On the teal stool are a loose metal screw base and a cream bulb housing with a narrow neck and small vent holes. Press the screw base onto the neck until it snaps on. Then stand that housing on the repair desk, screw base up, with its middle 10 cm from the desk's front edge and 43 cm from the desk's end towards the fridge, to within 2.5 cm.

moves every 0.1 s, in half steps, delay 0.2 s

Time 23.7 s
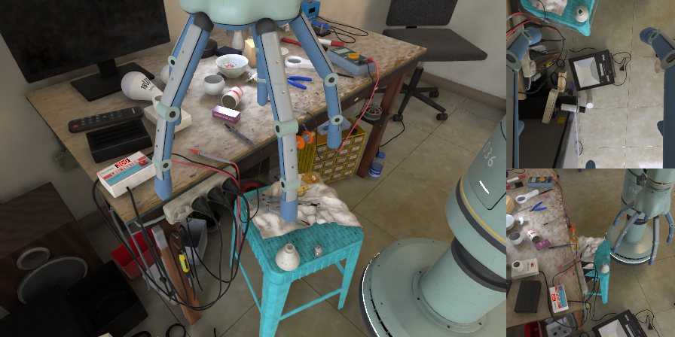C544 R499553315500600500479500402182t500400692i595469692m559581692r441581692l405469692e548463326

hold
R505504504500502500500t500506500i494502500m497495500r503495500l506502500
R512512512500506500500t500512500i489504500m493491500r507491500l511504500
R525524525500512500500t500511500i489504500m493491500r507491500l511504500
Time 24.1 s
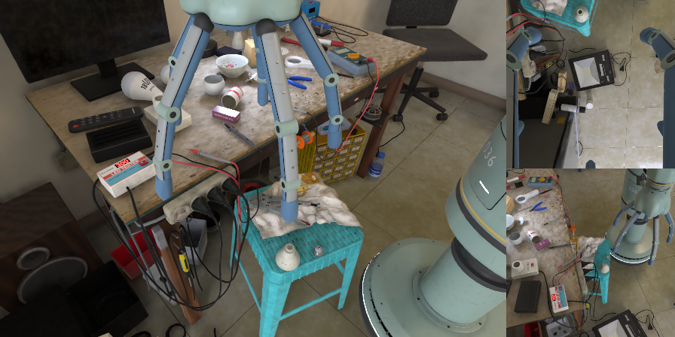C544 R500553315500600500478500402182t500401692i594470692m558580692r442580692l406470692e548463326

R542540538500514500500t500509500i490503500m494491500r506491500l510503500
R553556548500516500500t500506500i490503500m494491500r506491500l510503500
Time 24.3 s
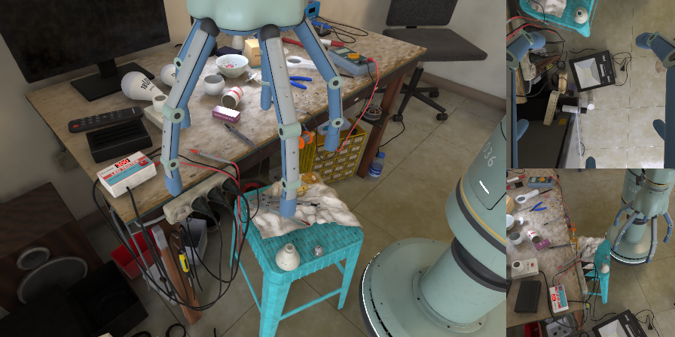C544 R502556317500600500474500403166t500411692i584473692m552572692r448572692l416473692e550461328

R559566555500520500500t500505500i490503500m494491500r506491500l510503500
R562572556501522502500t500505500i490503500m494491500r506491500l510503500
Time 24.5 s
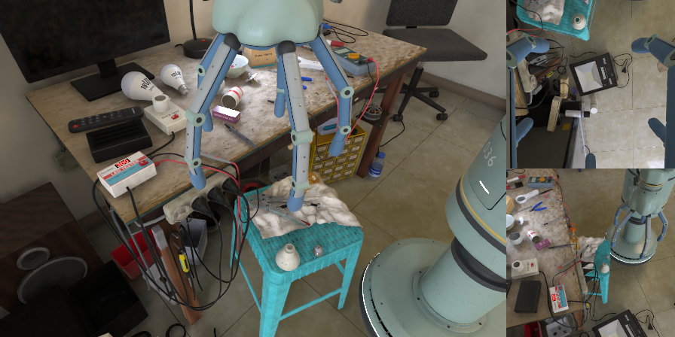C544 R507562322500600500469500405155t500415692i579474692m549567692r451567692l421474692e553460331

R561576554499524503500t500507500i490503500m494491500r506491500l510503500
R560578552500526504500t500508500i489503500m493491500r507491500l511503500
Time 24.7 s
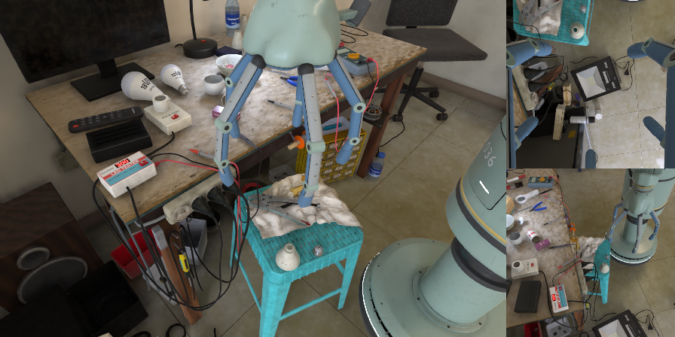C544 R514570328500600500461500408144t500418692i573476692m545562692r455562692l427476692e556460334

R560584552500526504500t500509500i489503500m493491500r507491500l511503500
R556586550500526507500t500509500i489503500m493491500r507491500l511503500
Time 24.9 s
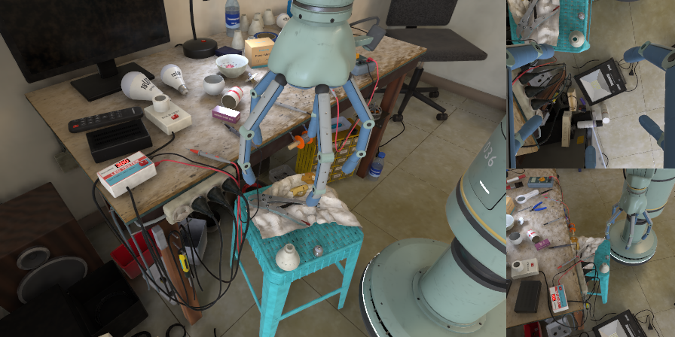C544 R520578334498600500452499412131t500424692i566479692m541556692r459556692l434479692e558462338

R553588548499528510500t500509500i489504500m493491500r507491500l511504500
R549590542498528513500t500509500i489504500m493491500r507491500l511504500
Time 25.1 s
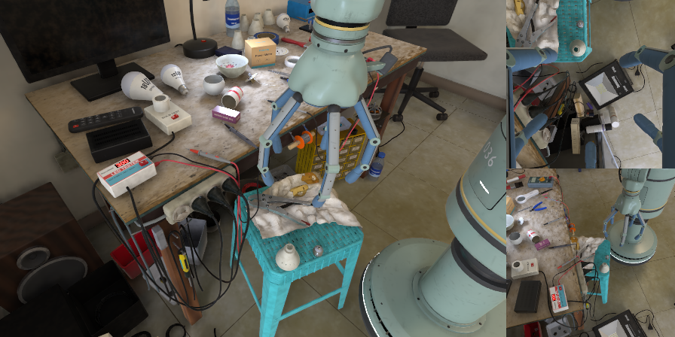C544 R527590341494600499442496419114t500431692i558481692m535549692r465549692l442481692e559465342

R548592541499526514500t500509500i489504500m493491500r507490500l511504500
R542596538499526514500t500510500i489504500m493490500r507490500l511504500
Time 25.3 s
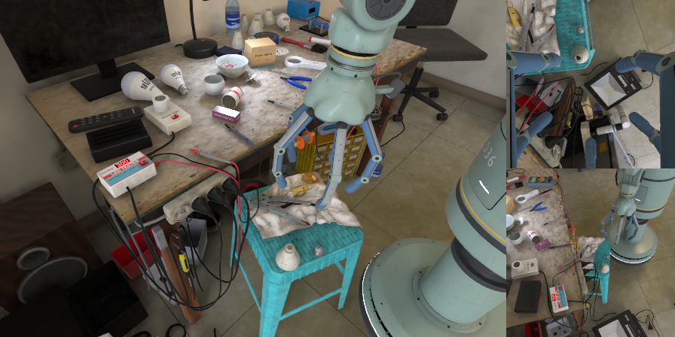C544 R531597344491600499436494423104t500435692i552483692m532545692r468545692l448483692e559471345

R541600533498526513500t500510500i488504500m493490500r507490500l512504500
R538604531499524514500t500510500i488504500m493490500r507490500l512504500
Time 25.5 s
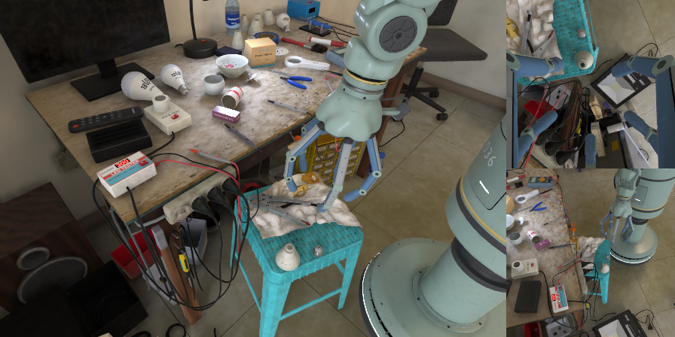C544 R535607348486599500429490430090t500441692i546485692m528539692r472538692l454485692e558478348

R533604527500522516500t500512500i488504500m493490500r507490500l512504500
R532608522499520514500t500512500i488504500m493490500r507490500l512504500
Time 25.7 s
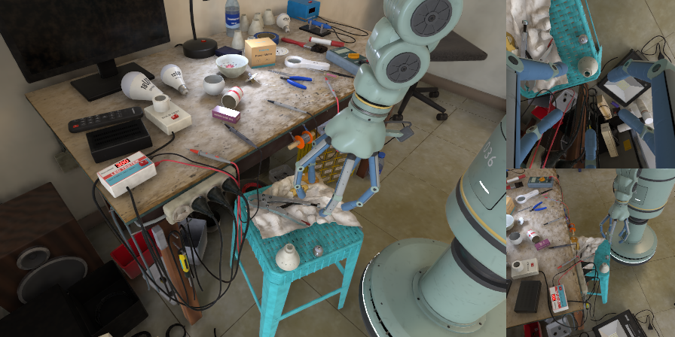C544 R539618352481598501424486437076t500448692i538488692m524533692r476533692l462488692e556488352

R526610519498518515500t500512500i494502500m497495500r503495500l506502500
R519612516499514514500t500513500i494502500m497495500r503495500l506502500
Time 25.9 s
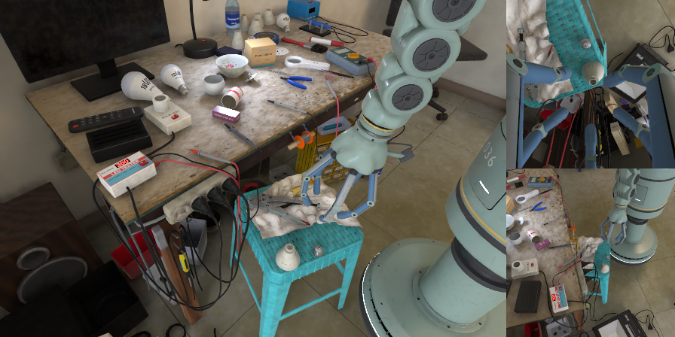C544 R542630354476597502420482443060t500456692i531490692m519526692r481526692l469490692e554501355

R516612514499512514500t500513500m498497500
R511606510501508513500t500505499i492503498m495493498r505493498l508503498
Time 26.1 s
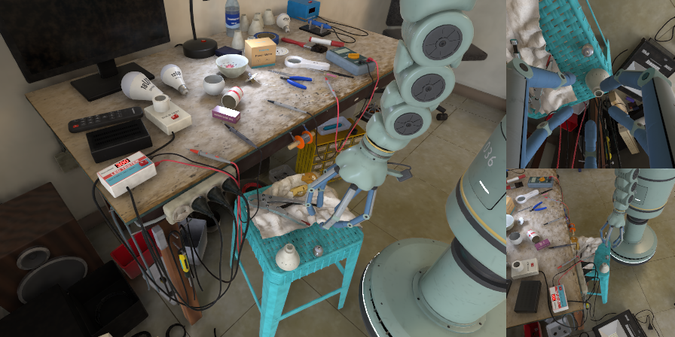C544 R545642356472596503418477447051t500464692i528491692m517524692r483524692l472491692e553515359

R506596506501504513500t500516494i476508491m485479491r515479491l524508491e512618516
R503576501502500511500t500503499i497501499m498497499r502497499l503501499e512592509
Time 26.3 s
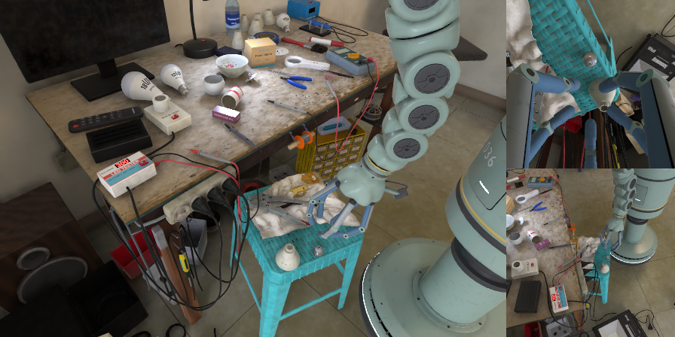C544 R545655357466594504417473451039t500470691i522493691m514519691r486519691l478493691e553529361

R504554502501500506500t500501501i507498502m504506502r496506502l493498502
R500530500500500504500i515495505
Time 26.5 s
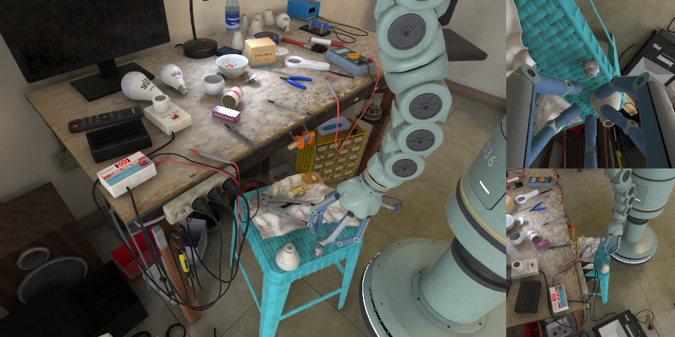C544 R546661357464593504418471451016t500479688i510497686m506509686r494509686l490497686e555540362

hold
hold
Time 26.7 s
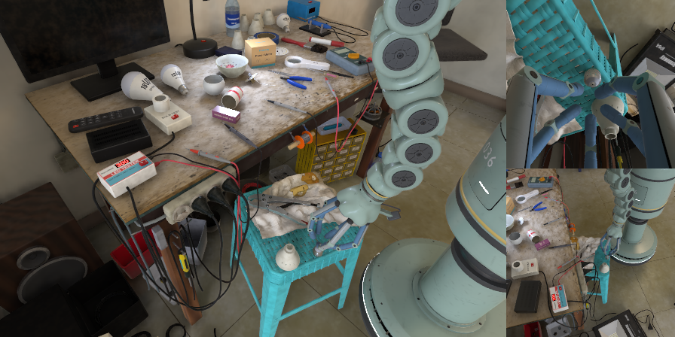C544 R546665358463593504419469451037t500474691i523493691m514520691r486520691l477493691e555544362

R502504499
R503514498
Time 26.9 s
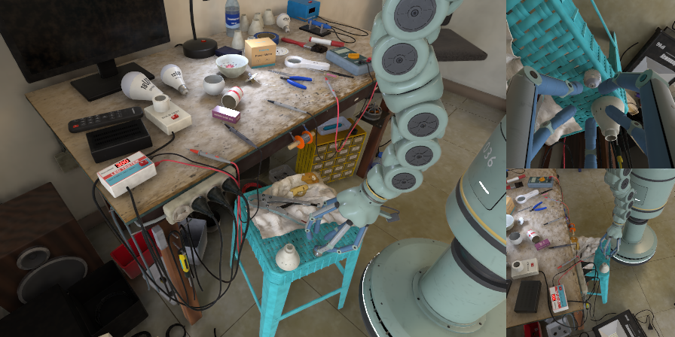C544 R546665357462593504419469451040t500474691i525492691m515521691r485521691l476492691e555544362

R504526495
R504538495
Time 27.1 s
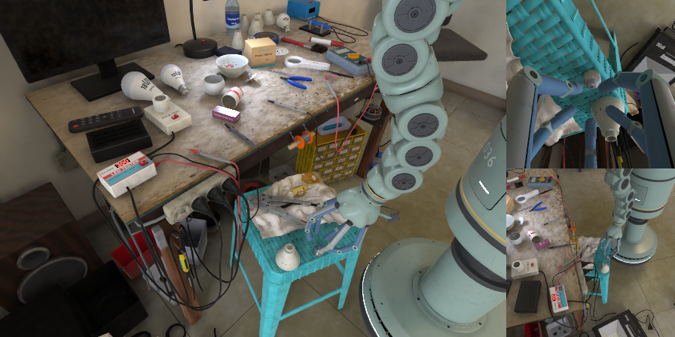C544 R546667357462593504419469451040t500474691i525492691m515521691r485521691l476492691e555545361

R503544498
R500538500
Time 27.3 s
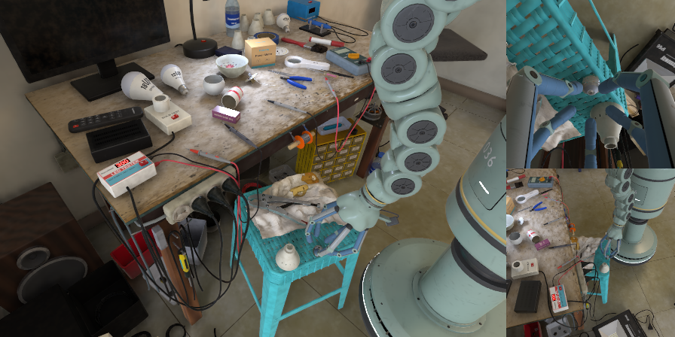C544 R547670357463593504419469451040t500474691i525492691m515521691r485521691l476492691e555549360

R500526500
hold
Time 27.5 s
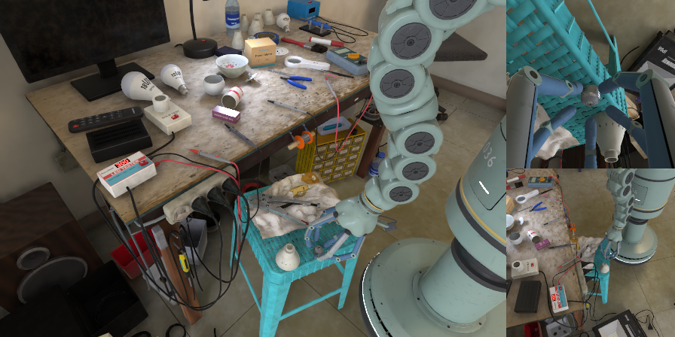C544 R547675357463593504419469451040t500474691i525492691m515521691r485521691l476492691e556554359

R499502498
Rt500498501
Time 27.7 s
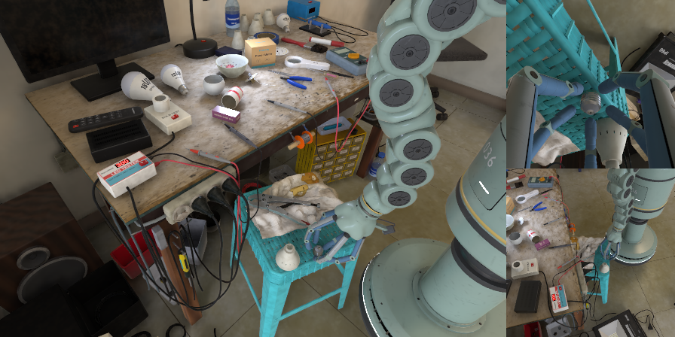C544 R547676357463593504419469451039t500475690i525492691m515521691r485521691l476492691e556555358

hold
Rt500500501i498501500m499498500r501498500l502501500
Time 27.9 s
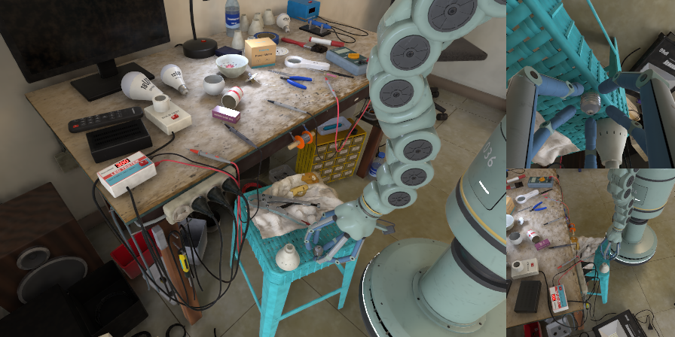C544 R547676357463593504419470451039t500475691i525492691m515521691r485521691l476492691e556555358

Rt500503501i495501500m498497500r502497500l504501500
Rm497497500r503497500
Rt500503500i495501500m498497500r502497500l504501500
Rt500504500i495501500m498497500r502497500l504501500
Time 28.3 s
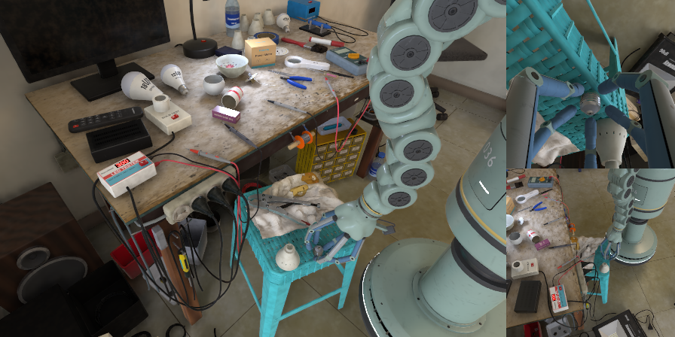C544 R547676357463593504419470451034t500478691i522493691m514519691r486519691l478493691e556555358

Ri499500500m498497500r502497500l504501500
Rt500504500i500500499m498497500r502497500l504501500
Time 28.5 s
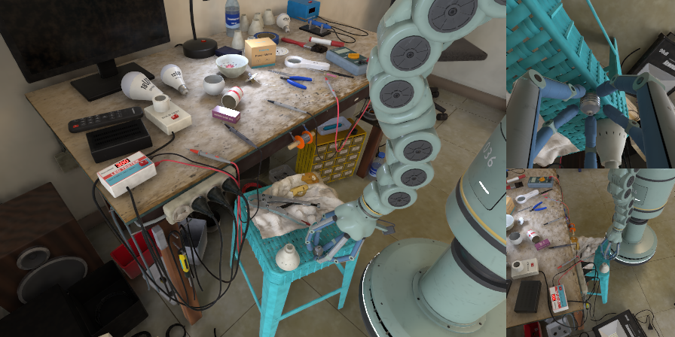C544 R547676356463593504419469451029t500480691i520494692m512517691r488517691l481494691e556555358

Rt500501500i500500499m498497500r503496500l504501500
Rt500499500m498497500r500501500l504501500
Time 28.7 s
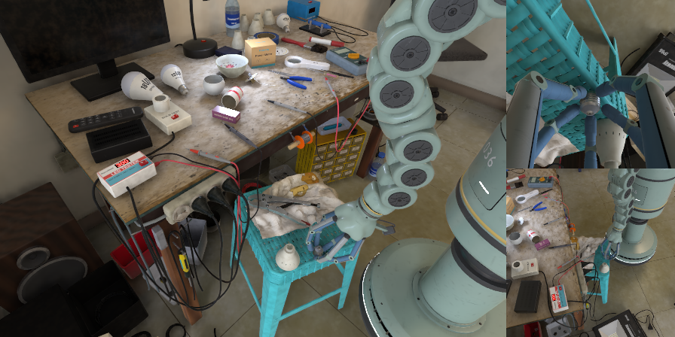C544 R547676356463593504419469451026t500482691i520493692m511516691r488516691l482494691e556555358

Rt500501500m500499500r501499500l501500500
Rt500515494i481506493m489484492r512483492l519506492
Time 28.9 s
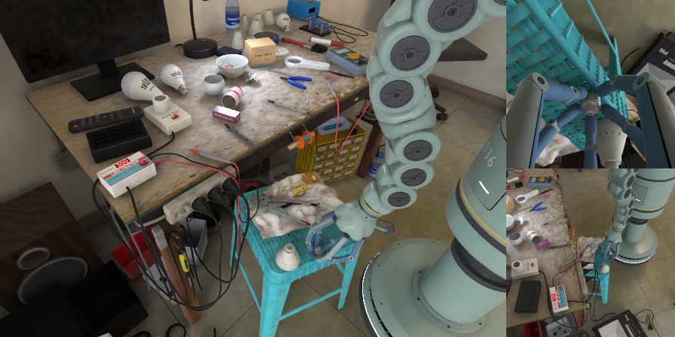C544 R546676357462593504419469451025t500482691i520493691m511515691r489516692l483495692e556555358

Rt500529487i463512482m477469480r524468480l537512480
R500500500t500537481i455515473m470459470r530458470l548516469
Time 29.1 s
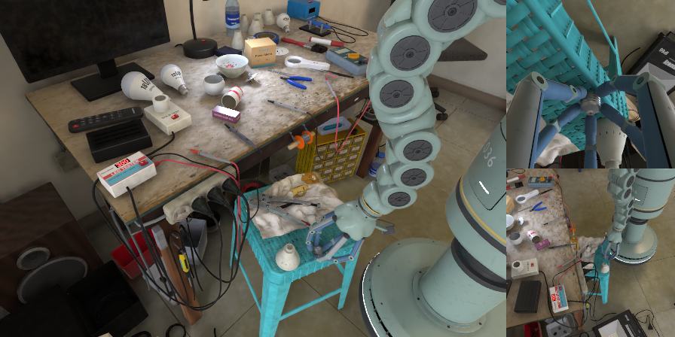C544 R546676357462593504419469451025t500482691i520494691m511515692r488516692l483495692e556555358

R500490500501498502500t500529486i465511481m476467478r524467478l539513478
R498478501t500524489i470510486m479471483r520472484l534511483
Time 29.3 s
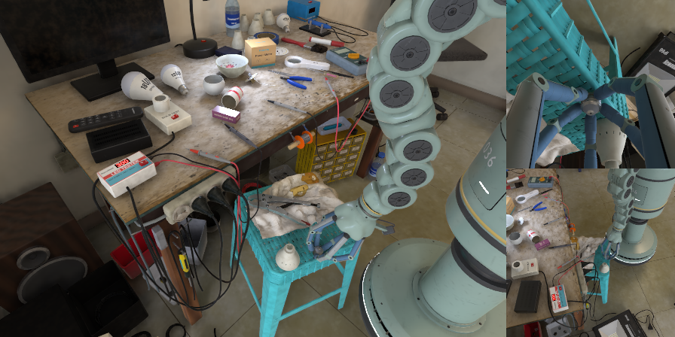C544 R547676357463593504419469451020t500484690i515495689m509513690r490513690l486495691e556555358

R497460499502498508500
R491446496501498513500
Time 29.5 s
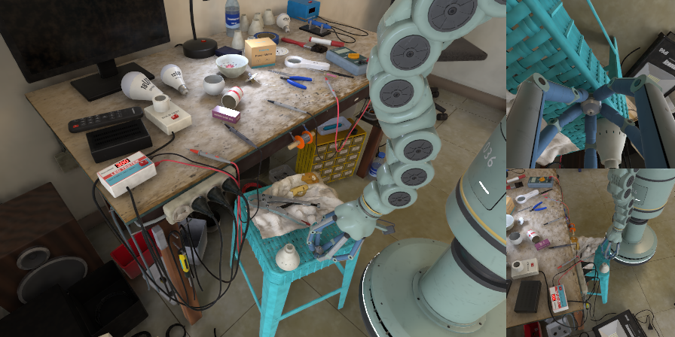C544 R546674357462592504419469450019t500485690i515495689m509513690r491513690l486495690e556553358

R471436492503496520500t500526487i468511483m478469481r522470481l536512480
R456438485502494522500t500530485i463512479m475466477r524467478l540513477
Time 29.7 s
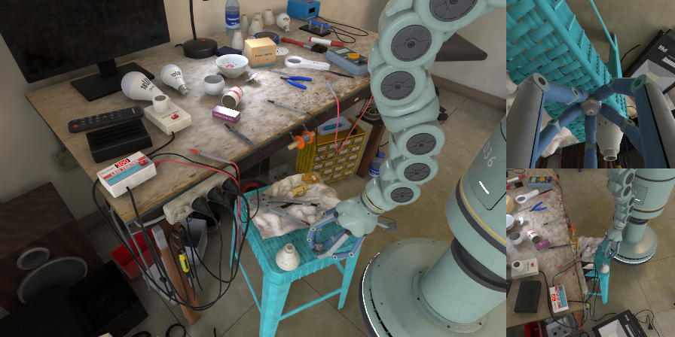C544 R546669356459591505421467449019t500485690i515495690m509513690r491513690l486495690e556550359

R442458482501494525500t500533483i459513476m472462474r527463474l544515473
R445482482501494525500t500535481i457514474m471460471r528461472l546515471
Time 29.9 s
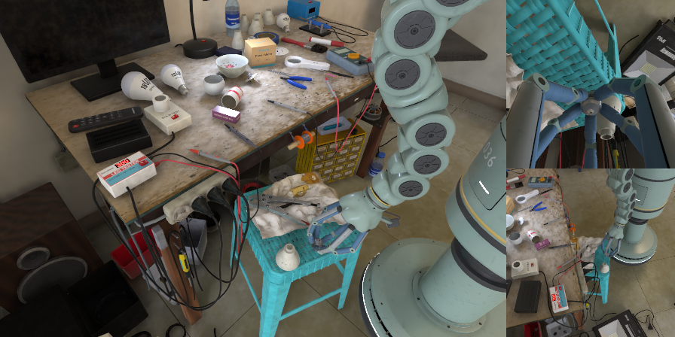C544 R540661355451587505425460447019t500485690i515495689m509513690r491513690l486495690e556546359

R457496484501494521500m471461472
R473500491500496516500
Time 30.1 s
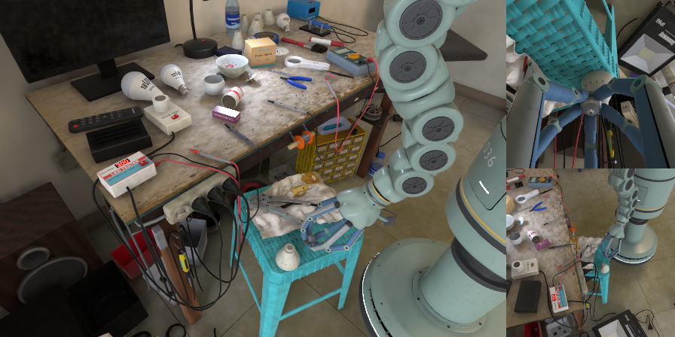C544 R535658353445583504429455446019t500485690i515495689m509513690r491513690l486495690e556547356

R484500496t500528487i466511482m476468480r523469480l538513480
Rt500524489i470510485m479472483r520472484l533511483
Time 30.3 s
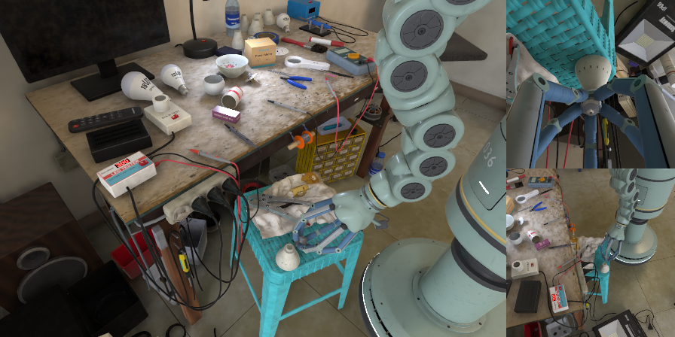C544 R531658352439580503433451445019t500485690i515495689m509513690r491513690l486495690e557549355

hold
hold
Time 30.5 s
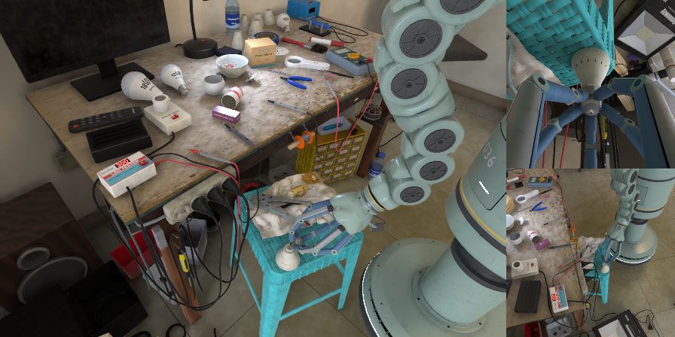C544 R530658351438578503434449444019t500485690i515495689m509513690r491513690l486495690e557550355

R496506500504494491500
R492510502506490482500
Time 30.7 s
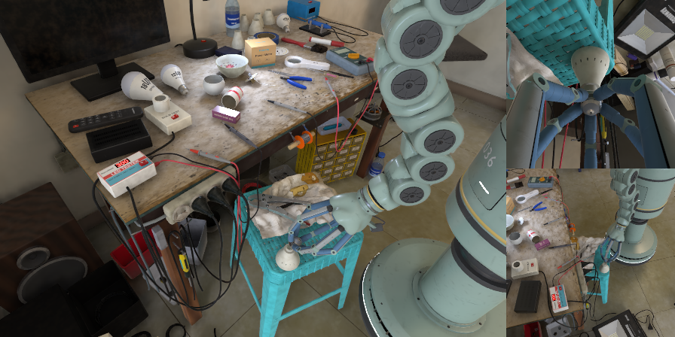C544 R530658351437578503434449444019t500485690i515495689m509513690r491513690l486495690e557550355

R492508502505492485500t500526487i468511483m477470481r522470481l535512481
R498506501t500525489i469510485m478471483r520472483l534512483
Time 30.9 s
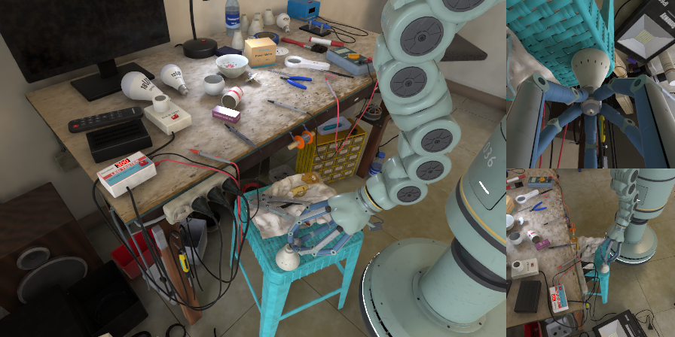C544 R529659352442581502434454441019t500485690i515495689m509513690r491513690l486495690e555547354

R497504499501500497500i470510485m479472483l533511483
R493504500500500496500m479472483l533511483
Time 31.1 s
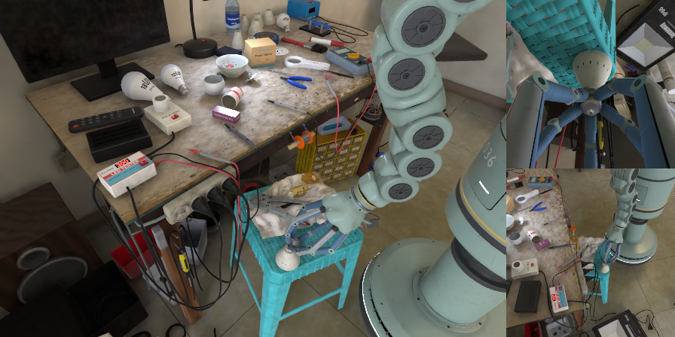C544 R528660352444583503433457439019t500485690i515495689m509513690r491513690l486495690e554546354

R491502501499500491500
R488498500499500487500
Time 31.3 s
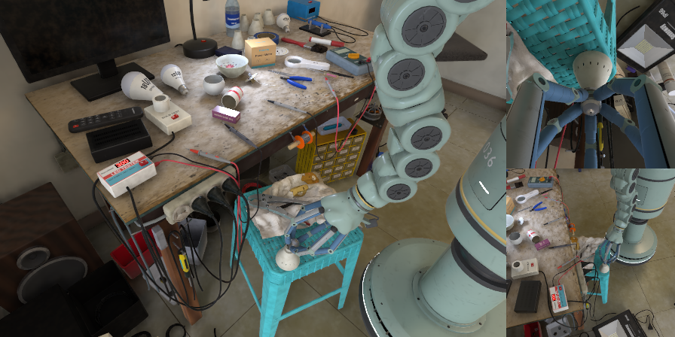C544 R528661352446584502432458439019t500485690i515495689m509513690r491513690l486495690e553545354

R488498500500500484500
R487498501500500484500
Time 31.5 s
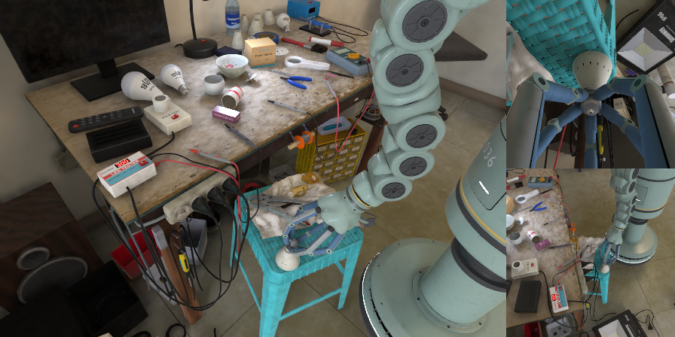C544 R527660352449586502431461440019t500485690i515495689m509513690r491513690l486495690e552543354

R489500502500500484500
R491500501498500482500
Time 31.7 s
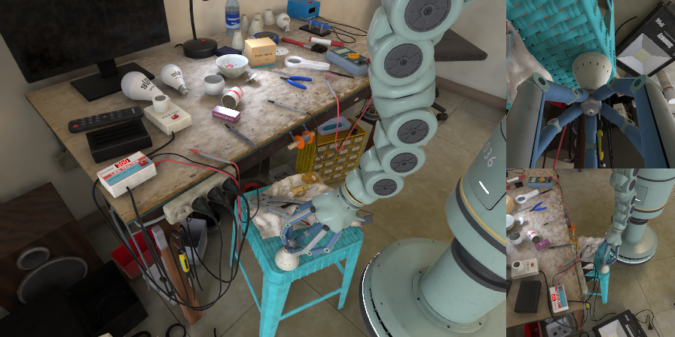C544 R526661352456590502428466440019t500485690i515495689m509513690r491513690l486495690e550540354

R491502501498500482500
R491502501500500484500t500527488i467511483m477470482r521470482l535512482
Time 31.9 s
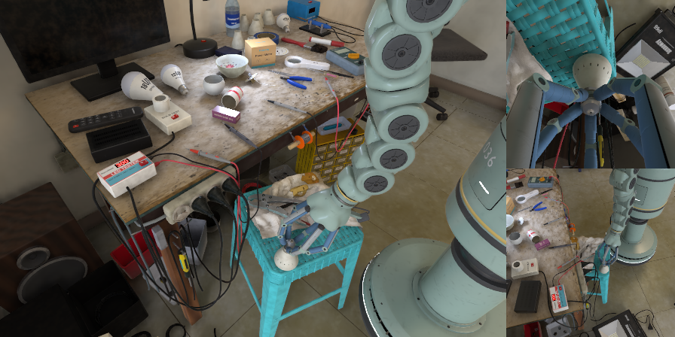C544 R526661352460592502427469440019t500485690i515495689m509513690r491513690l486495690e548537353

R493502500500500484500t500525488i470510484m479472483r520472483l533512483
R493500500500500484500m479472483l533512483
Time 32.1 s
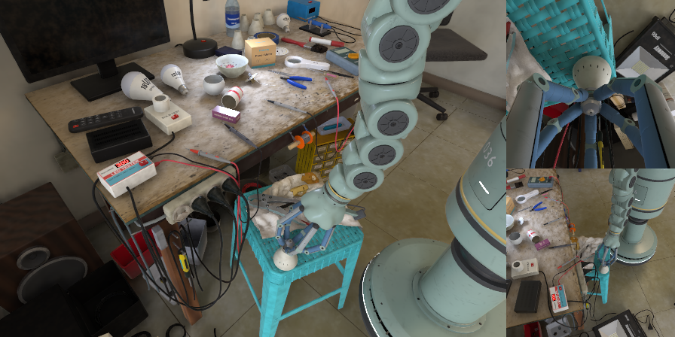C544 R525661352467594501424474440019t500485690i515495689m509513690r491513690l486495690e546535353

R493500500500500484500m479472483l533512483
R496500500499500487500
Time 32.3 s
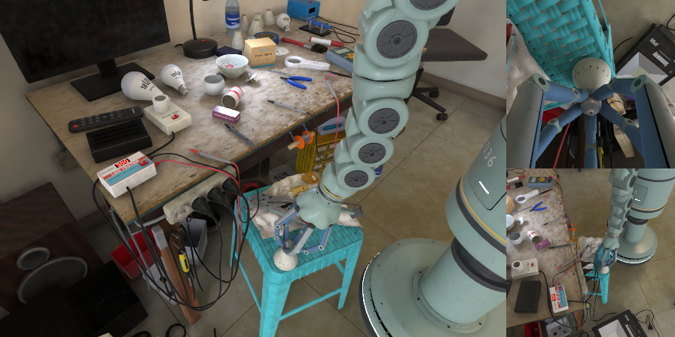C544 R524661352471596501423477440019t500485690i515495689m509513690r491513690l486495690e545534353

R497500499499500491500
hold
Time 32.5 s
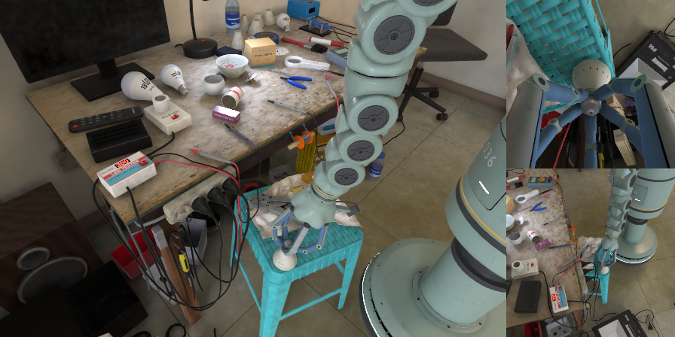C544 R524661352476597501422481440019t500485690i515495689m509513690r491513690l486495690e544533352

hold
hold
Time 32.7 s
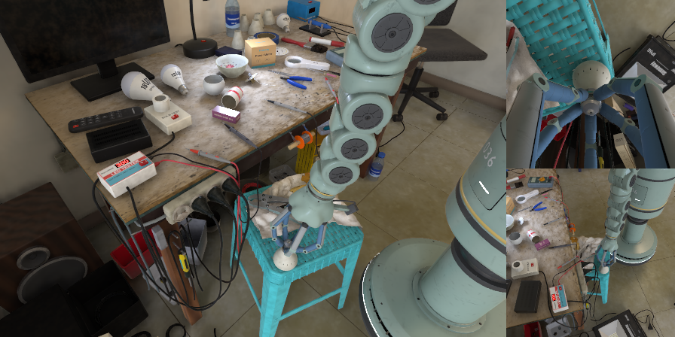C544 R524661352478597501422483440019t500485690i515495689m509513690r491513690l486495690e543532352

R500506500i469510484m478472483l532512483
R500510500m478472483l532512483
R500512500m478472483l532512483
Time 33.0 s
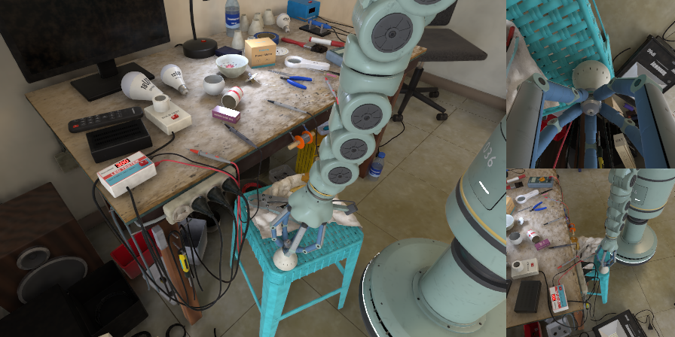C544 R524662352478597501422483440019t500485690i515495689m509513690r491513690l486495690e543533352

R500514500t500527487i467511482m477471482r521470482l535513482
R500518500t500530485i463513479m474467478r524466478l539514478
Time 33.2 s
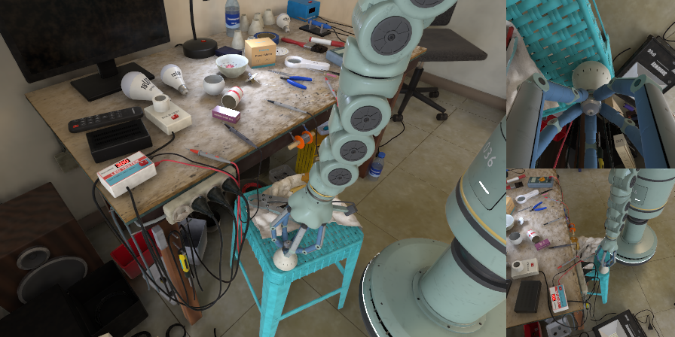C544 R524662352477597501422482440019t500485690i515495689m509513690r491513690l486495690e543533352

R500520500t500533483i459513476m473462474r527462474l544514473
Rt500535482i457514474m471461472r529461472l546515471
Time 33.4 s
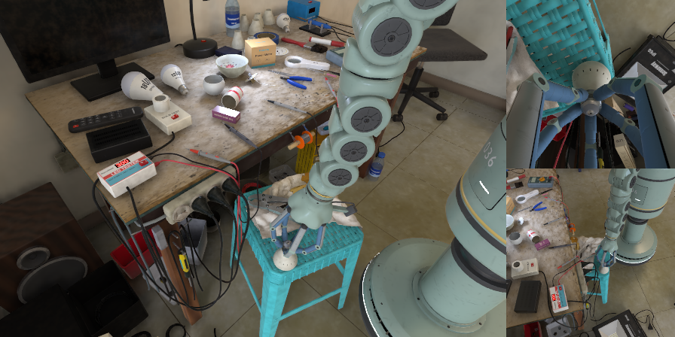C544 R524663352477597501422482440019t500485690i515495689m509513690r491513690l486495690e543534352

Ri457514475
R500514500
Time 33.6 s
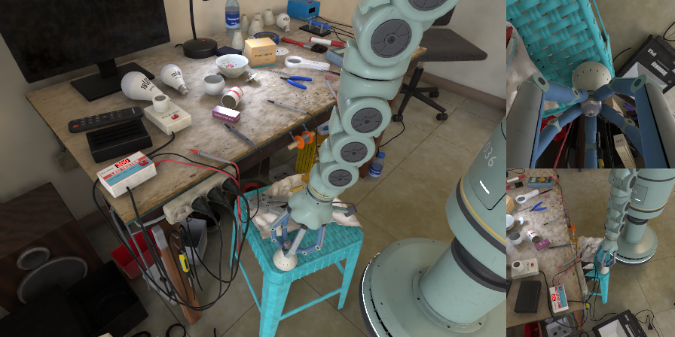C544 R524663352477597501422482440019t500485690i515495689m509513690r491513690l486495690e543534352

R500508500
R500502500
R500494500
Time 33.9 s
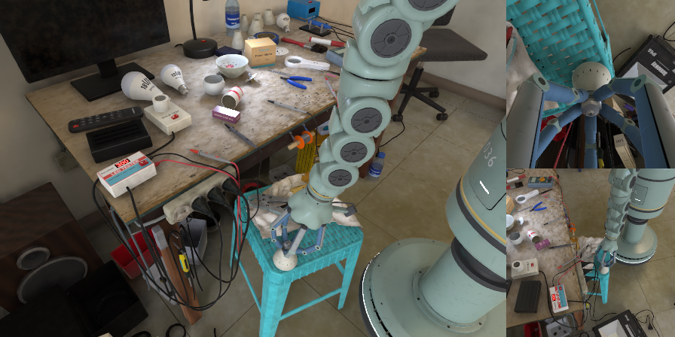C544 R524663352477597501422482440019t500485690i515495689m509513690r491513690l486495690e543534352

R500484500
R500474500t500528487i465511482m477468480r523468480l538512480
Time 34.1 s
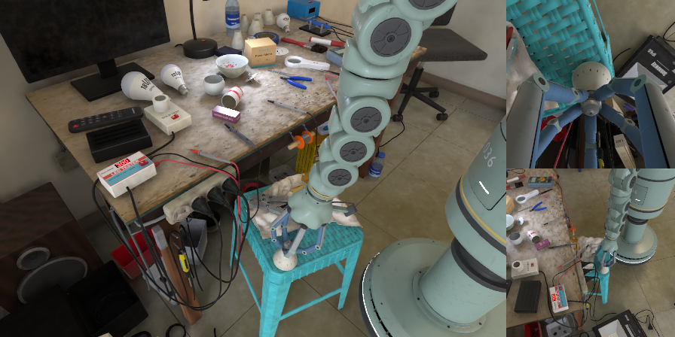C544 R524662352478597501422483440019t500485690i515495689m509513690r491513690l486495690e543533352

R498472501t500524489i470510485m479472483r520472483l533511483
R498474501
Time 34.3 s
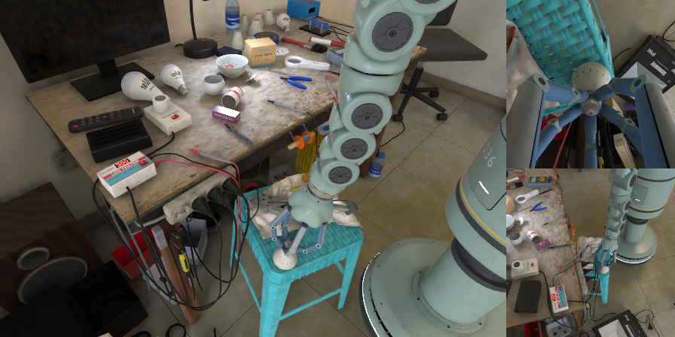C544 R524659352477597501422483440019t500485690i515495689m509513690r491513690l486495690e543531352

R498484501
hold
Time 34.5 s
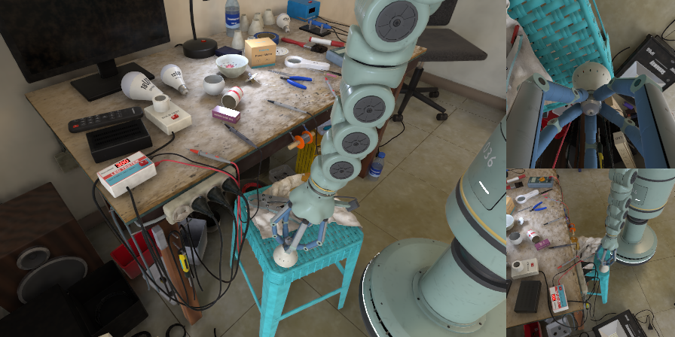C544 R524657352477597501422482440019t500485690i515495689m509513690r491513690l486495690e543528352

hold
hold
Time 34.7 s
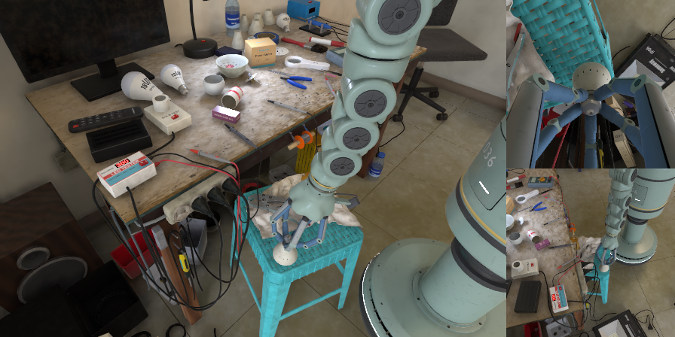C544 R524656352477597501422482440019t500485690i515495689m509513690r491513690l486495690e543527352

R502488499
R502470499
R502446499
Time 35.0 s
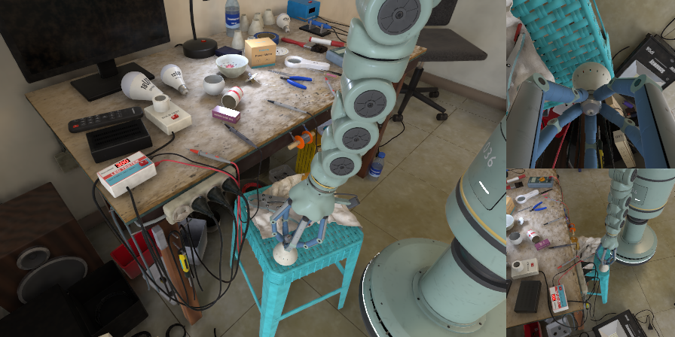C544 R524656352477597501422482440019t500485690i515495689m509513690r491513690l486495690e543526352

R500424500
R496402500t500526488i467511483m478470482r522470482l536511481
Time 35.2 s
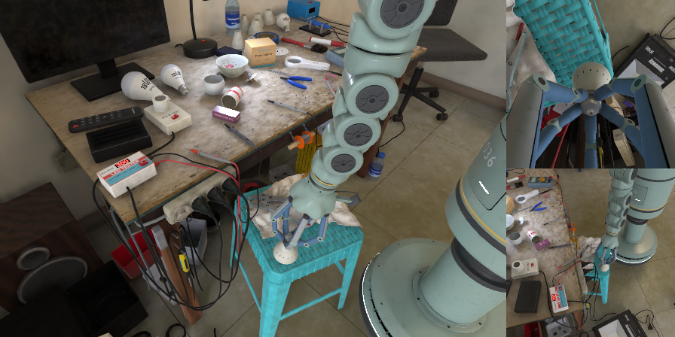C544 R525650352477597501422483440019t500485690i515495689m509513690r491513690l486495690e544521352

R500394500t500530485i462512479m475466478r525466478l540513477
R501390502499502498500t500533483i458513476m473462474r527463474l545514473
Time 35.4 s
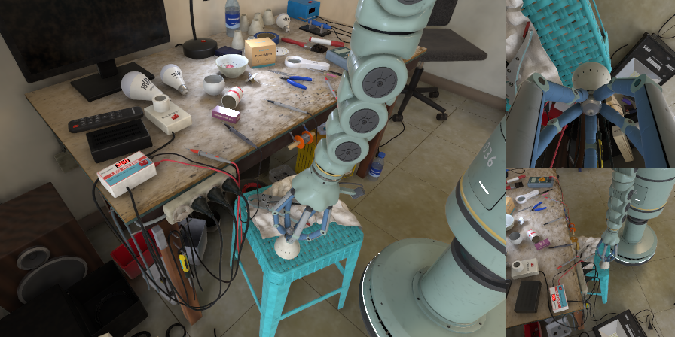C544 R524640352477597501422482440019t500485690i515495689m509513690r491513690l486495690e546511352

R496388505500504500500t500535482i456514474m472461472r528461472l547515471
R495388515499506498500m472461472
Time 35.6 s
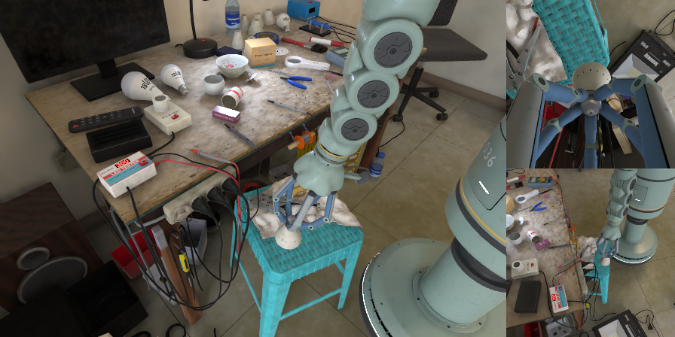C544 R524631352477597501422482440019t500485690i515495689m509513690r491513690l486495690e549499352

R494392525499510498500
R487398541499514498500
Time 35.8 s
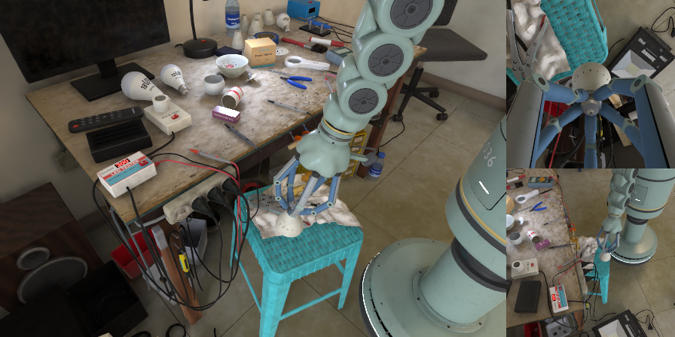C544 R524616353477597501421482442019t500485690i515495689m509513690r491513690l486495690e553488352

R486404553501516497500
R480416571501518497500
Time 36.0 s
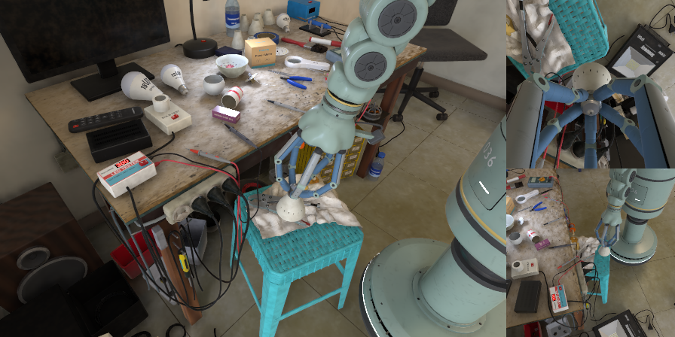C544 R523605357477597502418481446019t500485690i515495689m509513690r491513690l486495690e557479354

R478430584499520498500
R476448595499520498500e507472550
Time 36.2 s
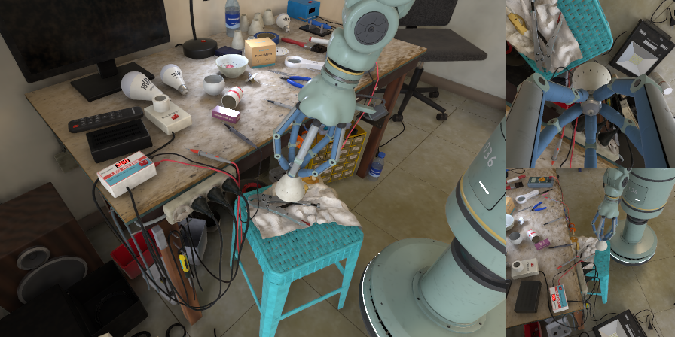C544 R522598362477597503416482450019t500485690i515495689m509513690r491513690l486495690e560471358

R474462603502520499500
R475478604502520499500
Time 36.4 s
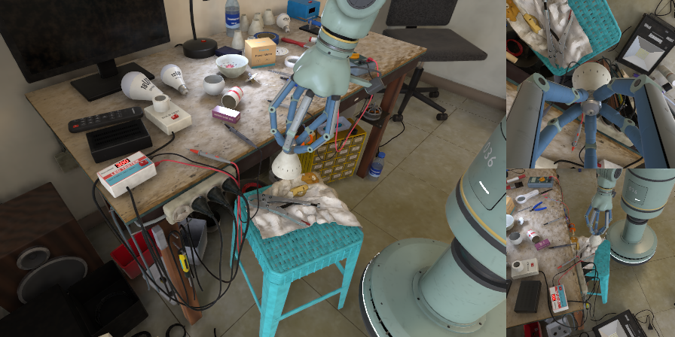C544 R520591372478597504412482456019t500485690i515495689m509513690r491513690l486495690e561468364

R472488608502520499500t500531484i460513477m474464476r526464476l543513475
R475498609501520497500t500524489i469510484m480472483r520472483l534510482
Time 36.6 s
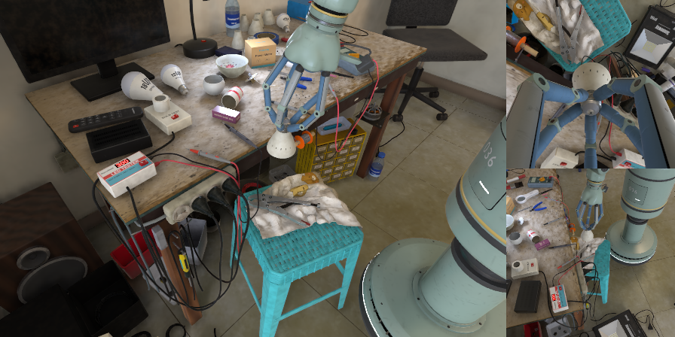C544 R516587386479598506408482464019t500485690i515495689m509513690r491513690l486495690e561468370

R472500608500520500500
R472506608501516502500t500526488i467510483m478470482r522470482l536511481
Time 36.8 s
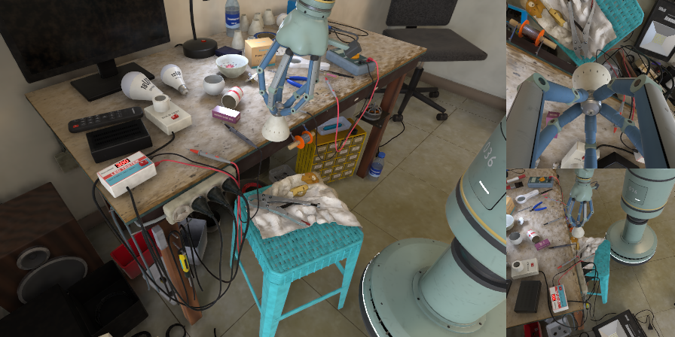C544 R514587395480598507406483470019t500485690i515495689m509513690r491513690l486495690e559470377

R476520603503514501500
R477538589503512501500t500530485i462512479m476466478r524466478l541513477
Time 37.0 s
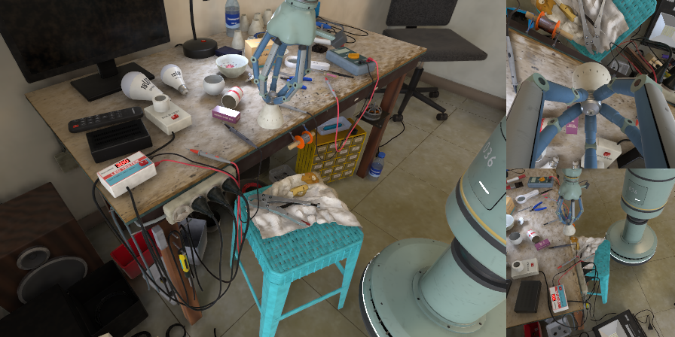C544 R511587406481598508404484476019t500485690i515495689m509513690r491513690l486495690e558473385

R485552568503508501500t500533483i458513475m473462474r527463474l545514473
R490552541t500535482i456514473m472460472r528461472l547515471
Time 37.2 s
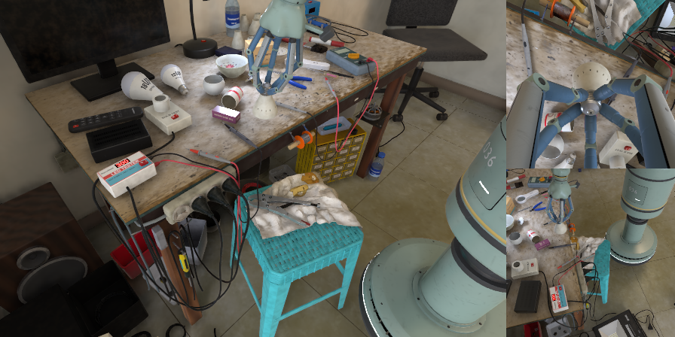C544 R508589417482598509403484481019t500485690i515495689m509513690r491513690l486495690e556479392

R495544519l547515471
R499528505l547515471
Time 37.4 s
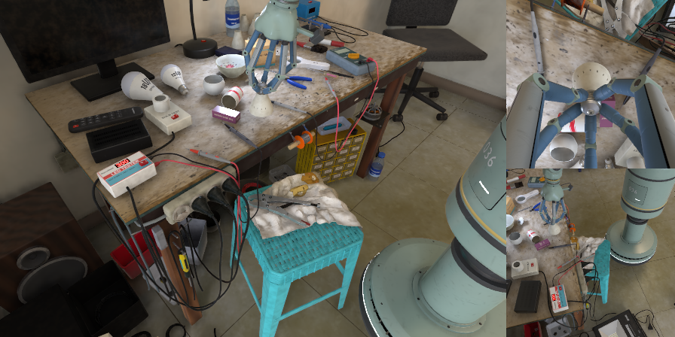C544 R507596424483598510403484483019t500485690i515495689m509513690r491513690l486495690e554485396

R500518500501502502500t500528487i465511481m477468480r523468480l538512479
R502510499t500524489i469510484m480472483r520472483l534510482
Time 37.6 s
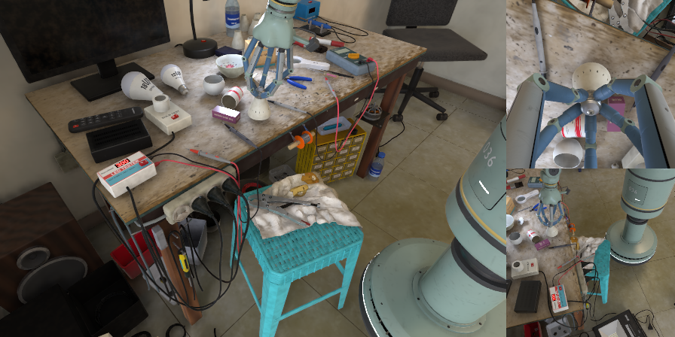C544 R506600425482598510403484483019t500485690i515495689m509513690r491513690l486495690e553487397

Rt500526488i467510483m479470482r522470482l536511481
Rt500529486i462512479m476466478r524466478l541513477
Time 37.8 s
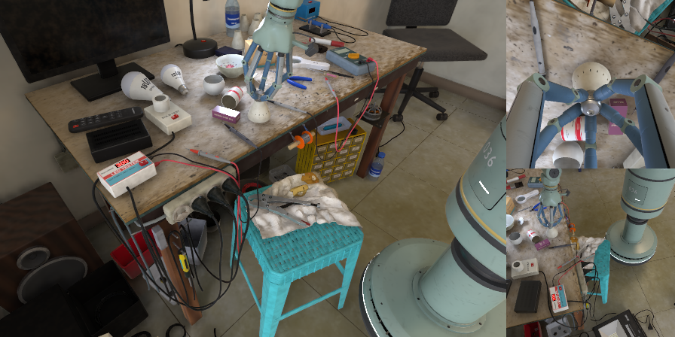C544 R506600425482598511403484484019t500485690i515495689m509513690r491513690l486495690e554487397

Rt500533483i458513475m473462474r527463474l545514473
Rt500527487i466511482m478469481r522469481l537511480
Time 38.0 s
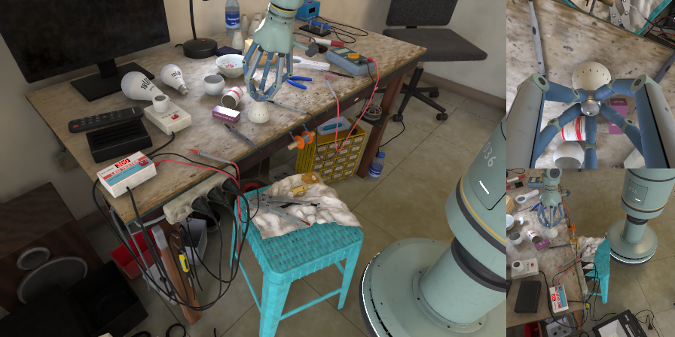C544 R506600425481598511403483484021t500484690i516495689m510514690r490514691l485495690e554487397

Rt500509496i488504495m492489495r508489495l513504495
Rt500499500i501500500m500501500r500501500l499500500
Rt500499500i501500500m501501500r499501500l499500500
Rt500498500i501500500m501501500r499501500l498499500
Rt500498500i502499500m501501500r499501500
Rt500494500i506498500m503504500r497504500l494498500
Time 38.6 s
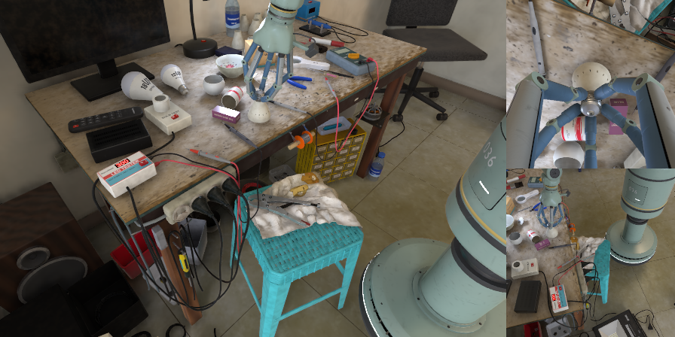C544 R507601425482598511403483484024t500483690i517494689m511515690r489515691l483495691e554488397

Rt500488500i513496501m507510500r493510500l488496500
R499500498t500486501i513496502m508511501r492511501l486496501
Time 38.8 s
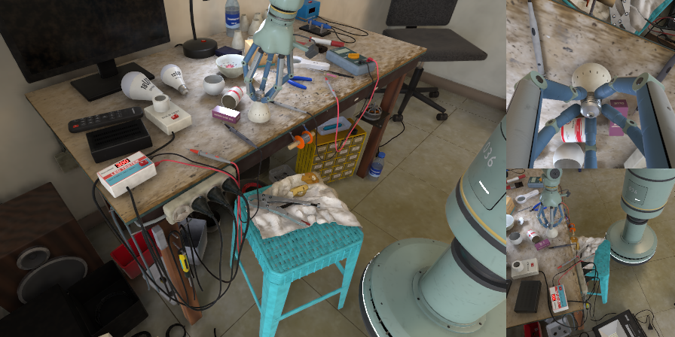C544 R507601425482598511403484484027t500481690i519494689m512516690r488516691l482494691e553488397

hold
hold
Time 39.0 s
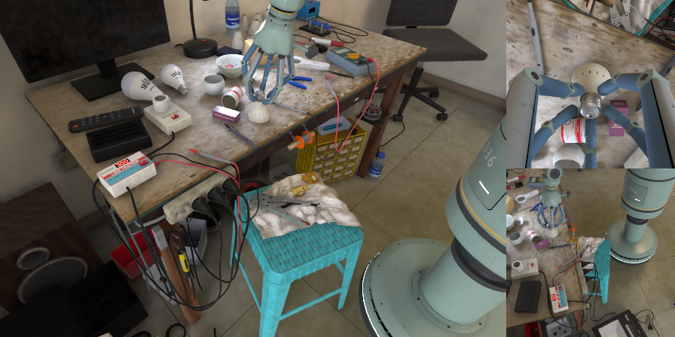C544 R507601425482598511403484484050t500469691i530490691m518525691r482525691l471491691e553488397

Rr499501500
R500498500
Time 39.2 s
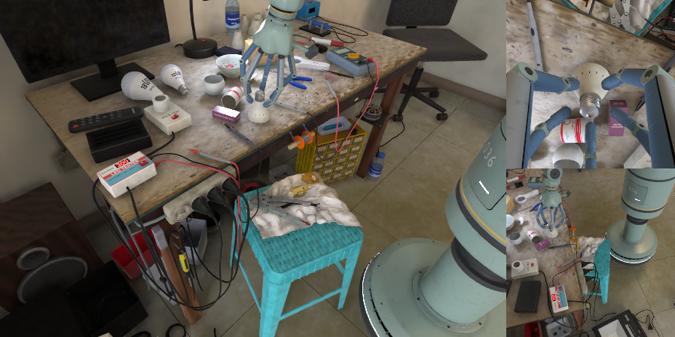C544 R507601425482598511403484484054t500467691i531490691m520527691r480527692l469490691e553488397

R502490499
R505476497
R509456495
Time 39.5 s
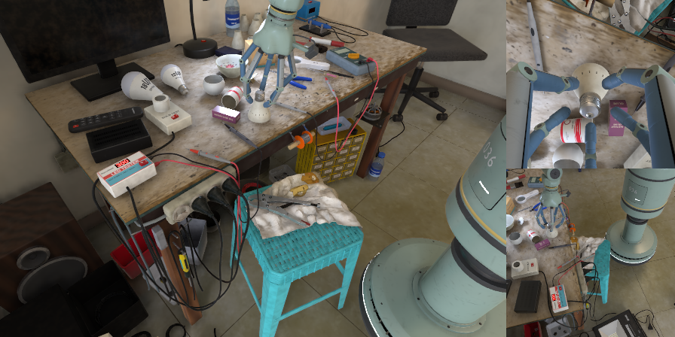C544 R507601425482598511403484484054t500467691i531490691m520527691r480527692l469490691e554487397

R512438493
R512428493
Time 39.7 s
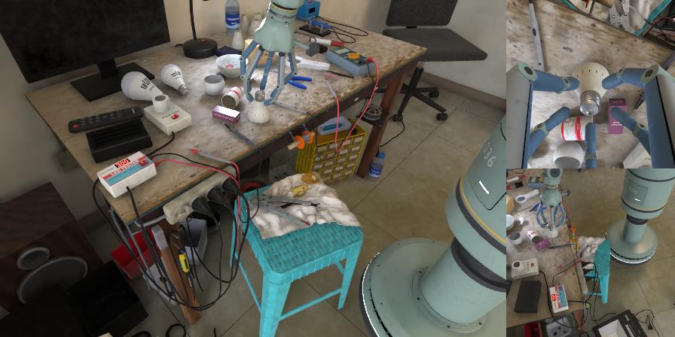C544 R507598425482598511403483484054t500467691i531490691m520527691r480527692l469490691e555483396

R512432493
R509448495
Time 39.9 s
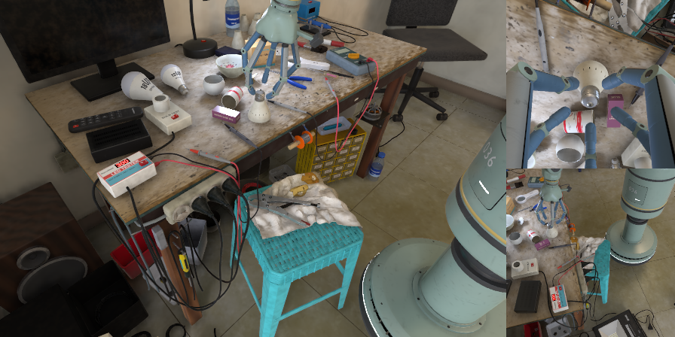C544 R509591424481598511403483484054t500467691i531490691m520527691r480527692l469490691e558477394

R505464497
R502486499
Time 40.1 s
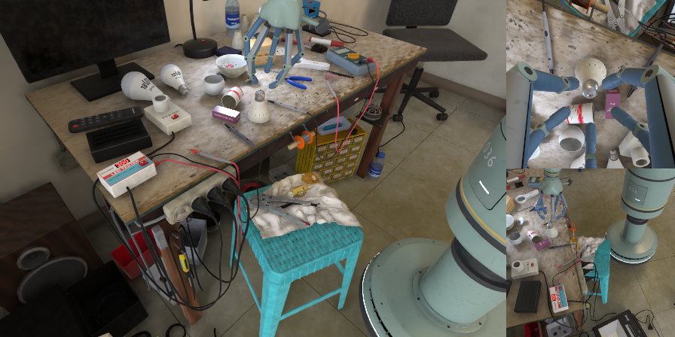C544 R510584423481598511403483484054t500467691i531490691m520527691r480527692l469490691e560472393

R500496500
hold
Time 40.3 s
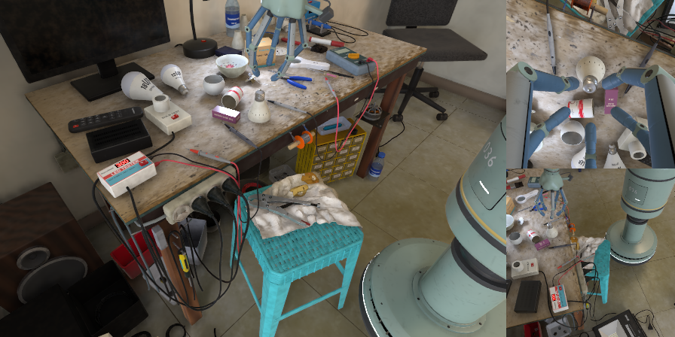C544 R510581423481598511403483484054t500467691i531490691m520527691r480527692l469490691e560471393

hold
hold
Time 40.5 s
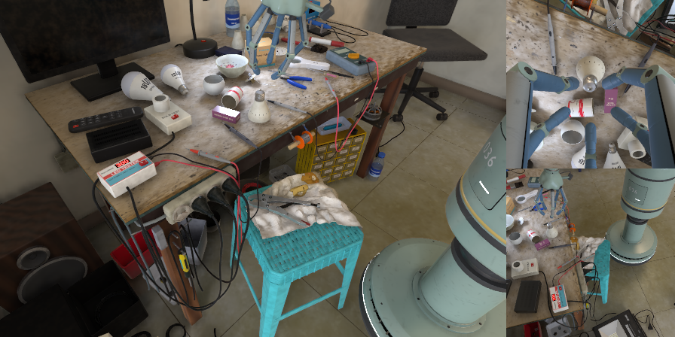C544 R510581423482598511403483484054t500467691i531490691m520527691r480527692l469490691e560471393

hold
hold
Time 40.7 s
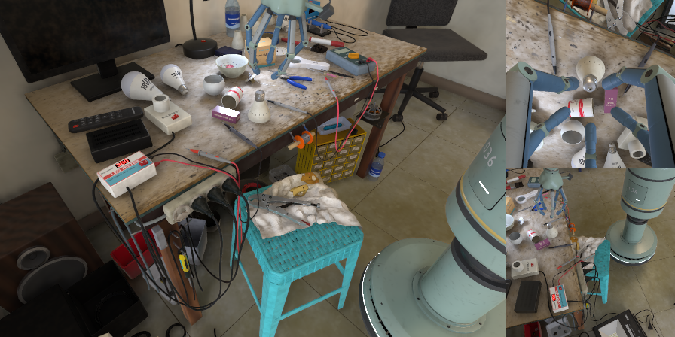C544 R510581423482598511403484484054t500467691i531490691m520527691r480527692l469490691e560471393

hold
hold
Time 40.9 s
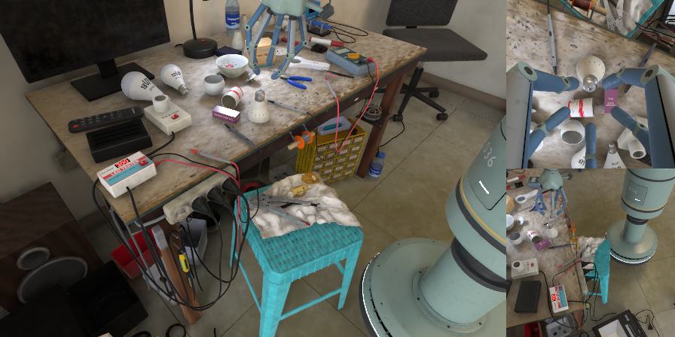C544 R510581423482598511403484484054t500467691i531490691m520527691r480527692l469490691e560471393

hold
hold
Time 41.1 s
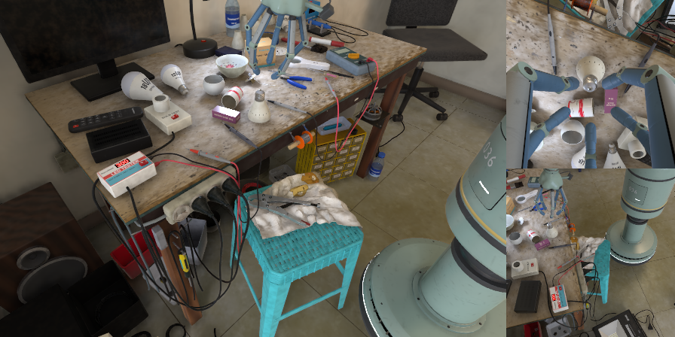C544 R510581423482598511403484484054t500467691i531490691m520527691r480527692l469490691e560471393

hold
hold
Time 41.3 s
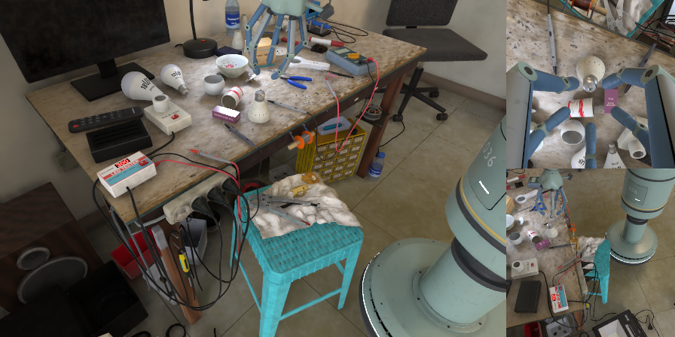C544 R510581423482598511403484484054t500467691i531490691m520527691r480527692l469490691e560471393

done
